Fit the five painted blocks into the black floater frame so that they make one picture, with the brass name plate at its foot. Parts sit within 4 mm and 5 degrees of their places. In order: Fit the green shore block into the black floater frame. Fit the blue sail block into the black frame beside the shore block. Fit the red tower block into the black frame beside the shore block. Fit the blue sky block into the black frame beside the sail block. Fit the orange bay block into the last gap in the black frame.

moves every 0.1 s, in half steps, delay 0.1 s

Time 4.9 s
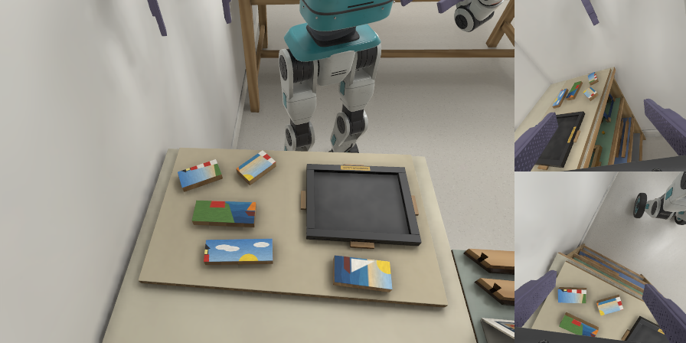C554 R463588413500600500597500525128e448525487 L590596437414538465477532592128e663636495

hold
B503500505
B509500517
B518501532
R504502495 B527501547
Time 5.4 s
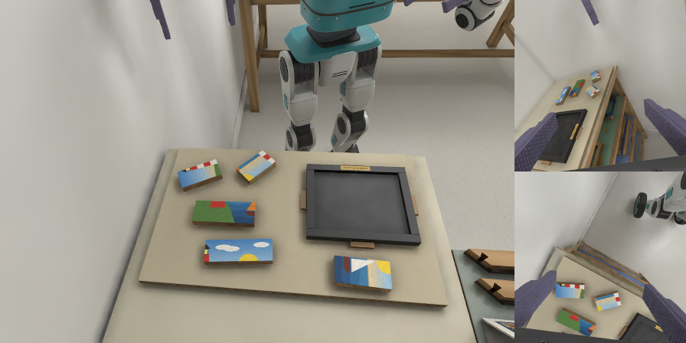C554 R469588405500600500595500530128e451525477 L595596436416538461472533590128e665636497

L503502498 B533501558
R502500496 B537502565
R502498499 B538503567
L503500501 B537503566
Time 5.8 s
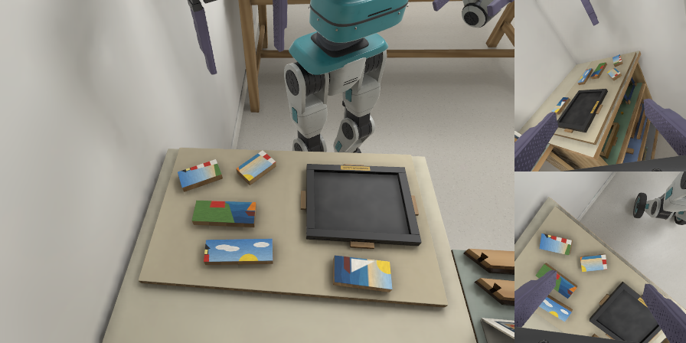C554 R499588374500600500588500548128e467525441 L616596428425538445456532583128e673636502

B534502561
R498500501 B528501551
B521501538
B513500523
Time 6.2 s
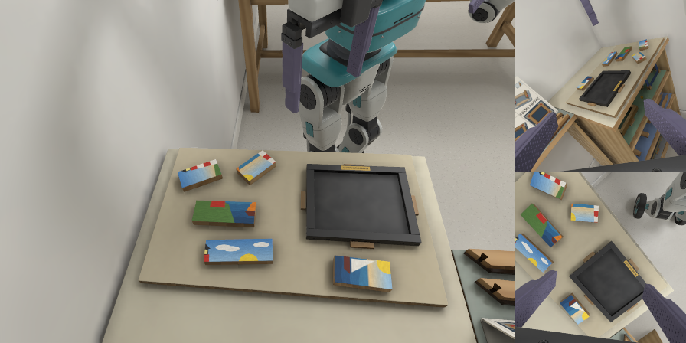C554 R528588353500600500579500561128e486525415 L635596426435538434443532575128e679636508

R495500503
L496500500
hold
R501498502
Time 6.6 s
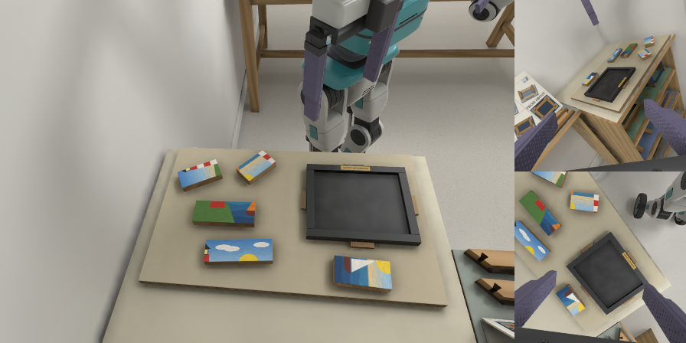C554 R530588352500600500578500562128e487525413 L636596426436538433442533575128e679636509

hold
hold
hold
R487514498504494502500
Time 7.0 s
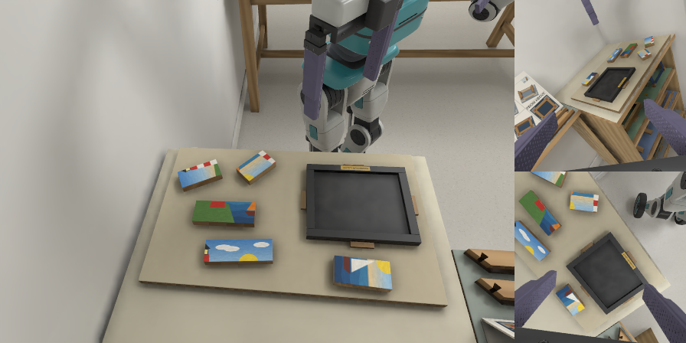C554 R530588352500600500578500562128e487525413 L636596426436538433442532575128e679636509

R472530496509488507460
R458542492511484510460
R447550490512480512460
R441556491513476513500
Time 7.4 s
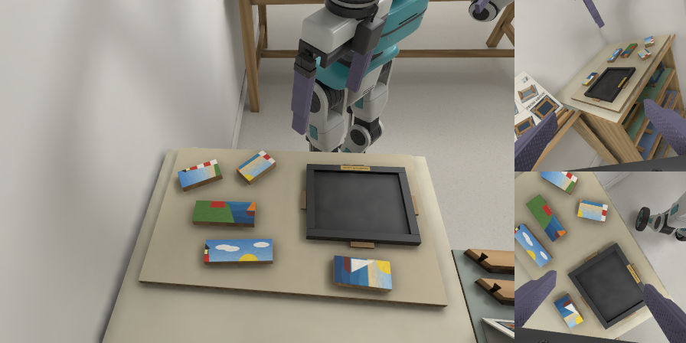C554 R522596350493600507570500571128e485529409 L636596426436538433442532575128e679636509

R437562489512474516500e501520474
R436562487513474518470e505516474
R436560487511474519500e505518474
R433562486511474519500e503520475
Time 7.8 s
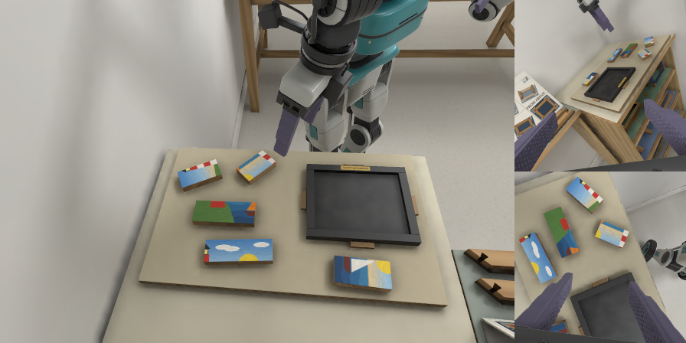C554 R508610348479597515554499584082e486534403 L636596426436538433442532574128e679636509

R433560486510474520500
R435560485508474521500
R437560484507474519500
R434560483507474519500
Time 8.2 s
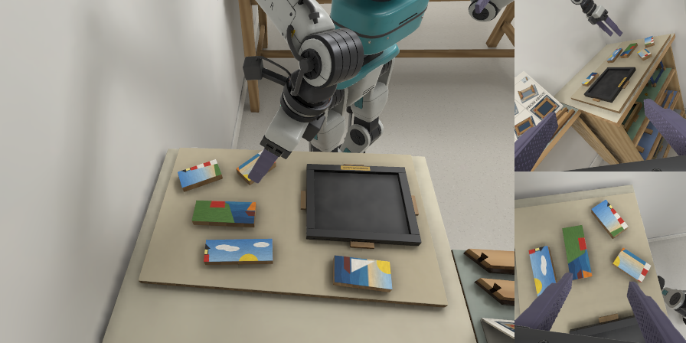C554 R493624345462591516537499593082e486539398 L636596426436538433442532574128e679636509

R433560482505474520500
R436562482503472521500
R439562483503474521500e507522480
R449558484501478518500e508520481
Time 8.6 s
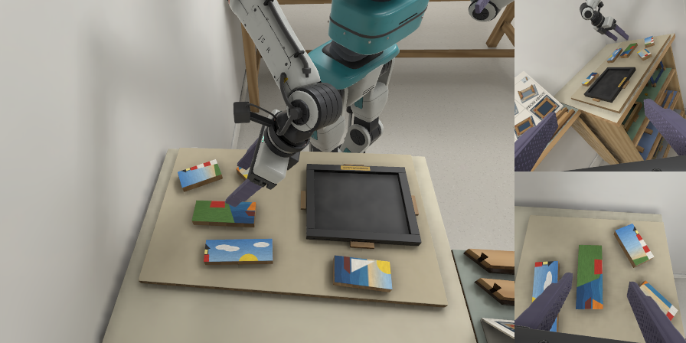C554 R478638341445583510517499599082e487545393 L636596426436538433442532574128e679636509

R460554487501482513500
R474542492501490509500
R488530496499496505500
R496516498498498501500
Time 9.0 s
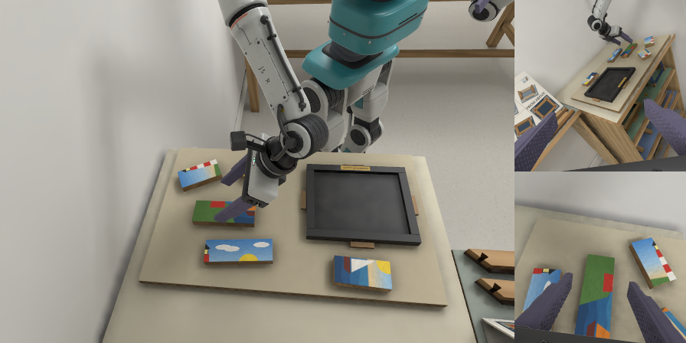C554 R472647339438578506509500600082e487550390 L636596426436538433442532575128e679636509

hold
hold
R494518501
R488538503
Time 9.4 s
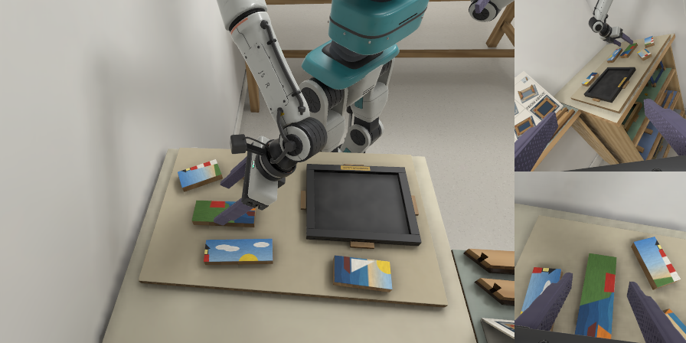C554 R471649339438579505508500600082e487552390 L636596426436538433442532575128e679636509

R488542503
R491534501
R496522500
R500514500
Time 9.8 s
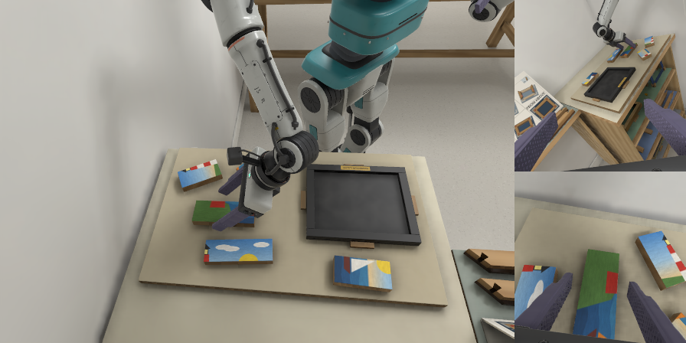C554 R469657339439579505508500600082e485557389 L636596426436538433442532575128e679636509

hold
R500502500
hold
R500500500500500500462
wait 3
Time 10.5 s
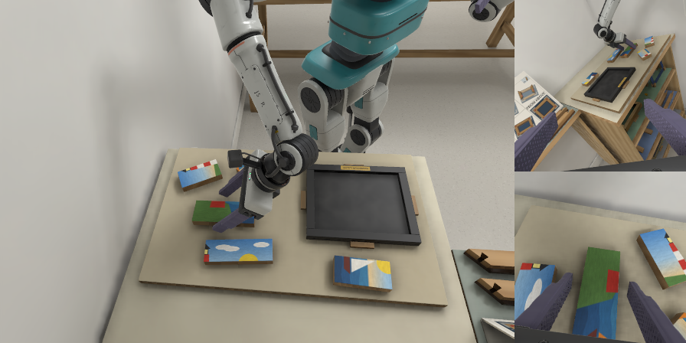C554 R469658339439579505508500600082e485558389 L636596426436538433442532575128e679636509

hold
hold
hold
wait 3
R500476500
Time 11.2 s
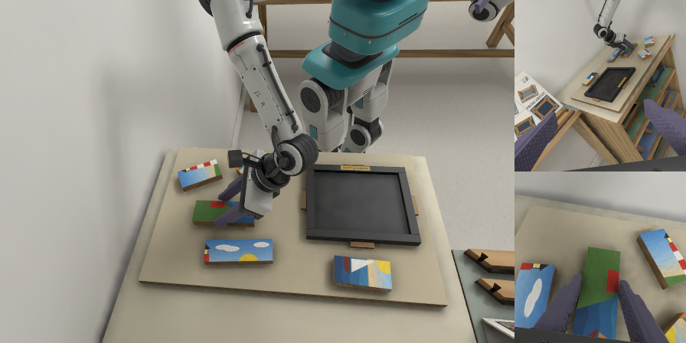C554 R469658339439579505508500600054e485558389 L636596426436538433442532575128e679636509

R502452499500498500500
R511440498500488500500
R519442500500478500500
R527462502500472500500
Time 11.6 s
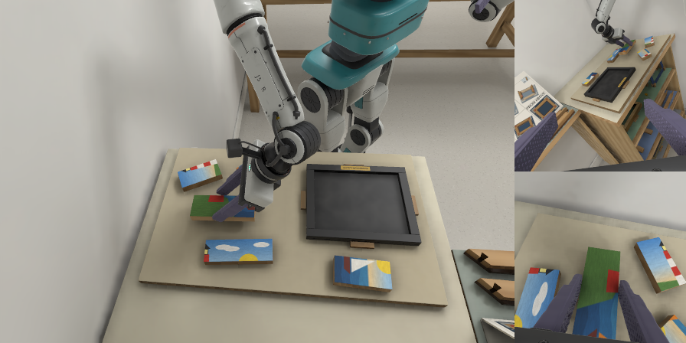C554 R471648339438579501501500600054e487546392 L636596426436538433442532575128e679636509

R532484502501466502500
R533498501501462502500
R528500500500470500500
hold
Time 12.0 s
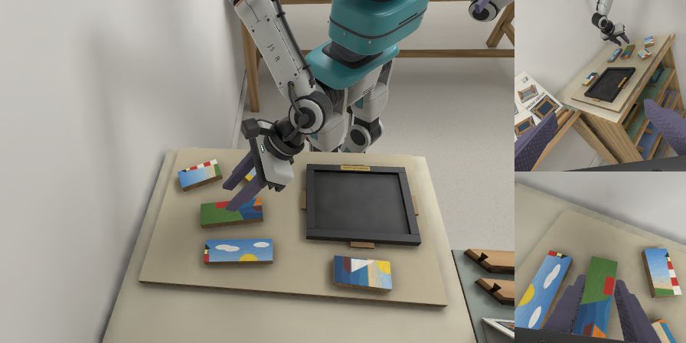C554 R478644339440578485475500597044e488540395 L636596426436538433442532575128e679636509

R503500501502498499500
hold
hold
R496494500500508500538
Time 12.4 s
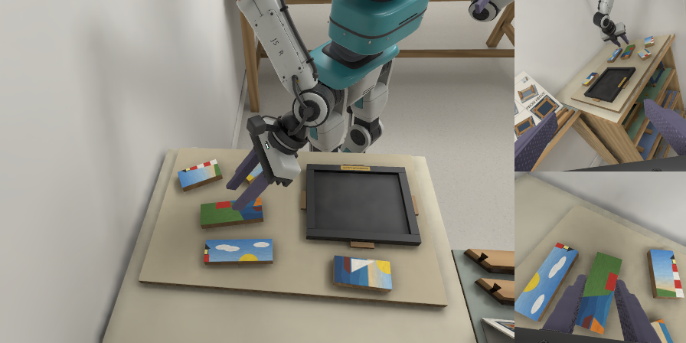C554 R479644339441579483472500596044e488539396 L636596426436538433442532575128e679636509

R493492500500516500500
R490500499500520500500
R489512502500522500500
R491522501500516500500
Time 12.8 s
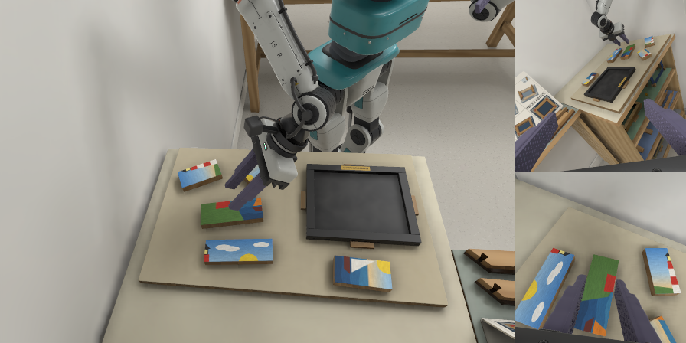C554 R477644339439579491484500599056e488543394 L636596426436538433442532575128e679636509

R496526500500508500500
R500516500
R500506500
hold
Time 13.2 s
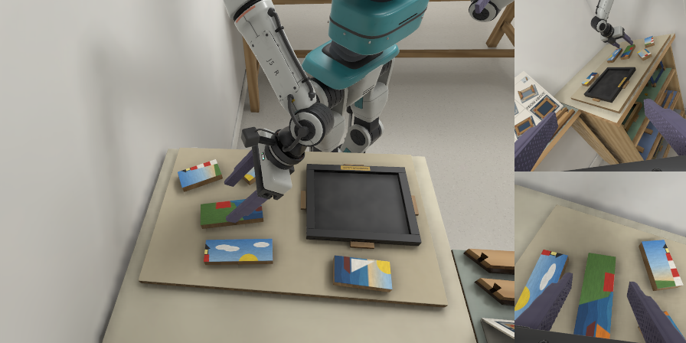C554 R476648339439579494490500600082e487546392 L636596426436538433442532575128e679636509

hold
R492518498
R485536498499502498500
R486542499
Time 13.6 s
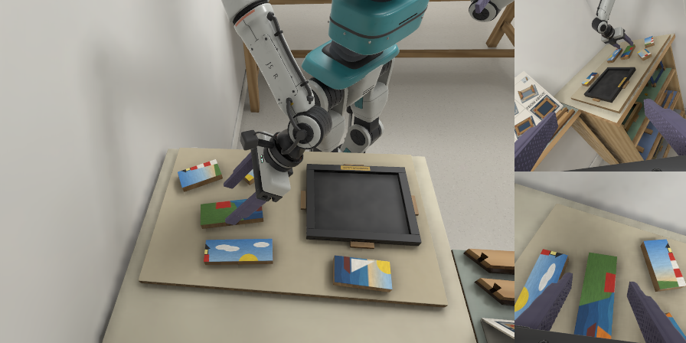C554 R475652339439579494491500600082e486549391 L636596426436538433442532575128e679636509

R492536498
R497524499
R499514498
hold
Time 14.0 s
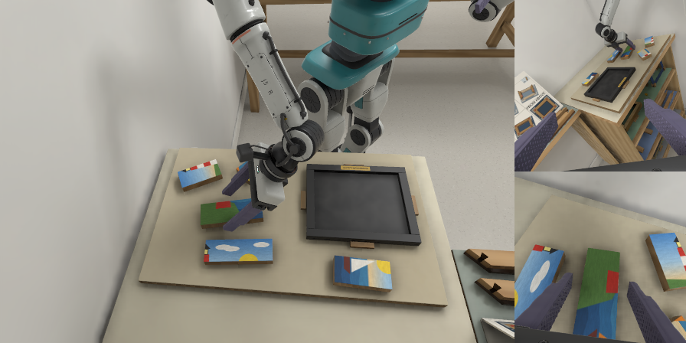C554 R473658339439579494491500600082e485554390 L636596426436538433442532575128e679636509

R500502500
R501500502500500500462
hold
hold
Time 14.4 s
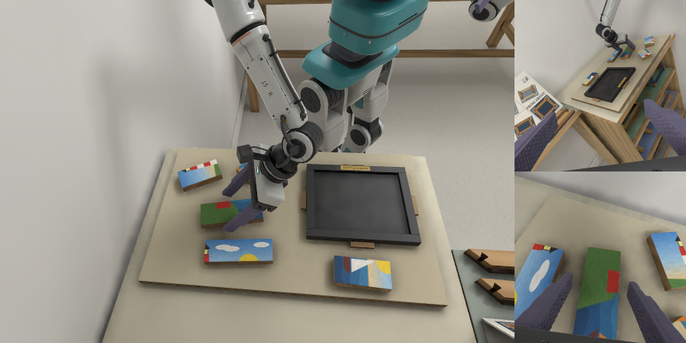C554 R473658339439579494491500600082e485554390 L636596426436538433442532575128e679636509

hold
hold
hold
hold
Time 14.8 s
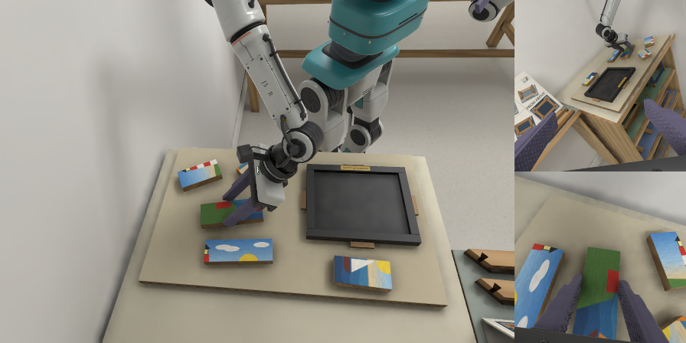C554 R473658339439579494491500600054e485554390 L636596426436538433442532575128e679636509

hold
R500476500
R502452499500498500500
R511440498500488500500
R520442502500480500500
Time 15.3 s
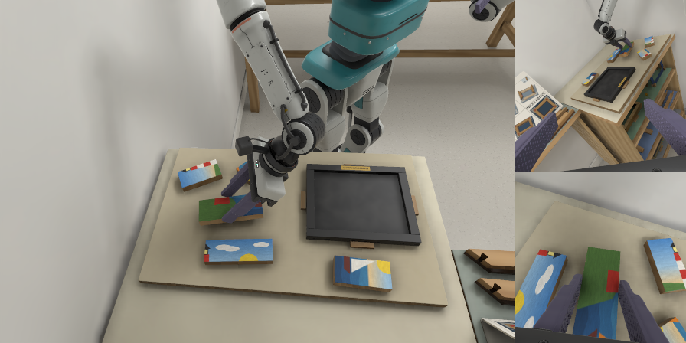C554 R474650339439579492487500599054e487546393 L636596426436538433442532575128e679636509

R527462502501472502500
R532484502501466502500
R535498500500462500500
R535500500500462500500e508472514
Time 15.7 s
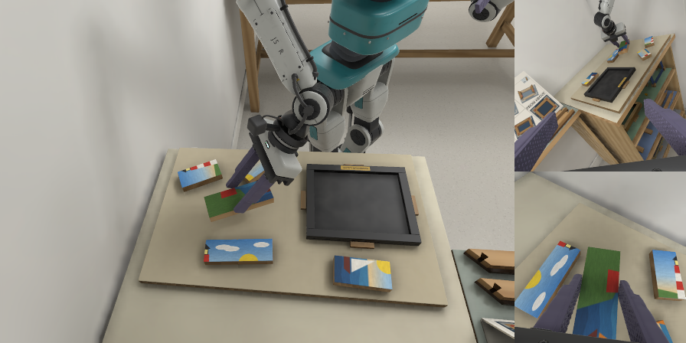C554 R481644339443579477462500593054e488538397 L636596426436538433442532575128e679636509

R536500502500464500500
R538498501502464499500
R538498501502462499500
R537500503500462500500
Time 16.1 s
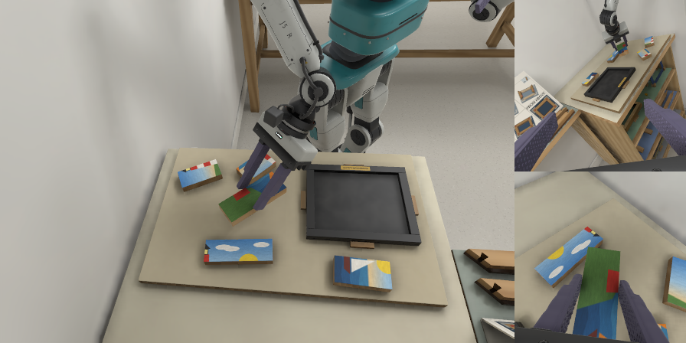C554 R490644339452579462437500578054e489533400 L636596426436538433442532575128e679636509

R537500503500462500500
R539500502500464500500
R539500502500464500500
R540500504500462500500
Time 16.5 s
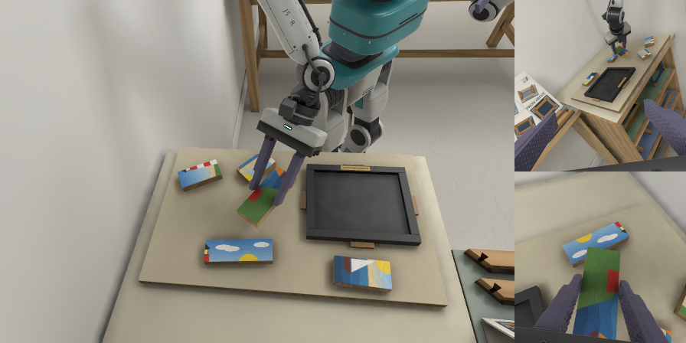C554 R498644340465579449418500557054e489530403 L636596426436538433442532575128e679636509

R538500505500462500500
R540500504500464500500
R540500504500464500500
R540500504500462500500
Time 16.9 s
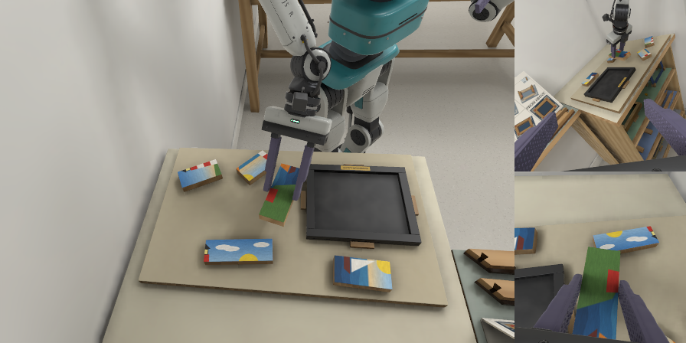C554 R507644341481579441405500531054e488529406 L636596426436538433442532575128e679636509

R539500507500462500500
R539498507500462500500
R539500507500462500500
R539500507502464499500
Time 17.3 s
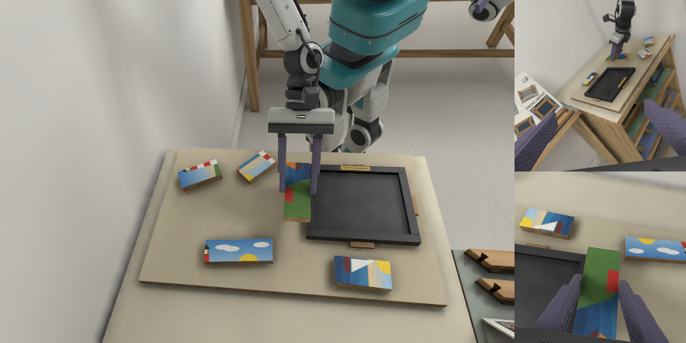C554 R516644342499579438400500502054e486528410 L636596426436538433442532575128e679636509

R540500509502464499500
R540498509500462500500
R540500509499462498500
R540500509499464498500
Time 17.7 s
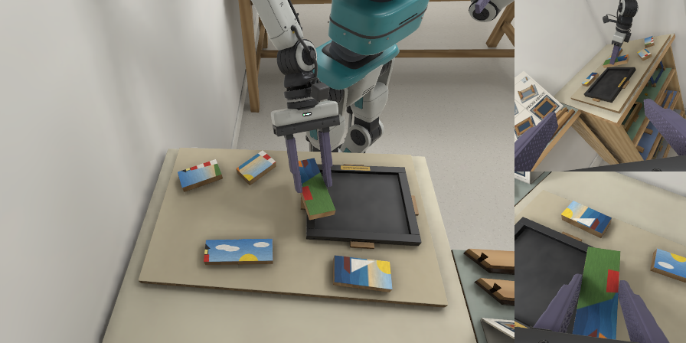C554 R525644344517579441404500473054e484528413 L636596426436538433442532575128e679636509

R540500509500464500500
R540500509500462500500
R538498510500462500500
R538498512500462500500
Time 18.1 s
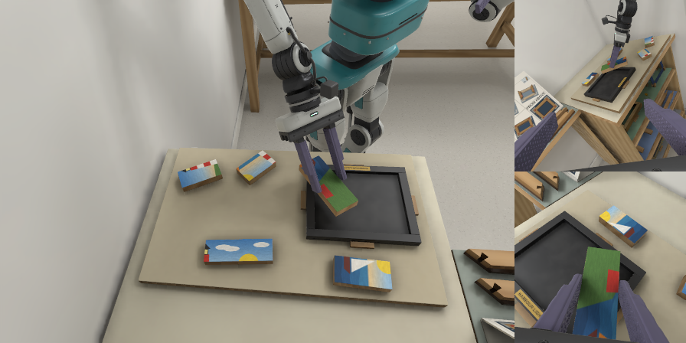C554 R534644346533579448415500447054e482530414 L636596426436538433442532575128e679636509

R539500511500462500500
R539500511500464500500
R538500512500464500500
R538500512500462500500
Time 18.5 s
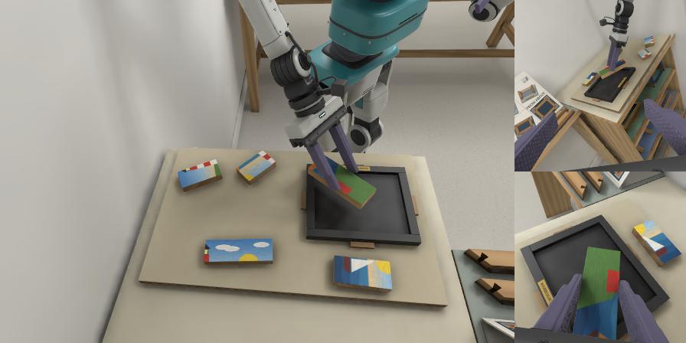C554 R542644349546579459434500425054e480533413 L636596426436538433442532575128e679636509

R538500512499462498500
R538498512499464498500
R538498512500464500500
R536500513501462502500
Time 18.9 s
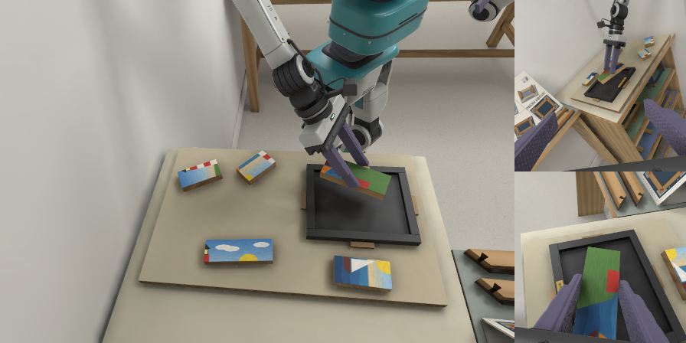C554 R551644352556579474459500409054e480537409 L636596426436538433442532575128e679636509

R536502513500462500500
R533506513499464498500
R528518511500470500500e507530465
R521530508500478500500e507530465
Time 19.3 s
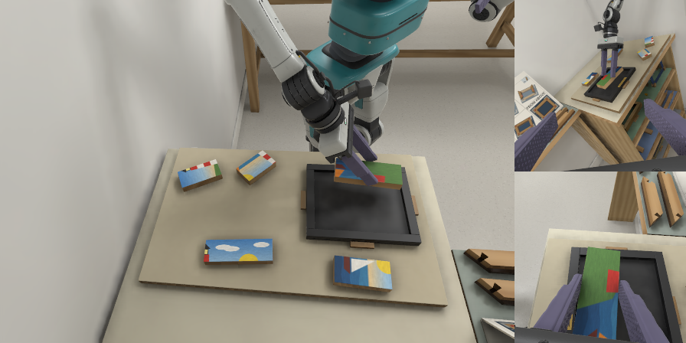C554 R558646355561579491485500401054e480542403 L636596426436538433442532575128e679636509

R512532504500488500500
R504524502
hold
R500502500
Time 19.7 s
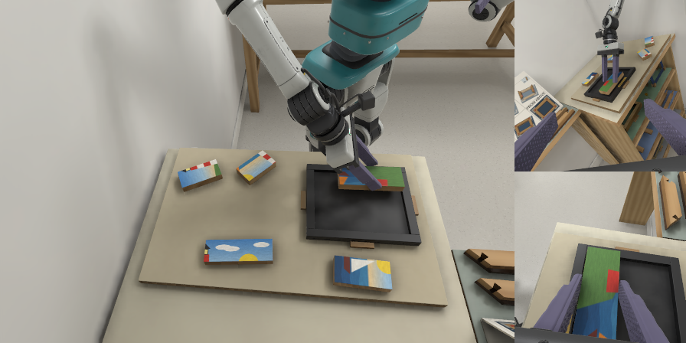C554 R559652356561579494490500400054e480547399 L636596426436538433442532575128e679636509

hold
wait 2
R501500502
R501504502
R499508503
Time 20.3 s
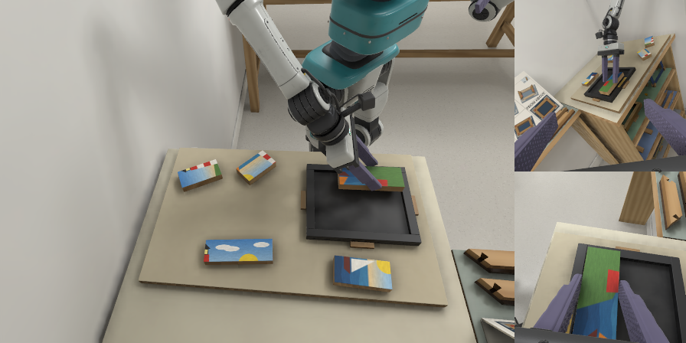C554 R560652356561579494490500400054e480547399 L636596426436538433442532575128e679636509

R498510501
R500510500
R500510500
R504510502
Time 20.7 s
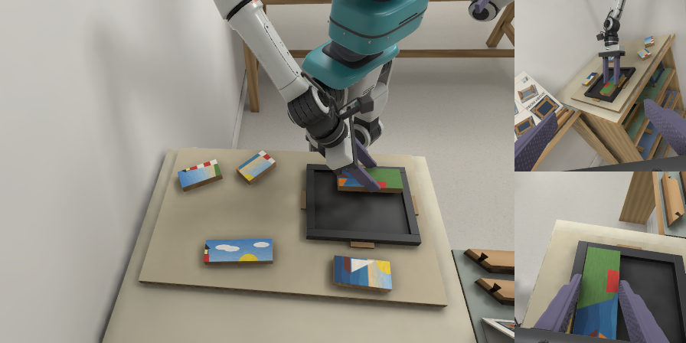C554 R560654356561579494490500401054e480549398 L636596426436538433442532575128e679636509

R505510504
R504506502
R501502502
hold
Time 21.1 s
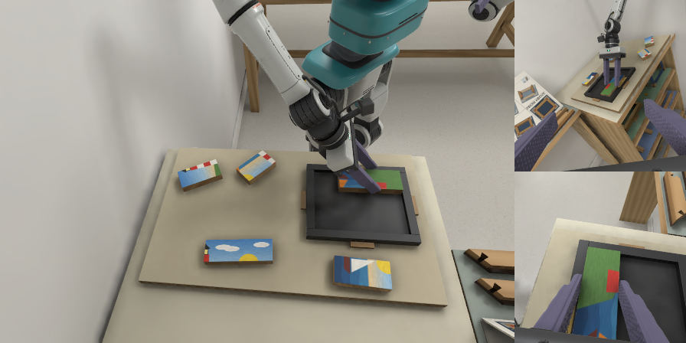C554 R560656356561579494490500401054e480549397 L636596426436538433442532575128e679636509

R500500500
hold
R500500500500500500516
hold
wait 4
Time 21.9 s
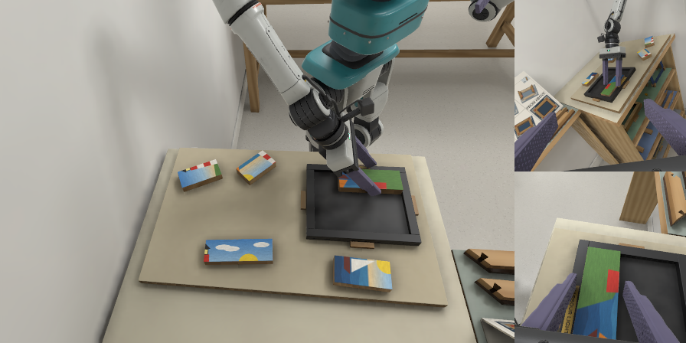C554 R560656356561579494490500401070e480549397 L636596426436538433442532575128e679636509

R500488500
R500468500
R498450492500506500500
R496442481500516500500
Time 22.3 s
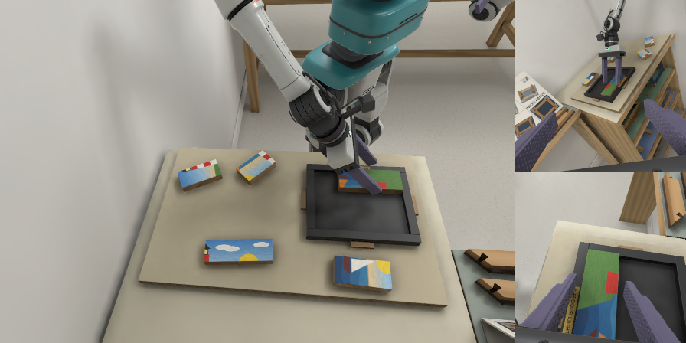C554 R560651356561579493489500401070e481545400 L636596426436538433442532575128e679636509

R493454469501524497500
R493476460501532497500
R490492457500536500500
R489498455500536500500
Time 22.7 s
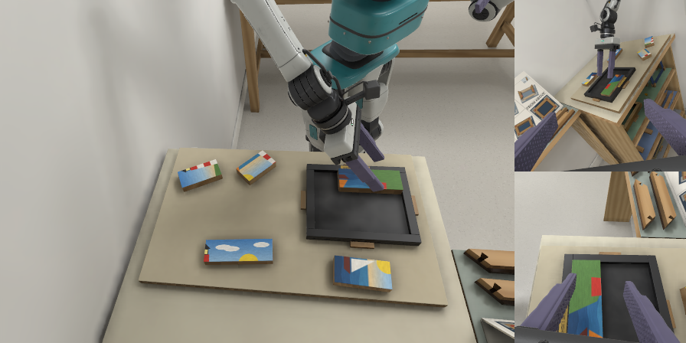C554 R558643349559579481469500405070e483538402 L636596426436538433442532575128e679636509

R489500455499536498500
R488500456499536498500
R489500458500536500540
R489500458498536501540
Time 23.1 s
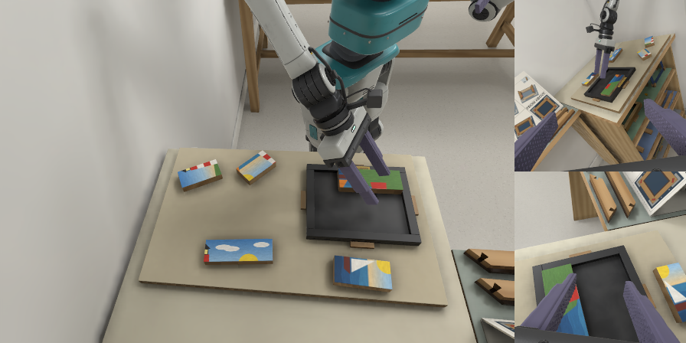C554 R556643339552578466444501417070e488534400 L636596426436538433442532575128e679636509

R489500458498536501540
R487500459499536498540
R486498457499536498540
R486498457500536500530
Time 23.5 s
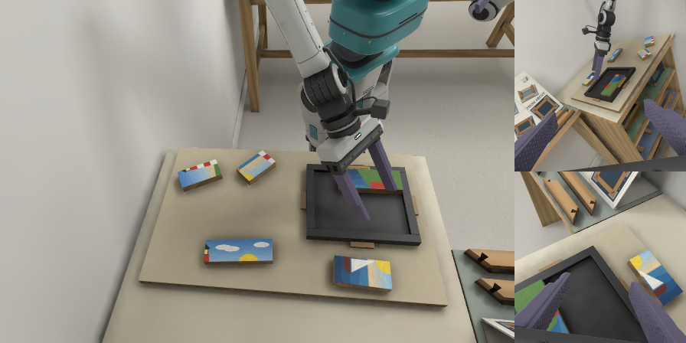C554 R553643330540578452423501436108e496530395 L636596426436538433442532574128e679636509

R487500459498534501500
R485500460498534501500
R484498458500536500500
R485498460500536500500
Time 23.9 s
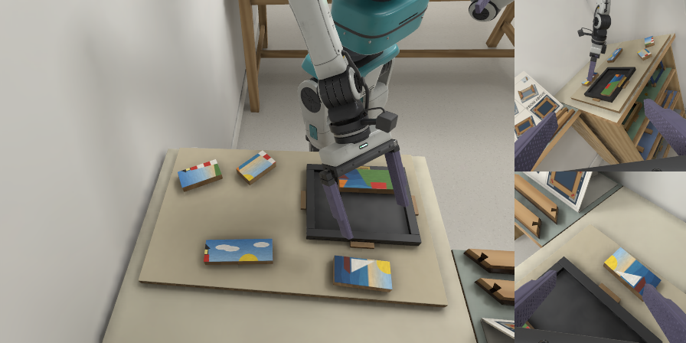C554 R550643320526578443409500459128e509527390 L636596426436538433442532574128e679636509

R486500462497536499500e553496480
R485500463497536499500e548502483
R484500461500536500500e553502483
R486500462500534500500e557502482
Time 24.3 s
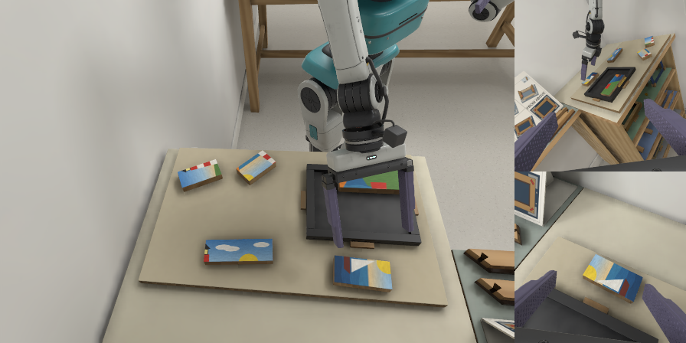C554 R547643312509577437401500486128e521526386 L636596426436538433442532574128e679636508

R488504465498532501500e551508481
R487510470498528501500e539516479
R489518478500522500500e518522480
R495524487500514500500e493528481
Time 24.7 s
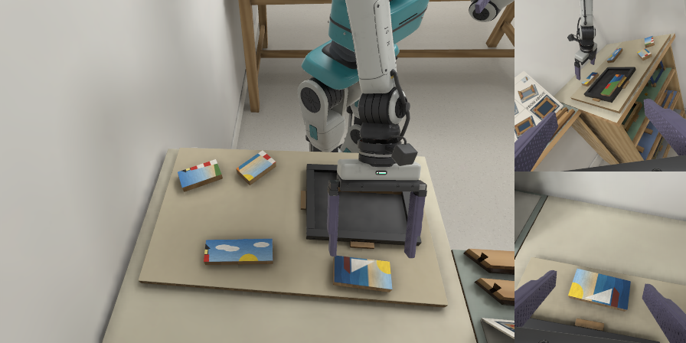C554 R544644304494577437400500510128e530529381 L636596426436538433442532574128e679636509

R497520495500506500500e483524487
R498508497
hold
hold
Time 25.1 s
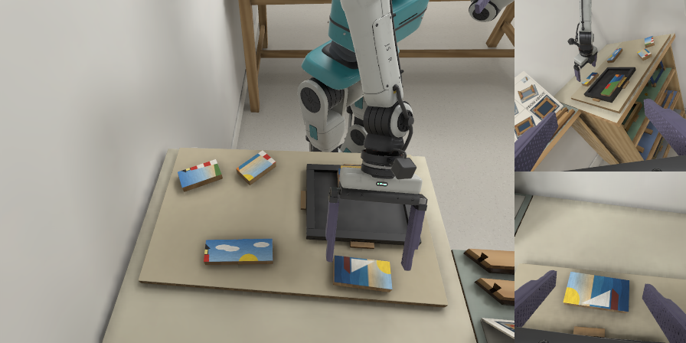C554 R543648303491577437401500514128e528532380 L636596426436538433442532575128e679636509

hold
R499520494e486522488
R499538487500502500500e475544478
R498542485e471548478
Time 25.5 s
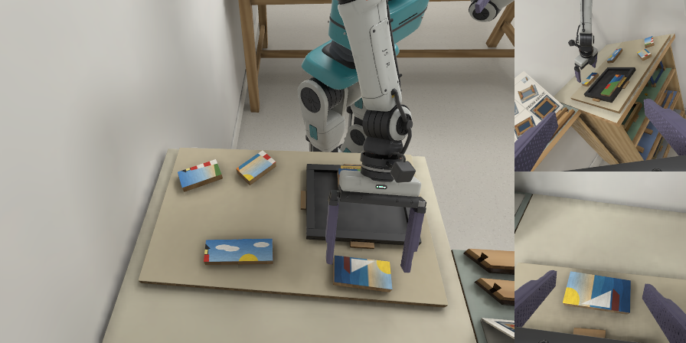C554 R543652301491577437401500515128e525537377 L636596426436538433442532575128e679636509

R498534489e472542484
R500522496e476530491
R499512498e481520495
R500506500e487510498
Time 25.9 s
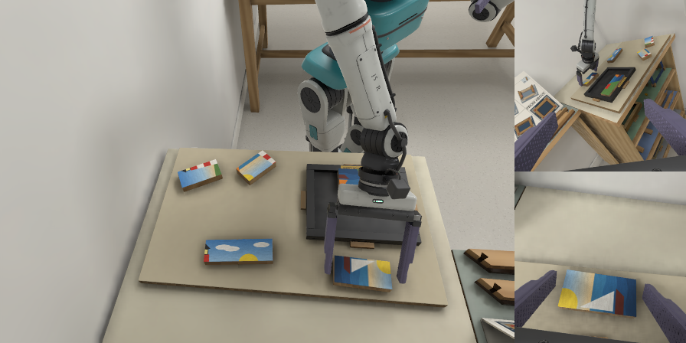C554 R543657300490577437401500515128e520544375 L636596426436538433442532575128e679636509

hold
hold
R500500500500500500469
hold
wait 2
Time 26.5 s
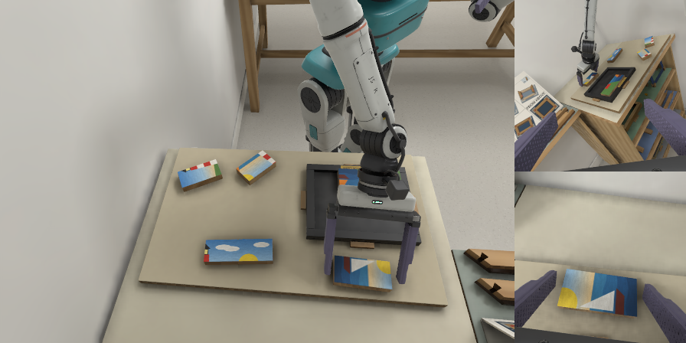C554 R543658300490577437401500515120e520545374 L636596426436538433442532575128e679636509

hold
hold
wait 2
R500476500
R499452503500502500500e485470518
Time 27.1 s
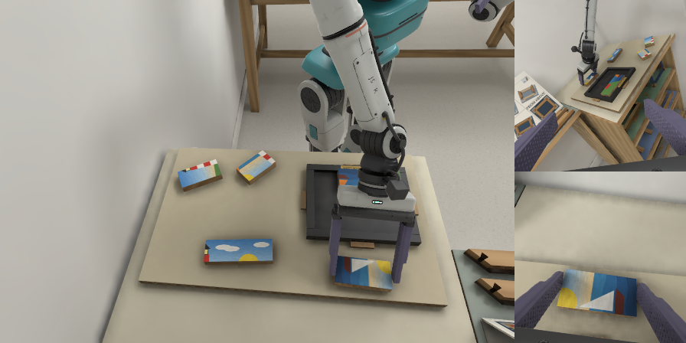C554 R543657300490577437401500515108e519543375 L636596426436538433442532575128e679636509

R497440514500512500500e478468522
R491444524500522500500e477474521
R489464532500530500500e486488511
R488486538500536500500e505496501
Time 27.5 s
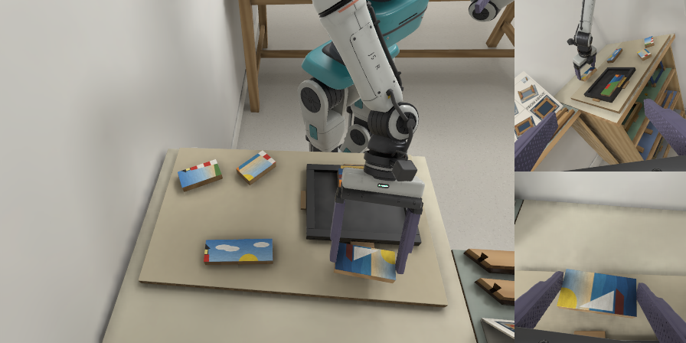C554 R542645304484577438403501526108e515538379 L636596426436538433442532575128e679636509

R485496541501538502500e513502495
R486498543501538502500e505512492
R487500545500538500500e508512490
R486502543500538500500
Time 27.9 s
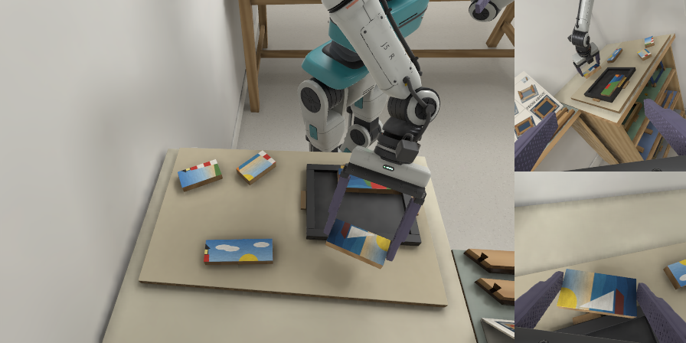C554 R539644313466577446415500553108e517539378 L636596426436538433442532575128e679636509

R489500544500538500500
R489500544500538500500e512510493
R487500545500538500500e499520491
R487500545500538500500
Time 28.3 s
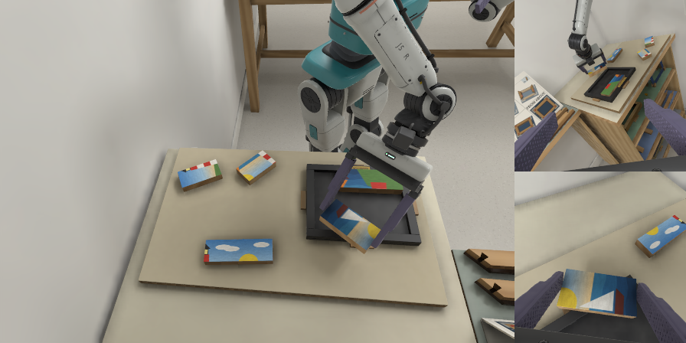C554 R536644323452577458434501575108e519541376 L636596426436538433442532575128e679636509

R487500545500536500500
R490500546501536502500
R490500546501538502500
R490500546500538500500
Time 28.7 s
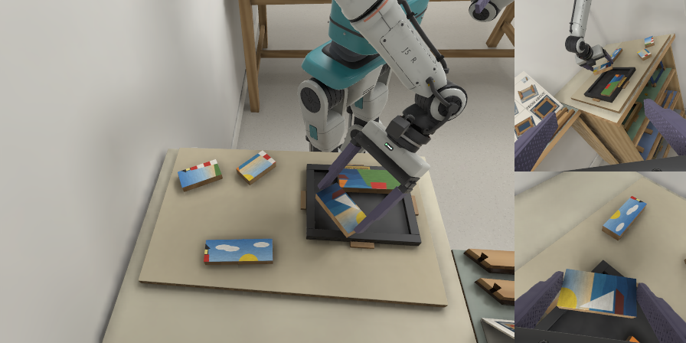C554 R533644333442577473458500591108e522542375 L636596426436538433442532575128e679636509

R491500547502538499500
R491500547502538499500
R493502546500538500500
R492504545500536500500
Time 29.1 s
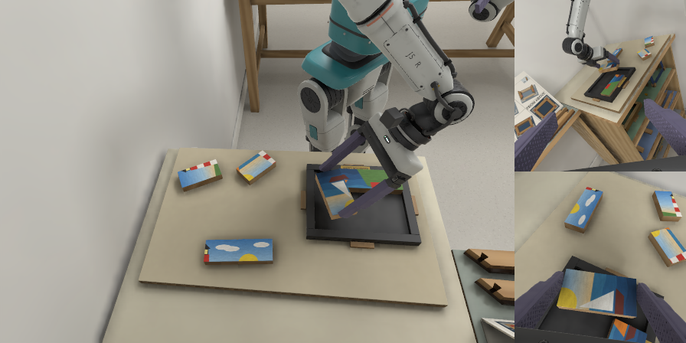C554 R531644344437577492487500599108e523543374 L636596426436538433442532575128e679636509

R493510539500532500500
R493516532500526500500
R497520518501514502500
R500520507500504500500
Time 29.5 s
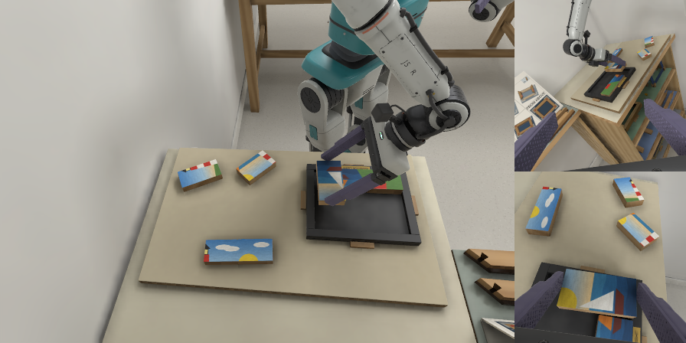C554 R530647352437577505509500600108e523545373 L636596426436538433442532575128e679636509

R501512502
R500504500
hold
hold
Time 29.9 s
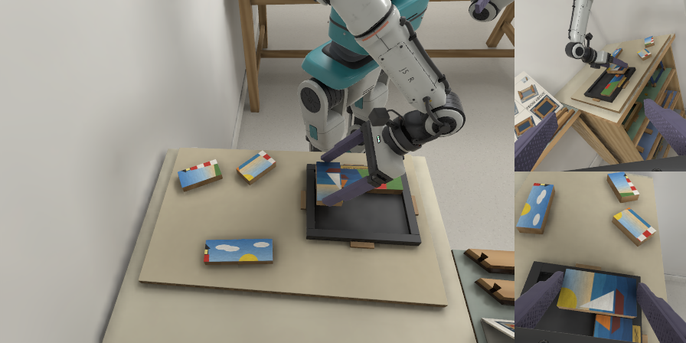C554 R530649352437577506509500600108e523546373 L636596426436538433442532575128e679636509

hold
R499502498
R499506498
R499508498
R500510500
R500510500
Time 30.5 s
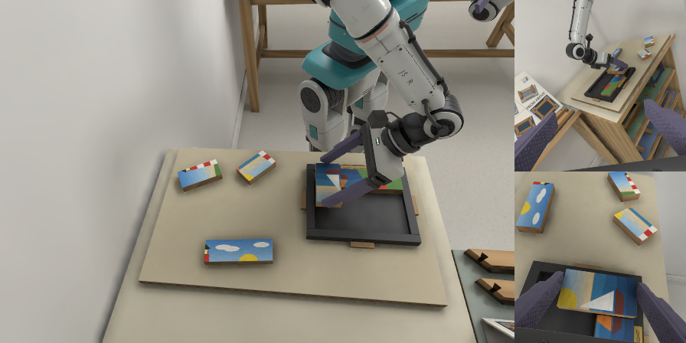C554 R530651352437577506509500600108e524547372 L636596426436538433442532575128e679636509

R500510500
R502512499
R500512500
R499510503
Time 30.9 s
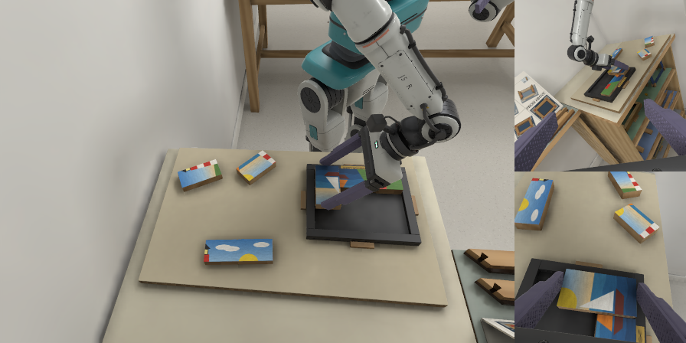C554 R530653352437577506509500600108e525549372 L636596426436538433442532575128e679636509

R499510503
R499510503
R499508503
hold
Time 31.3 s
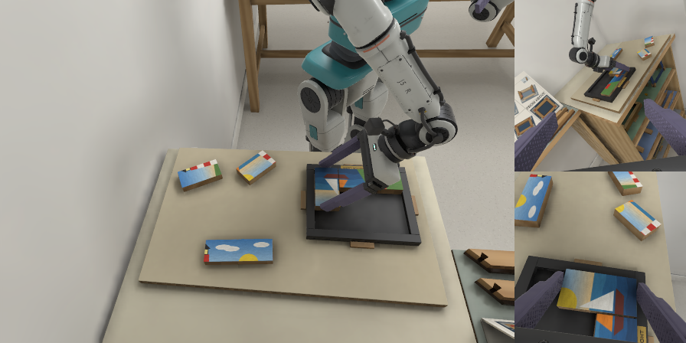C554 R530656352437577506509500600108e525550371 L636596426436538433442532575128e679636509

hold
R500502500500500500517
hold
hold
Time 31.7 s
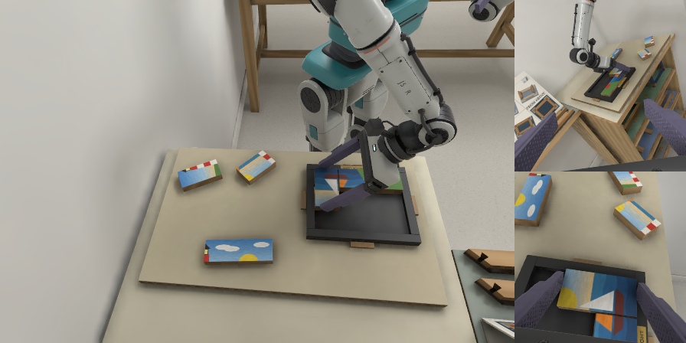C554 R530656353437577506509500600121e526550371 L636596426436538433442532575128e679636509

hold
R500492500
R500470500
R488450503500498500500
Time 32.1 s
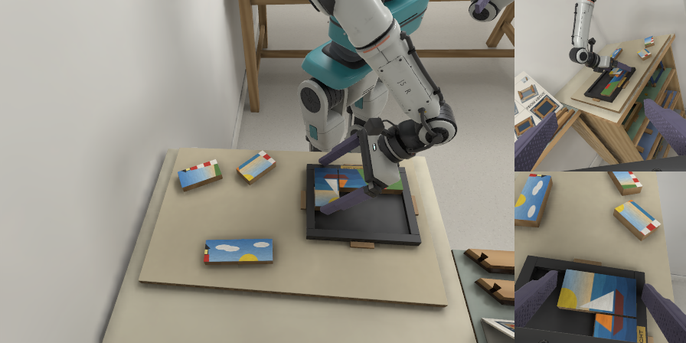C554 R530653352437577506509500600125e524548372 L636596426436538433442532575128e679636509

R462442506500494500500
R434450511500490500460
R413470517501486502460
R400488520501484502460
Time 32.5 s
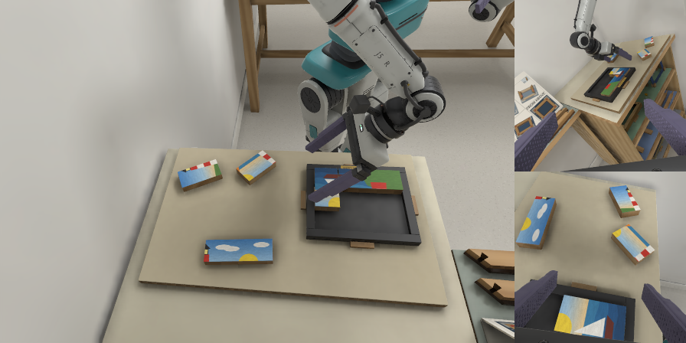C554 R516643355437578501502500600125e507543380 L636596426436538433442532575128e679636509

R397496519501482502500e407498558
R398500521499482503465e432480562
R398500521499482503500e459454564
R396498520501482502500e480440563
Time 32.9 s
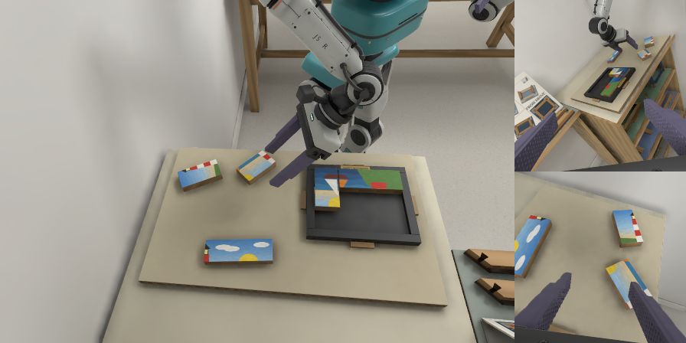C554 R494643359438578492487500599085e490538394 L636596426436538433442532575128e679636509

R391498521501482502500e493438562
R392498522499482503500
R394498521498482501500
R400500520500482500500
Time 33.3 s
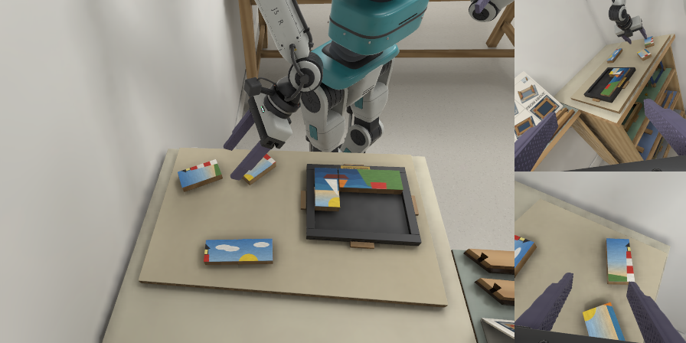C554 R471643364440578483473501596080e489526407 L636596426436538433442532575128e679636509

R414508519501486502500
R432516515501490502500
R456520508500492500500
R479520503
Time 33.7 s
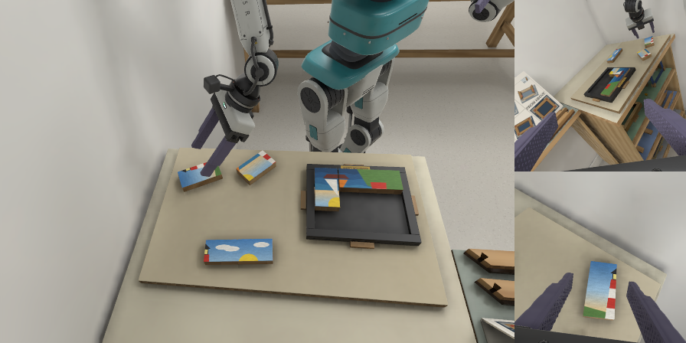C554 R456646367442578477464500593080e487525412 L636596426436538433442532575128e679636509

R492512502
hold
hold
R493518497
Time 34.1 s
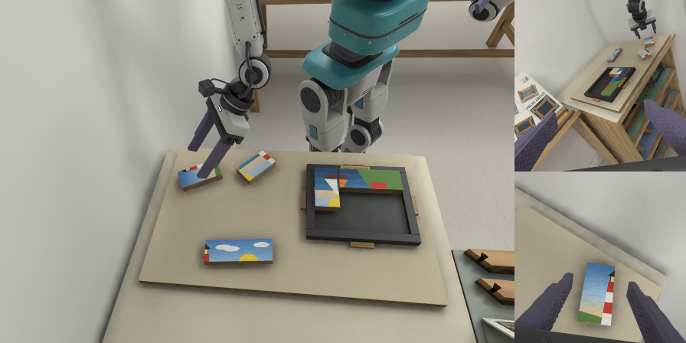C554 R455648368442578477464500593080e487526411 L636596426436538433442532575128e679636509

R487538494
R487540494
R491532496
R496522500
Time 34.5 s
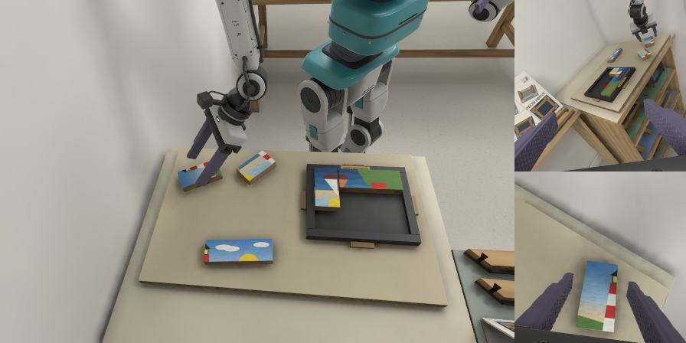C554 R452656366441578477464500593080e483533407 L636596426436538433442532575128e679636509

R500514500
R500508500
hold
hold
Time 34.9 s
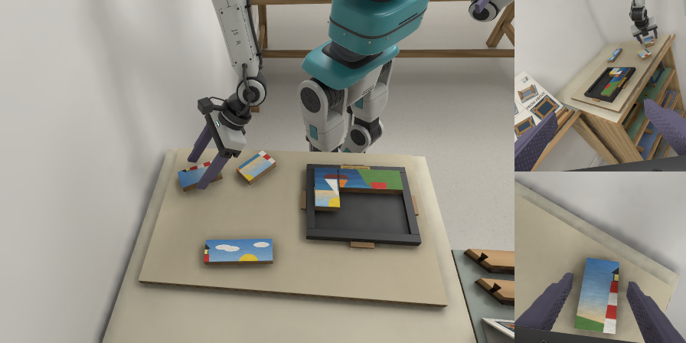C554 R452658367441578477464500593080e482535407 L636596426436538433442532575128e679636509

R500498500500500500461
hold
R502500499
hold
hold
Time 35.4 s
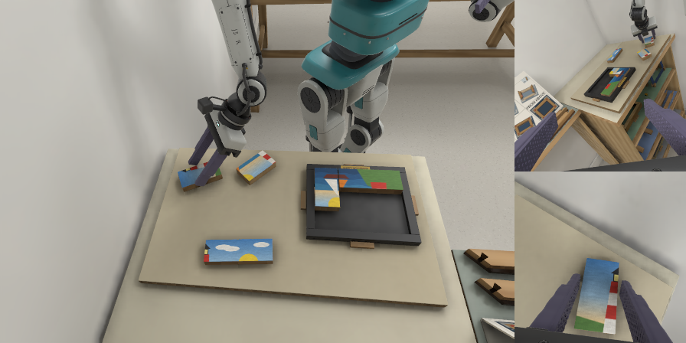C554 R452658366441578477464500593053e482535407 L636596426436538433442532575128e679636509

hold
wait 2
R500478500
R504456500
R522444494500494500500
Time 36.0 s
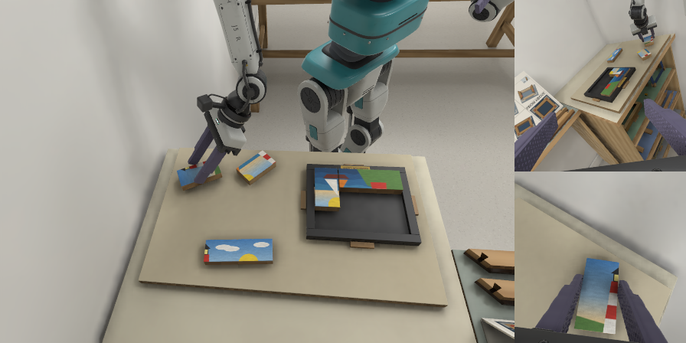C554 R452653366442578477464500593052e484530409 L636596426436538433442532575128e679636509

R545444485501486502500
R571462479501480502500e515472514
R589482473500476500500e505492504
R597494468499472498500e502504492
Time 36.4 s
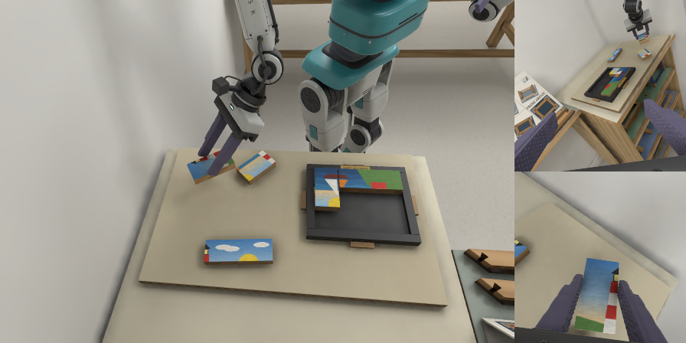C554 R467644362445578469451500587052e488524411 L636596426436538433442532574128e679636509

R600498468500470500500e499512482
R600500468500472500500
R601502470499472498500
R601502470499472498500
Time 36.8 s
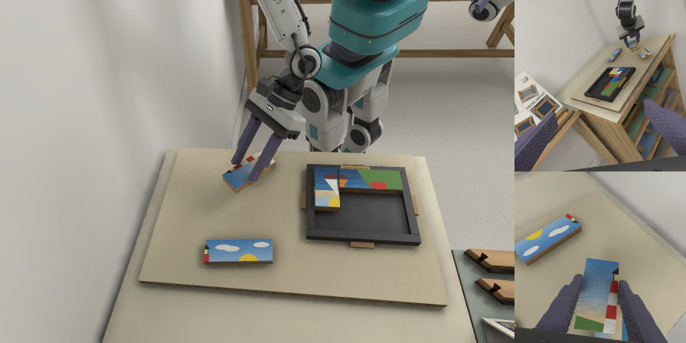C554 R490644355453578458433500574052e488528406 L636596426436538433442532574128e679636509

R601500470500472500500
R600500468500470500500
R601500470499470498500
R602500472499472498500
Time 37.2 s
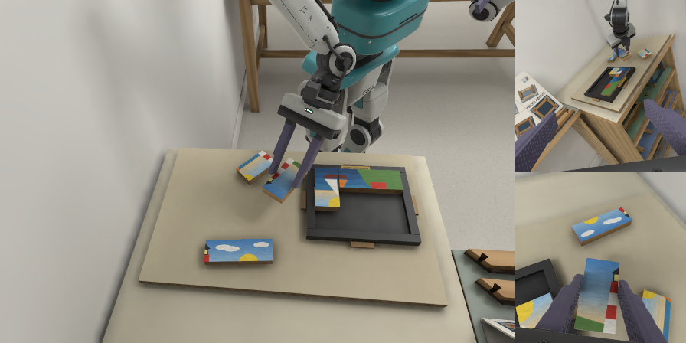C554 R512644348463578449418500558052e488536398 L636596426436538433442532574128e679636509

R602500472500472500500
R603502469500472500500
R603500469499470498500e521548457
R603500469499470498500e540520458
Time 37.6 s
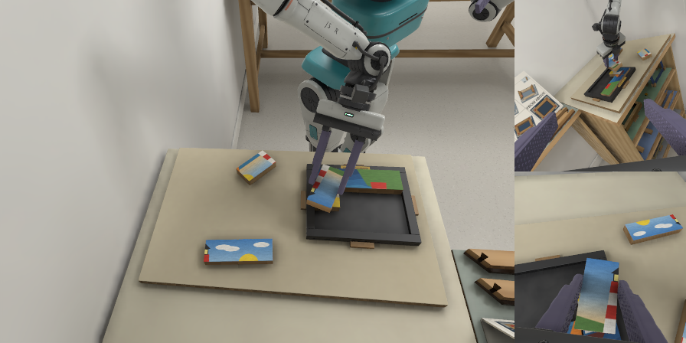C554 R534644342474578442408499539052e490549388 L636596426436538433442532574128e679636509

R605498470499470498500e559494458
R606500471501470497500
R605504472501470497500
R590512479501474497500
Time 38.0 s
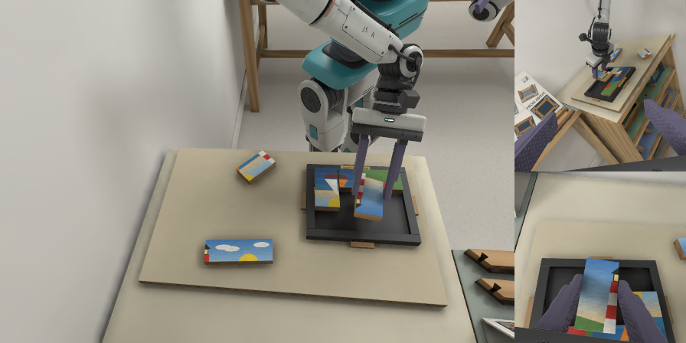C554 R557645336487578438402499519052e506546379 L636596426436538433442532574128e679636509

R570516484501480497500
R539518491
R514518496499496498500
hold
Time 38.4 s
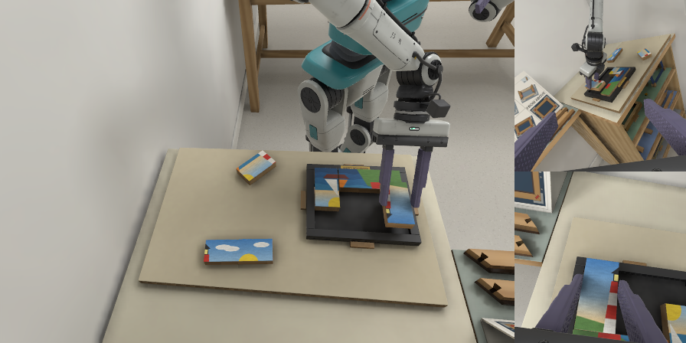C554 R566649333494578438400500510052e514547375 L636596426436538433442532575128e679636509

R500502500
R500500500
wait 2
R499502498
R499506498
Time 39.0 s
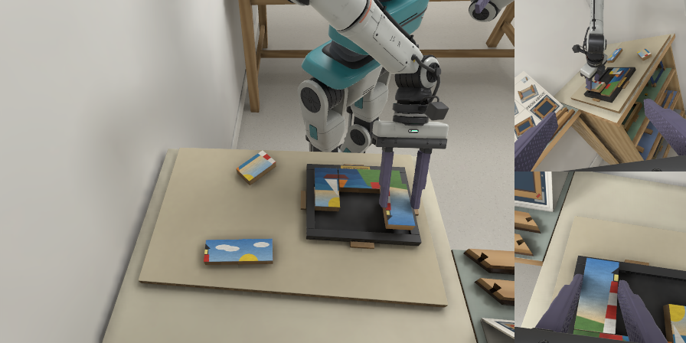C554 R566649333494578437400500510052e514547375 L636596426436538433442532575128e679636509

R500510500
R500510500
R500510500
R500510500
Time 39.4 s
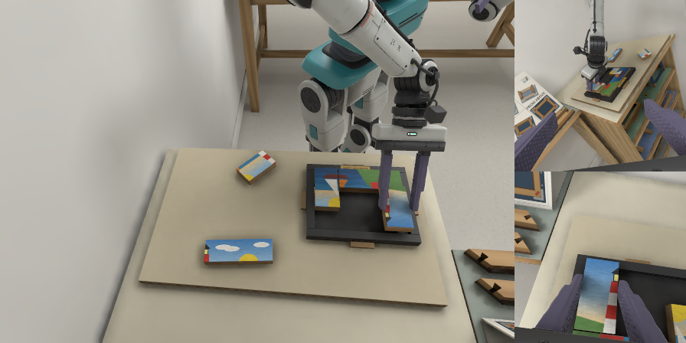C554 R566652333494578437400500510052e516548374 L636596426436538433442532575128e679636509

R500510500
R500512500
R502512499
R503510498
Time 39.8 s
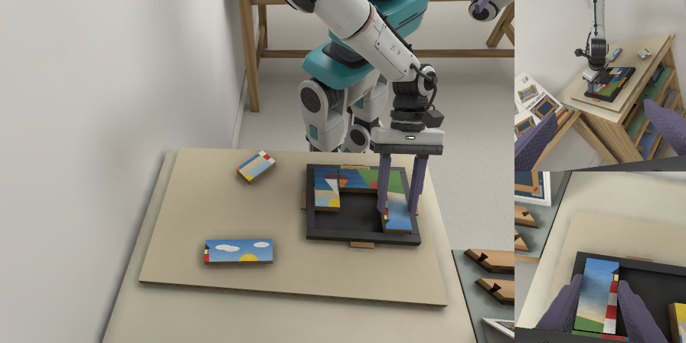C554 R566654333494578437400500510052e517549373 L636596426436538433442532575128e679636509

R503510498
R502508499
hold
R500500500
hold
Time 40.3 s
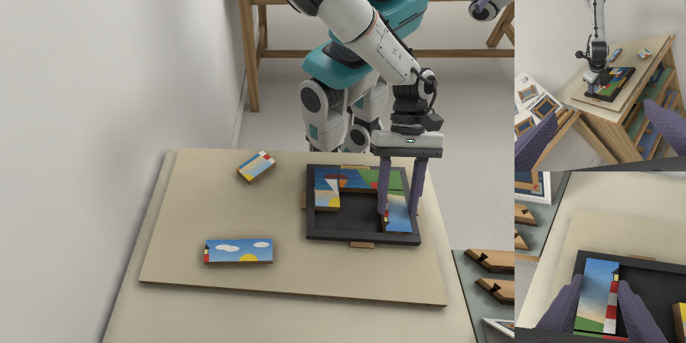C554 R567656333494578437400500510052e518550373 L636596426436538433442532575128e679636509

hold
hold
hold
hold
R500500500500500500517
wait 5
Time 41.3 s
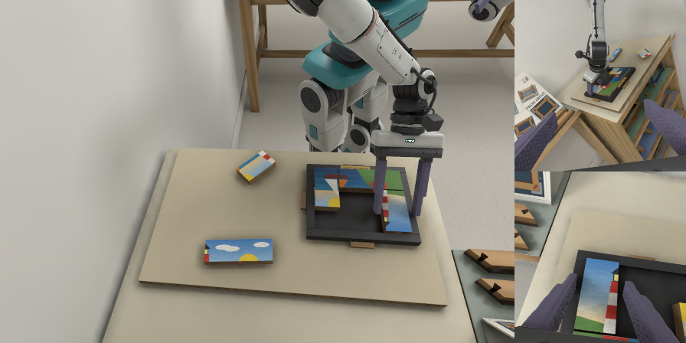C554 R567656333494578437400500510069e518550373 L636596426436538433442532575128e679636509

R500488500
R500468500
R487452498500506500500
R467446492500516500500
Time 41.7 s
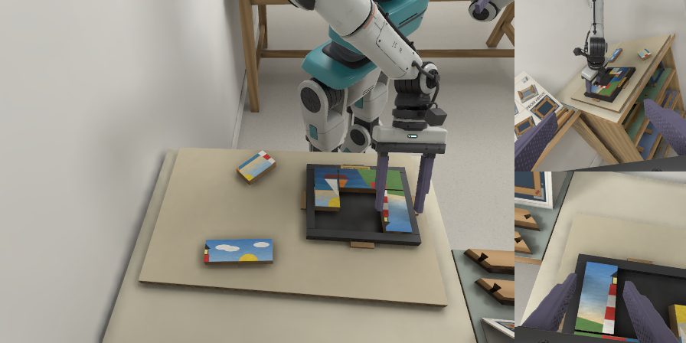C554 R566649333493578437401500511069e515546375 L636596426436538433442532575128e679636509

R448456487500526500500
R434476483498532501500
R427492483499536503500
R426498481498536501500
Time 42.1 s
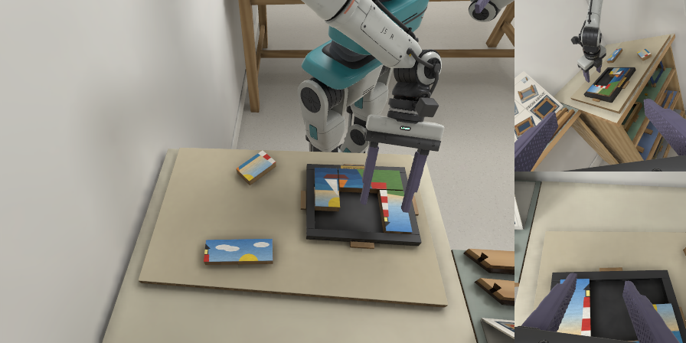C554 R552643329479578441406500534069e508545379 L636596426436538433442532575128e679636509

R424500482498536501507
R425498484498536501500e480514505
R427498483499536503500e481512504
R426500486499538503500e483512503
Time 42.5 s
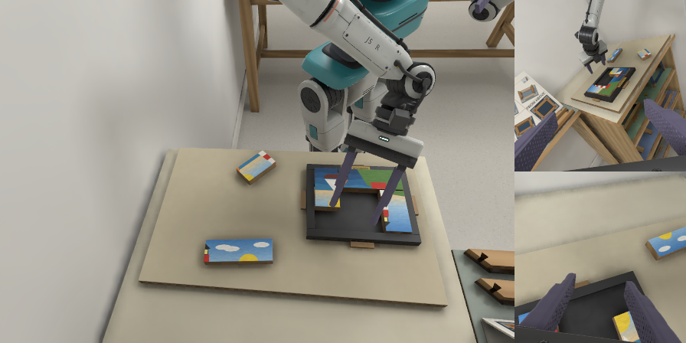C554 R536643326463577448419500558076e502547380 L636596426436538433442532575128e679636509

R426500486498538501500e486510504
R428500485498536501500e486510504
R428498485498536501500
R427500488501536502500
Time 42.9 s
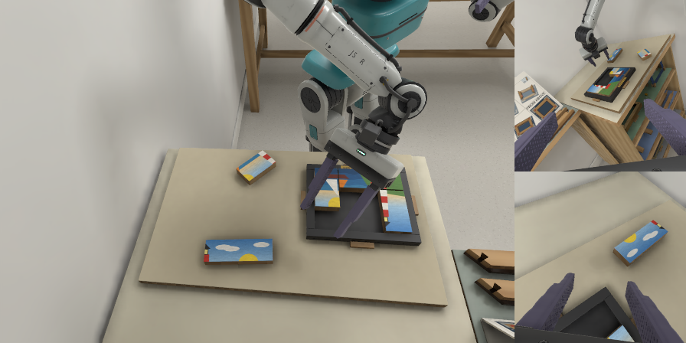C554 R519643322450577460438500579076e499550381 L636596426436538433442532575128e679636509

R429500486501536502500
R429500486498536501500
R429500486498536501500
R429498486499536503500
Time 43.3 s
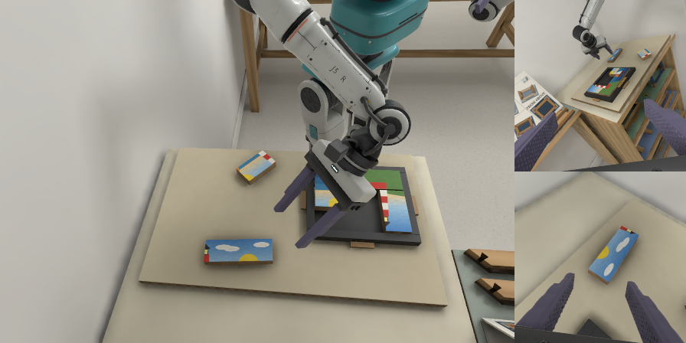C554 R503643319440577476463500593076e498553381 L636596426436538433442532575128e679636509

R432498487499534503500
R432500487498534501500
R435504488498534501500
R444510489499530503500
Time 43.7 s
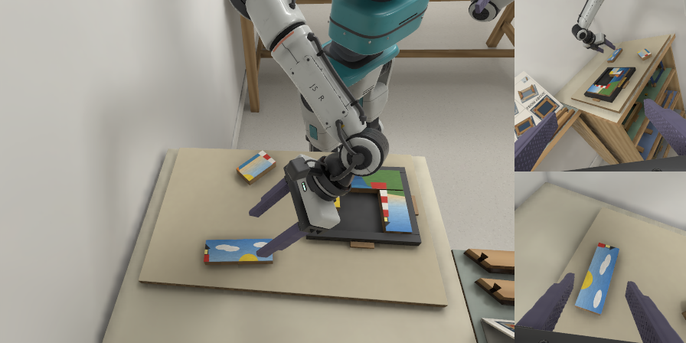C554 R488643317435576493489500599076e500555379 L636596426436538433442532574128e679636509

R460516491501522502500
R475522494500512500500
R486520497498506501500
hold
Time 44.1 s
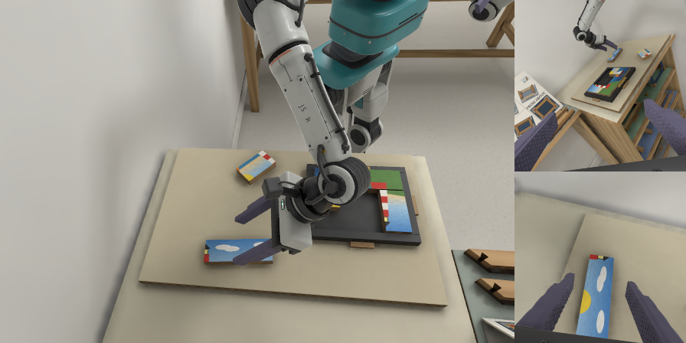C554 R481647315434575501501500600076e503559376 L636596426436538433442532575128e679636509

R500502500
hold
hold
R493520500
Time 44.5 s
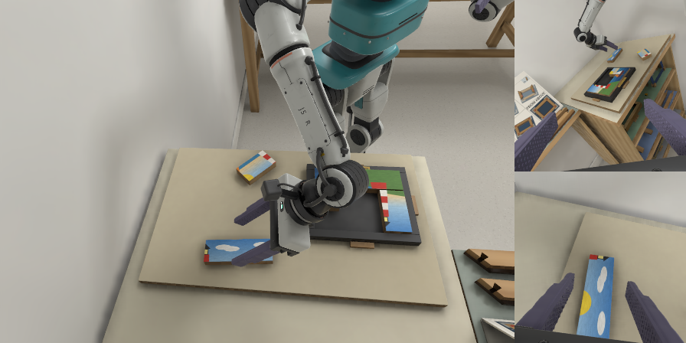C554 R481648315434575501501500600076e503559376 L636596426436538433442532575128e679636509

R484538500
R484542500499498498500
R490534499
R496524500
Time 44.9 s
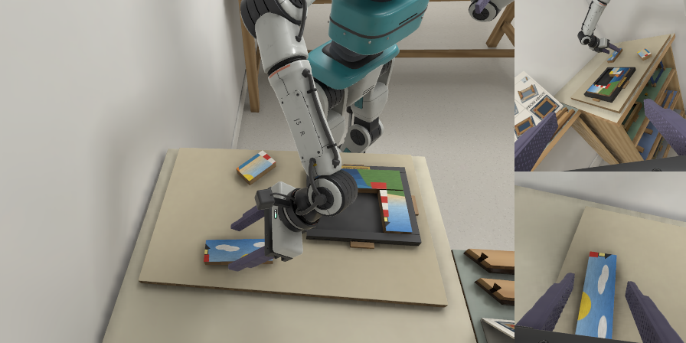C554 R478656315435576500501500600076e504563375 L636596426436538433442532575128e679636509

R500514500
R500506500
hold
R500500500500500500461
hold
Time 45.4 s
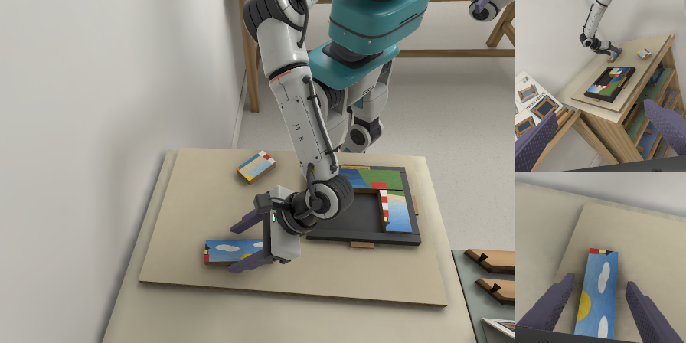C554 R478658316435576500501500600076e505563374 L636596426436538433442532575128e679636509

hold
hold
hold
hold
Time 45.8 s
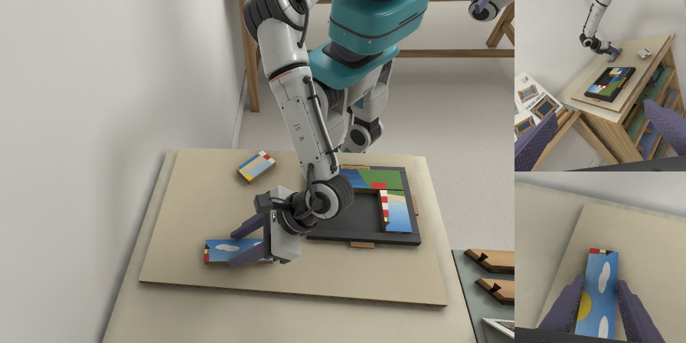C554 R478658316435576500501500600048e505563374 L636596426436538433442532575128e679636509

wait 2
R500478500
R502454499500498500500
R507442500502490499500
R510442501501480502500
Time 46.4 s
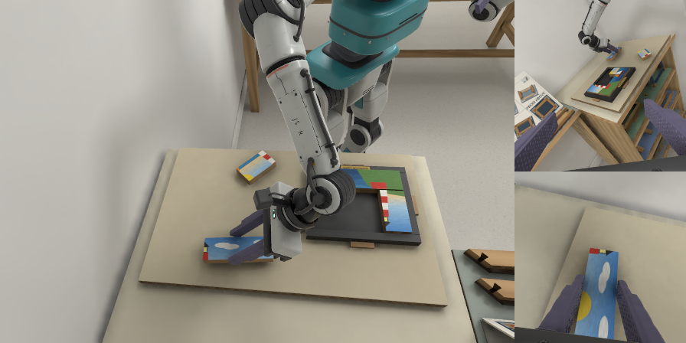C554 R479651315435576499499500600048e500560377 L636596426436538433442532575128e679636509

R517460501501472502500
R522484501500468500500
R522496501500464500500
R523500500501464502500
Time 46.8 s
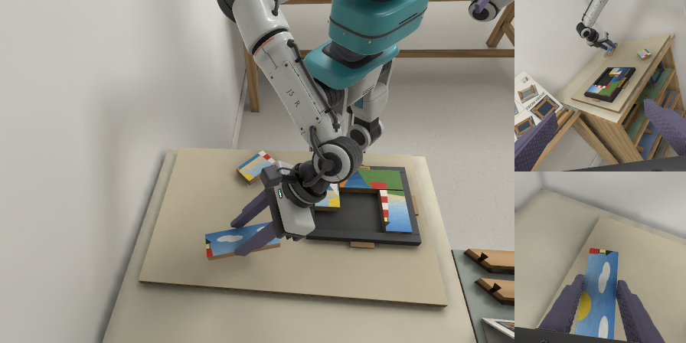C554 R483644315437576484476500597048e490558384 L636596426436538433442532575128e679636509

R525500499501464502500
R526500501500464500500
R528500500499464498500
R526500501500464500500
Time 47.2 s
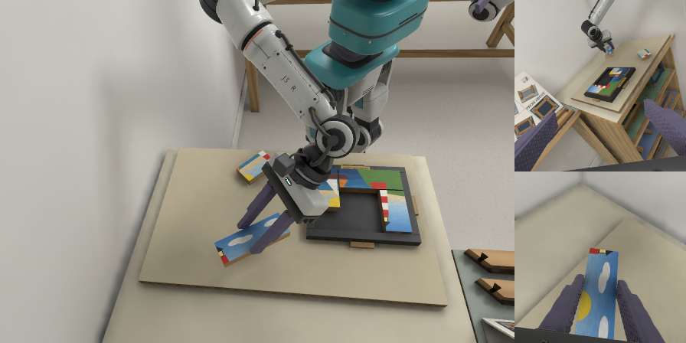C554 R489644315444576467450500586048e484558390 L636596426436538433442532575128e679636509

R526498501500464500500
R527500502502464499500
R527500502502464499500
R527498502500464500500
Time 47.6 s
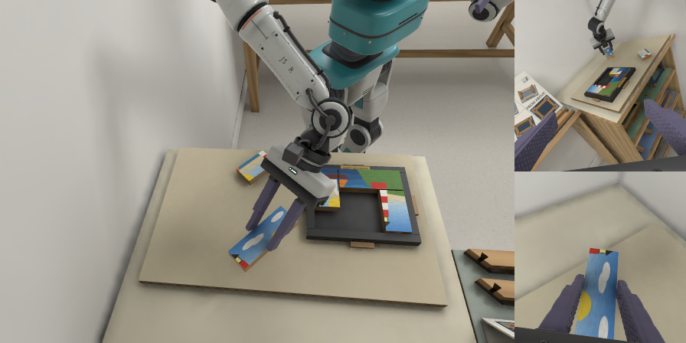C554 R495644316455576453427500569048e484549394 L636596426436538433442532575128e679636509

R528498504500464500500
R530500503500464500500
R529500501500462500500
R528500504500462500500
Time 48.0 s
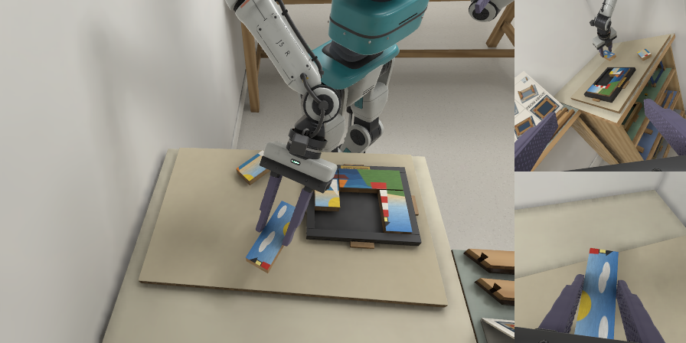C554 R501644316470576442411500545048e484542398 L636596426436538433442532575128e679636509

R529498506500464500500
R531498505500464500500
R530500503500464500500
R529500506500464500500
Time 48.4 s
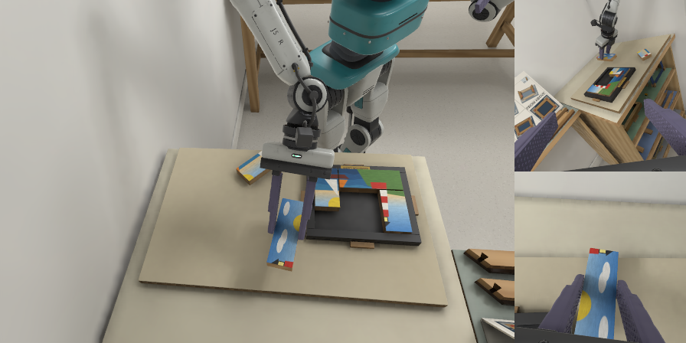C554 R508644317488575435402500518048e484538402 L636596426436538433442532575128e679636509

R530500508502464499500
R529498506500462500500
R529500506500462500500
R530500508500464500500
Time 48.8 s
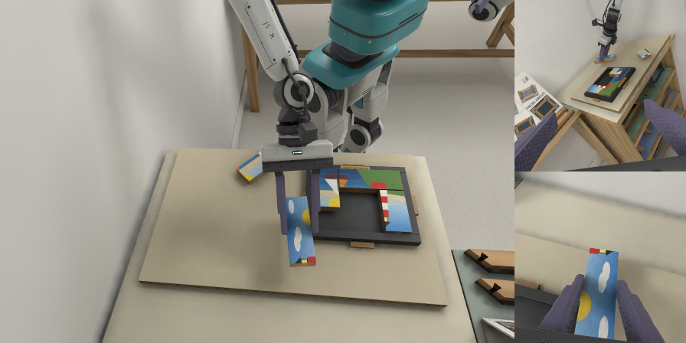C554 R514644319507576435401500489048e482537404 L636596426436538433442532575128e679636509

R530500508500464500500
R528498509500464500500
R528500509500464500500
R529500510500464500500
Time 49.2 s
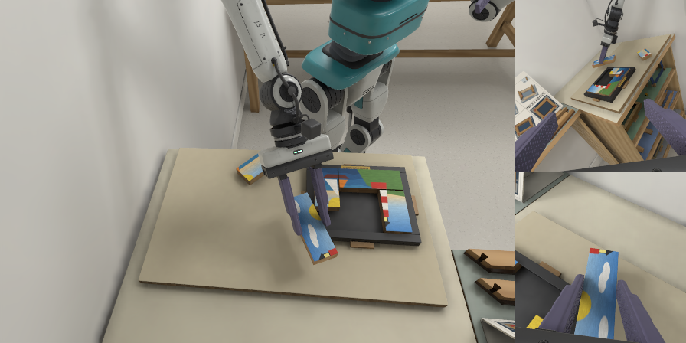C554 R521644321525576439407500462048e481537406 L636596426436538433442532575128e679636509

R529500510499464498500
R529500510499462498500
R528500511500462500500
R528498511500464500500
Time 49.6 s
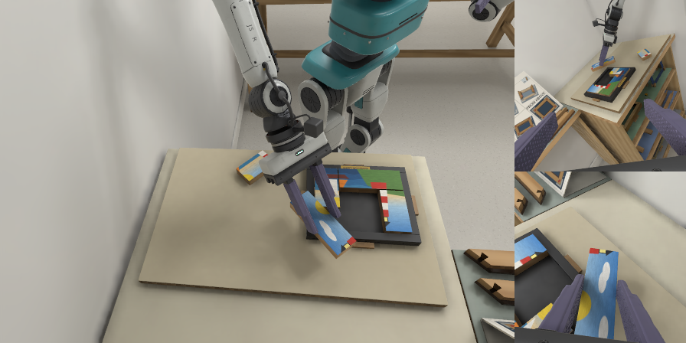C554 R527644323541575449422500437048e480539405 L636596426436538433442532575128e679636509

R528498511500464500500
R528500511500464500500
R528500511500464500500
R526500512500464500500
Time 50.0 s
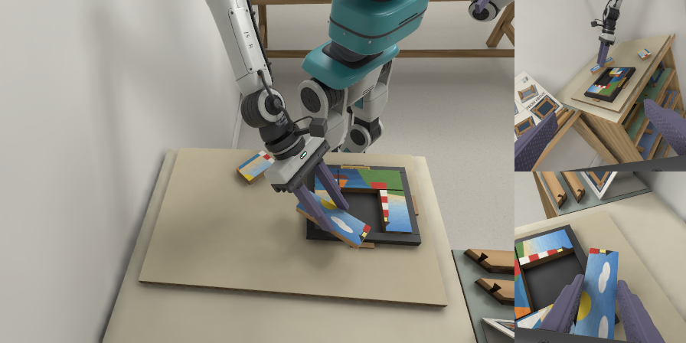C554 R534644326554575462443500418048e480542403 L636596426436538433442532575128e679636509

R526500512500464500500e508514479
R526500512500462500500
R527500514500462500500
R524502513500466500500
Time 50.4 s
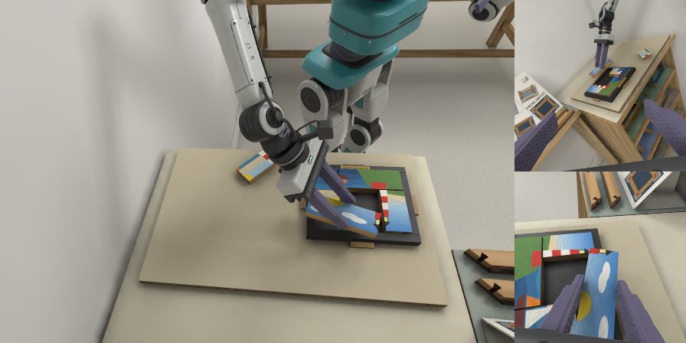C554 R539644328562576480469500405048e482546398 L636596426436538433442532575128e679636509

R521510511500470500500
R517518509499476498500
R509520504499486498500
R503518501500496500500
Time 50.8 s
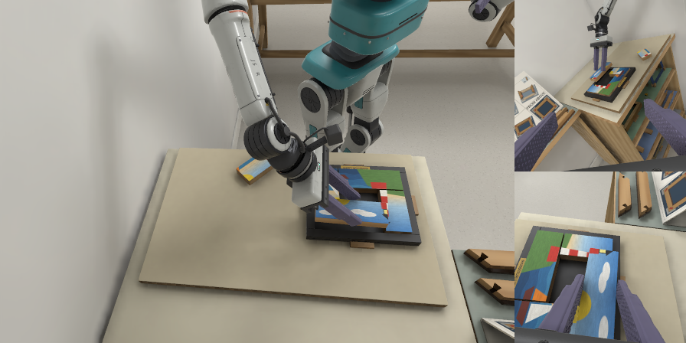C554 R544647331565575493489500401048e482553394 L636596426436538433442532575128e679636509

R500512500
R500504500
hold
hold
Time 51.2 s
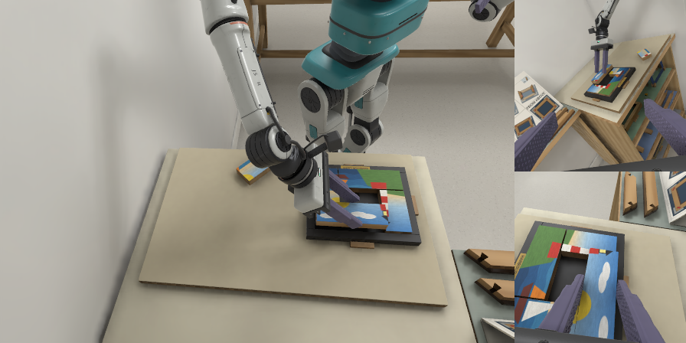C554 R544649331565575493490500400048e482555394 L636596426436538433442532575128e679636509

hold
R501502502
R501506502
R501508502
R500510500
R500512500
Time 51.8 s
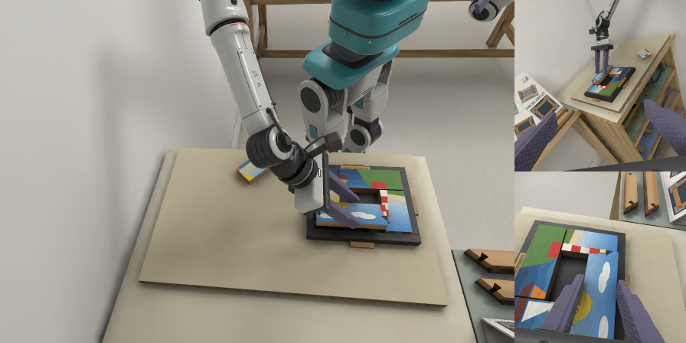C554 R544651331565575493490500401048e481556393 L636596426436538433442532575128e679636509

R500512500
R500510500
R499510498
R497510499
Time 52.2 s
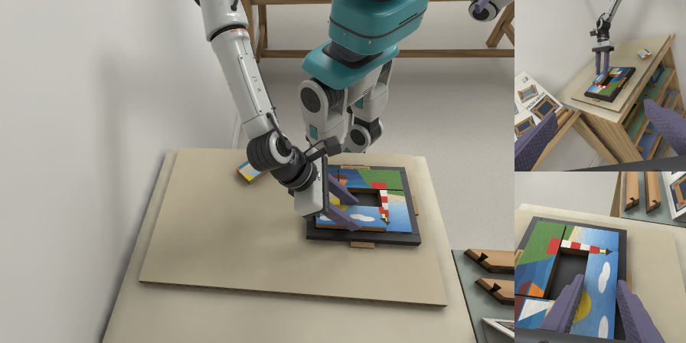C554 R544653331565575493490500401048e481558393 L636596426436538433442532575128e679636509

R497510499
R499510498
R500508500
hold
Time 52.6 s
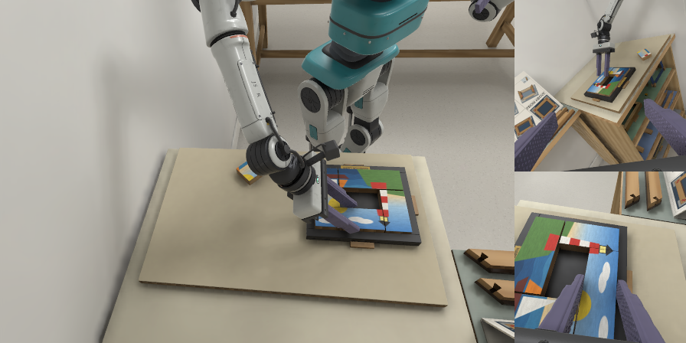C554 R543656331565575493490500401048e481560393 L636596426436538433442532575128e679636509

hold
R500500500500498500516
hold
hold
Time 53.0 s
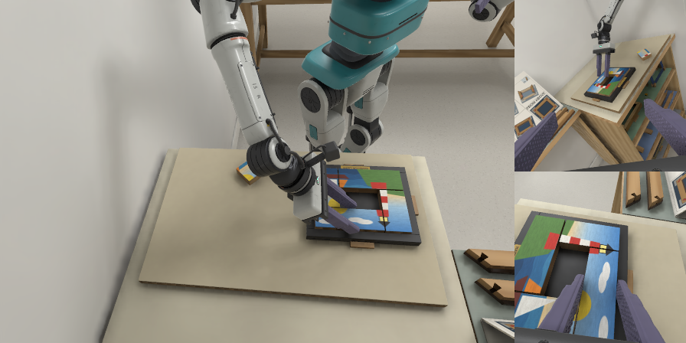C554 R543656331565575494491500400048e481560393 L636596426436538433442532575128e679636509

hold
hold
hold
hold
R500484500
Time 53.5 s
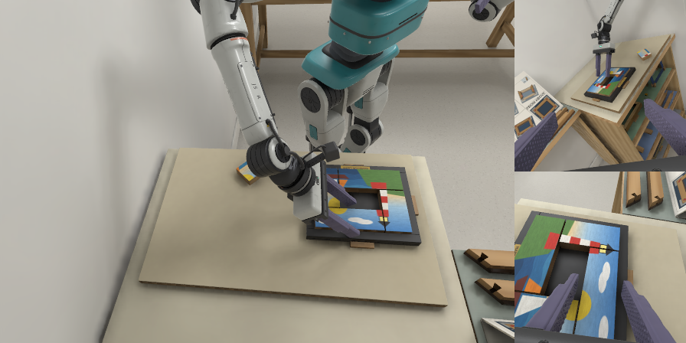C554 R543656331565575494491500400064e481560393 L636596426436538433442532575128e679636509

R498464501
R487450510501506502500
R473442521501512502540
R453454535499520503540
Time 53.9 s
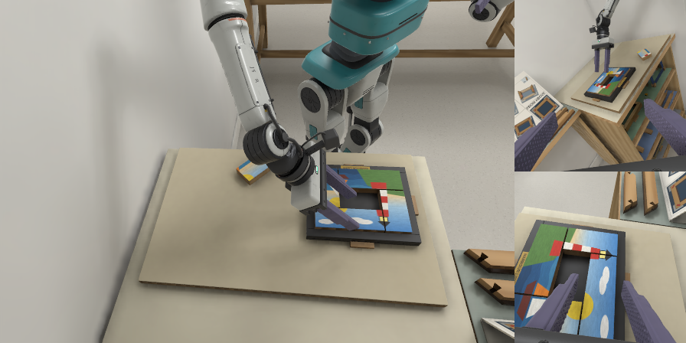C554 R540646333564576491486500401064e481549397 L636596426436538433442532575128e679636509

R436474550501526502540e492428561
R427490557501530502540
R424498557502532503540
R425500559502532503523
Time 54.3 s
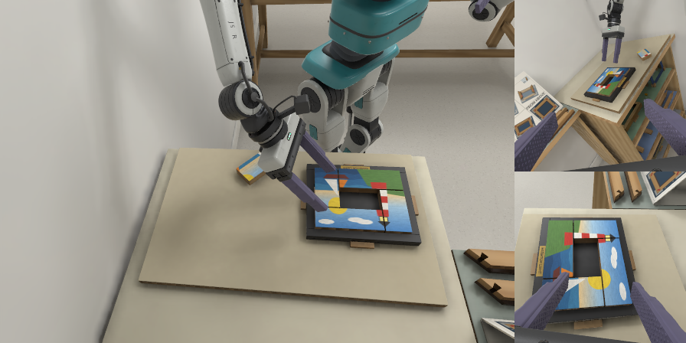C554 R525642345559577477464499407110e479535412 L636596426436538433442532575128e679636509

R424502560502530503500
R424502560504530502500
R424502560504530502500
R424502560504530502500e501478564
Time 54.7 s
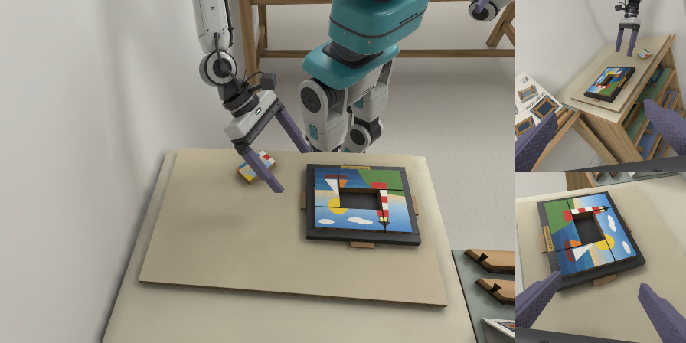C554 R508642358550579464442500418115e476530429 L636596426436538433442532575128e679636509

R424504560504530502500e504482561
R431508553502528503500e500490554
R442514544502524503500e498498543
R460520531504516502500
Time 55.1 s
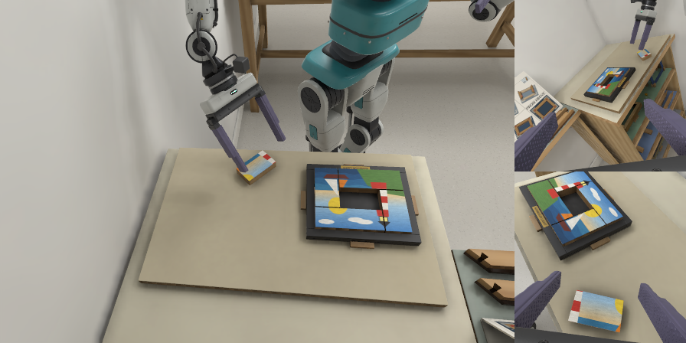C554 R493644370540580455426500433115e475528441 L636596426436538433442532575128e679636509

R478524518503508501500
R490518506
R497508502
hold
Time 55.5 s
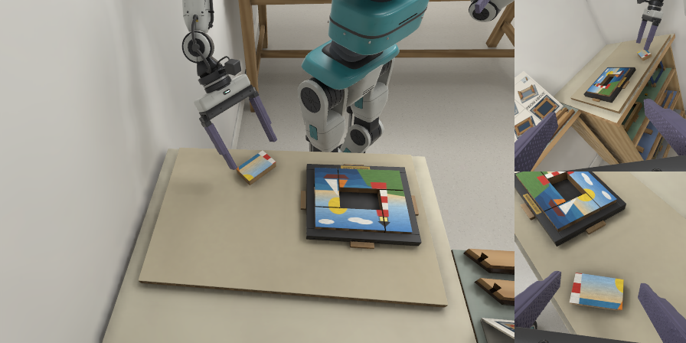C554 R490648372539580455424500435115e474530443 L636596426436538433442532575128e679636509

hold
R506518494500502500500
R512538488
R510540489
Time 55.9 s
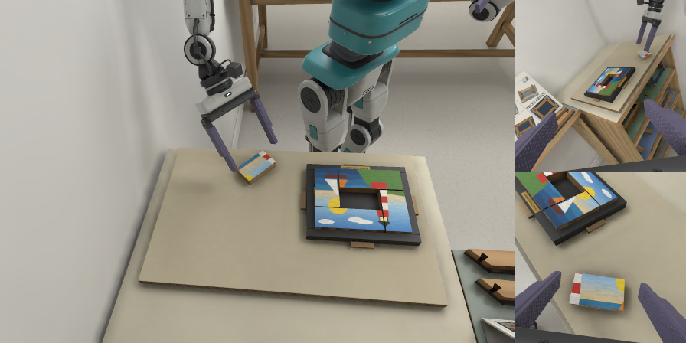C554 R491652371538580454423500436115e472534441 L636596426436538433442532575128e679636509

R505534492
R502522496
R500514500
hold
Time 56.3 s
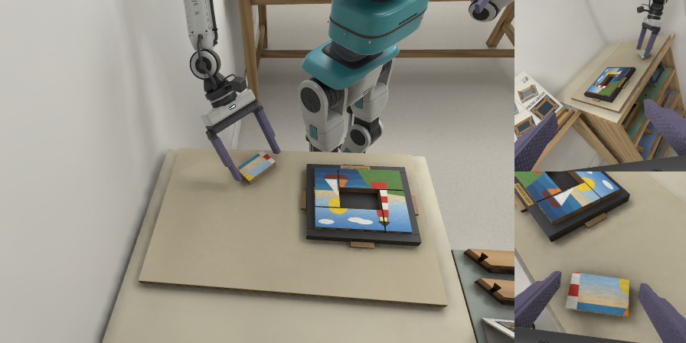C554 R492657370538580454423500436115e469539440 L636596426436538433442532575128e679636509

R500502500
R500500500501500502462
hold
R500500500500500500500
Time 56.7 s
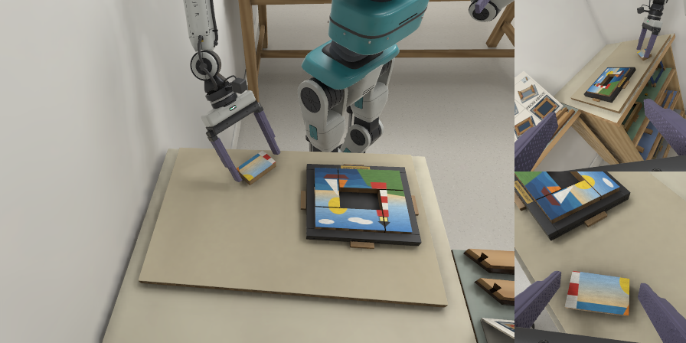C554 R492657370538581455423500436115e469538439 L636596426436538433442532575128e679636509

hold
R500500500
hold
hold
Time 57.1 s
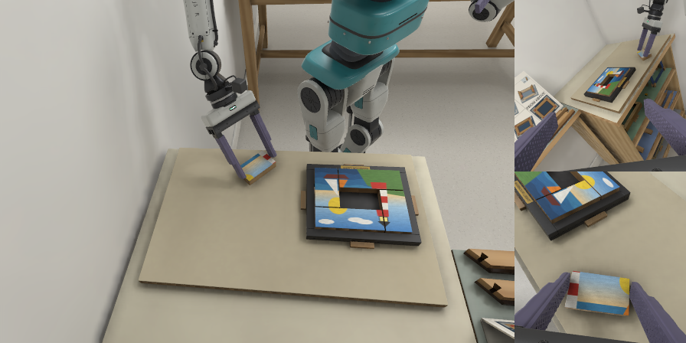C554 R492657370538581455423500436088e469539440 L636596426436538433442532575128e679636509

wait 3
R500478500
R503456498
R520444490500506500500
R540446481499516498500
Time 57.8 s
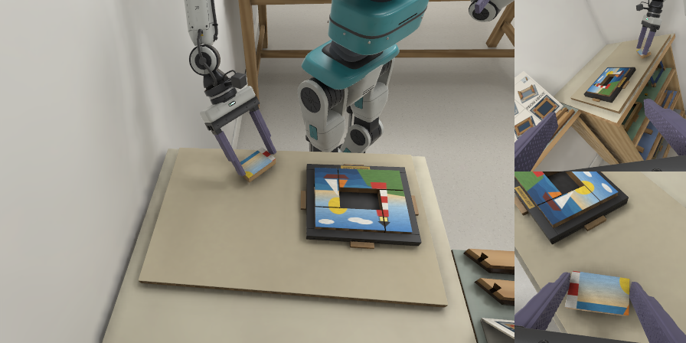C554 R493651370537581454423500437088e473532441 L636596426436538433442532575128e679636509

R560462469499524498500
R576480459500530500500
R583492455500532500500
R585498456499534498500
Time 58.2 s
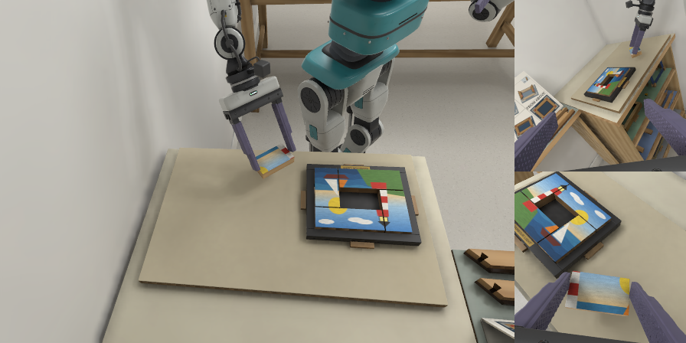C554 R507644362527581448412500453088e475529438 L636596426436538433442532574128e679636509

R585500459497534499500e463564454
R582500458498532501500e466578432
R581500456500532500500e480586407
R584500457500534500500
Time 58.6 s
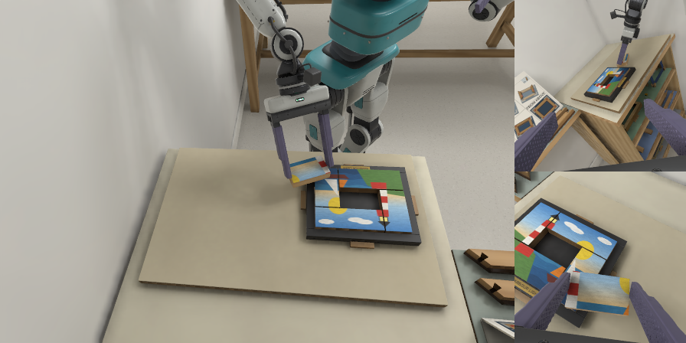C554 R526644353513581443403500477088e469545422 L636596426436538433442533574128e679636509

R584500457498534501500
R578502458497532499500
R567510467497528499500
R553518475498522501500
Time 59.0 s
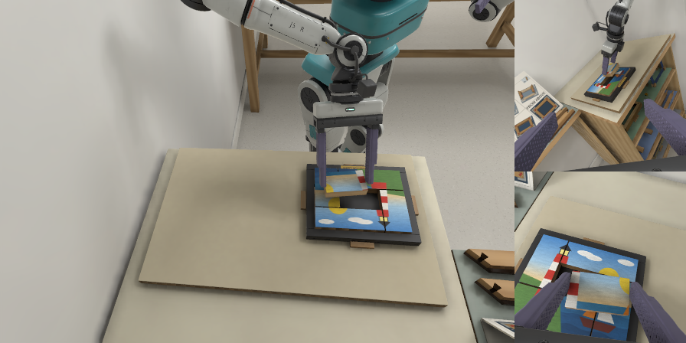C554 R544645344499581441400501502088e476570396 L636596426436538433442532574128e679636509

R530520487498512501500
R510520497
R500512500
hold
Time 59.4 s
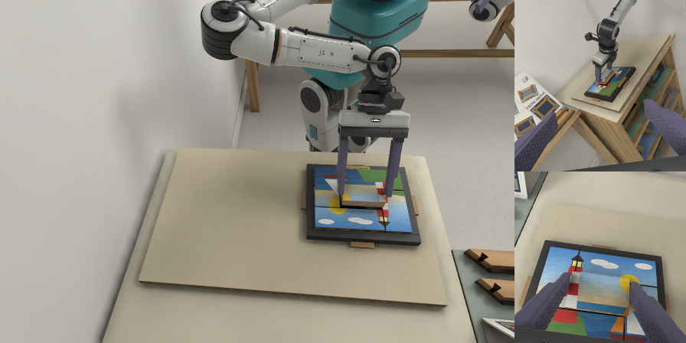C554 R550649341494580441401500510088e481578391 L636596426436538433442533575128e679636509

hold
hold
R500502500
R500504500
R500508500
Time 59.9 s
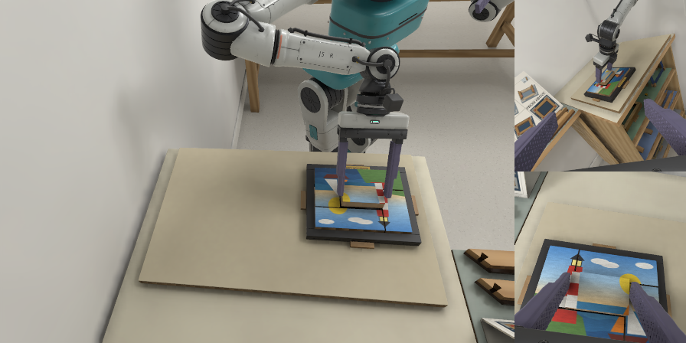C554 R550649341494580441400500510088e481578391 L636596426436538433442532575128e679636509

R500510500
R500512500
R500512500
R500510500
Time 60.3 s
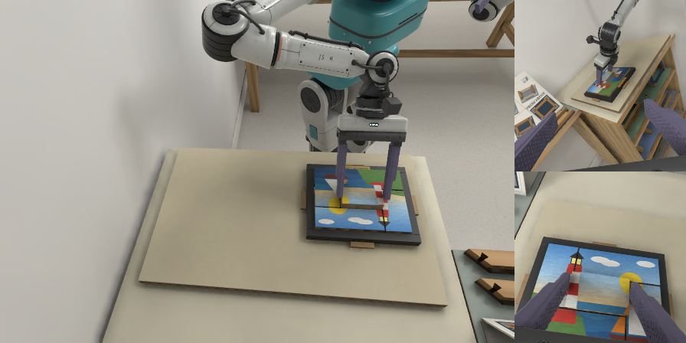C554 R550652341494580441400500510088e481579390 L636596426436538433442532575128e679636509

R500510500
R500510500
R498510501
hold
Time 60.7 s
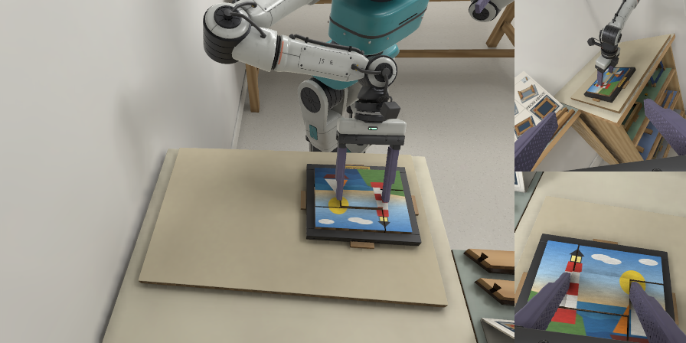C554 R550654341494580441400500510088e482580390 L636596426436538433442532575128e679636509

hold
hold
R500502500503500501517
hold
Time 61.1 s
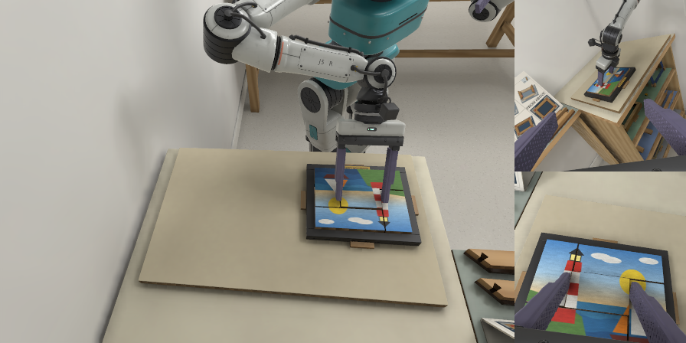C554 R549654341494581441400500510088e481580390 L636596426436538433442532575128e679636509

R500502500500500500500
hold
hold
hold
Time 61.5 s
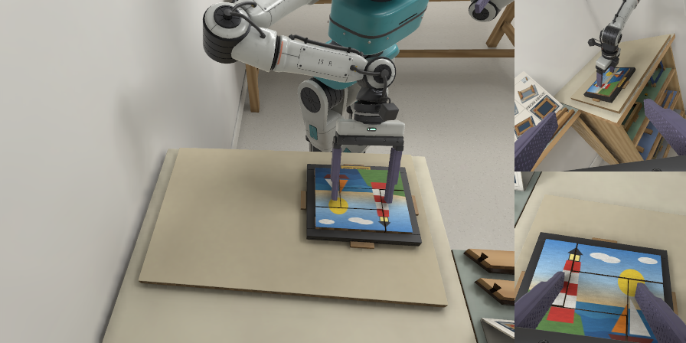C554 R549654341494580441400500510105e481580390 L636596426436538433442532575128e679636509

R502494499
R502476499
R499456498500500500523
R499444498
R500436500
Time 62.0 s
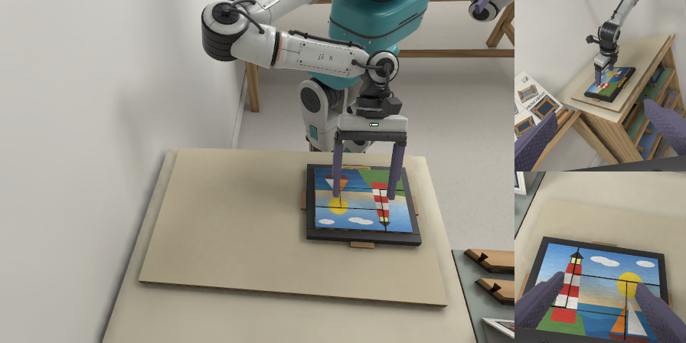C554 R549647341494581441400500510105e480577391 L636596426436538433442532575128e679636509

R500430500
R500432500
R500444500
R502462499
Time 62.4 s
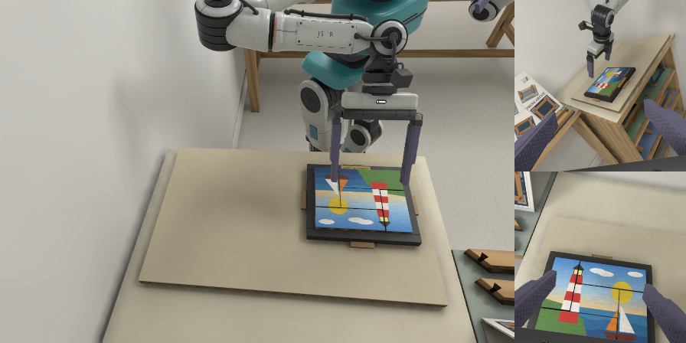C554 R549633341494581441400500510128e479574393 L636596426436538433442532575128e679636509

R501484497
R499498498
hold
hold
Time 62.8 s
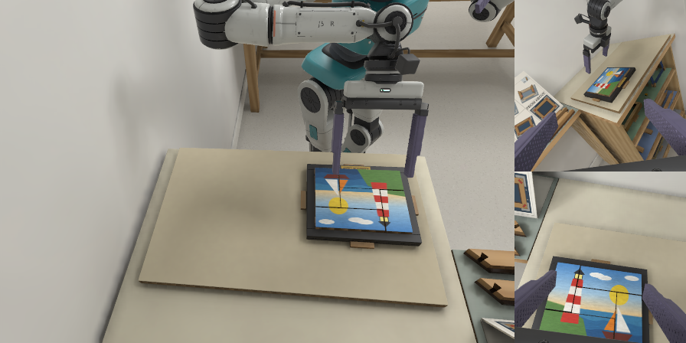C554 R549629341494581441400500510128e479574393 L636596426436538433442532575128e679636509

hold
hold
hold
hold
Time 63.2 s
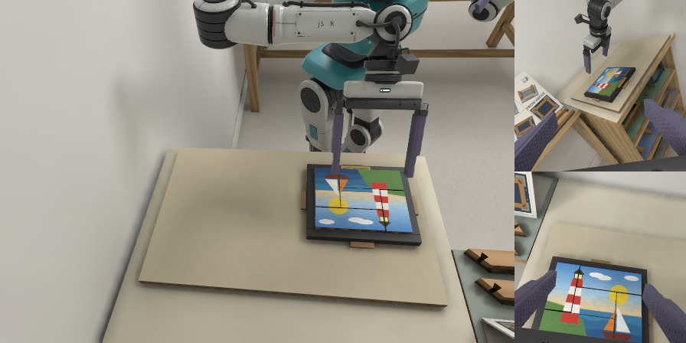C554 R549629341494581441400500510128e479574393 L636596426436538433442532575128e679636509

hold
hold
hold
hold
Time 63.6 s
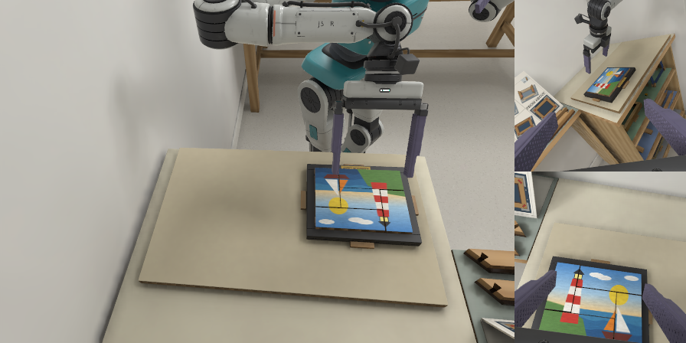C554 R549629341494581441400500510128e479574393 L636596426436538433442532575128e679636509

done
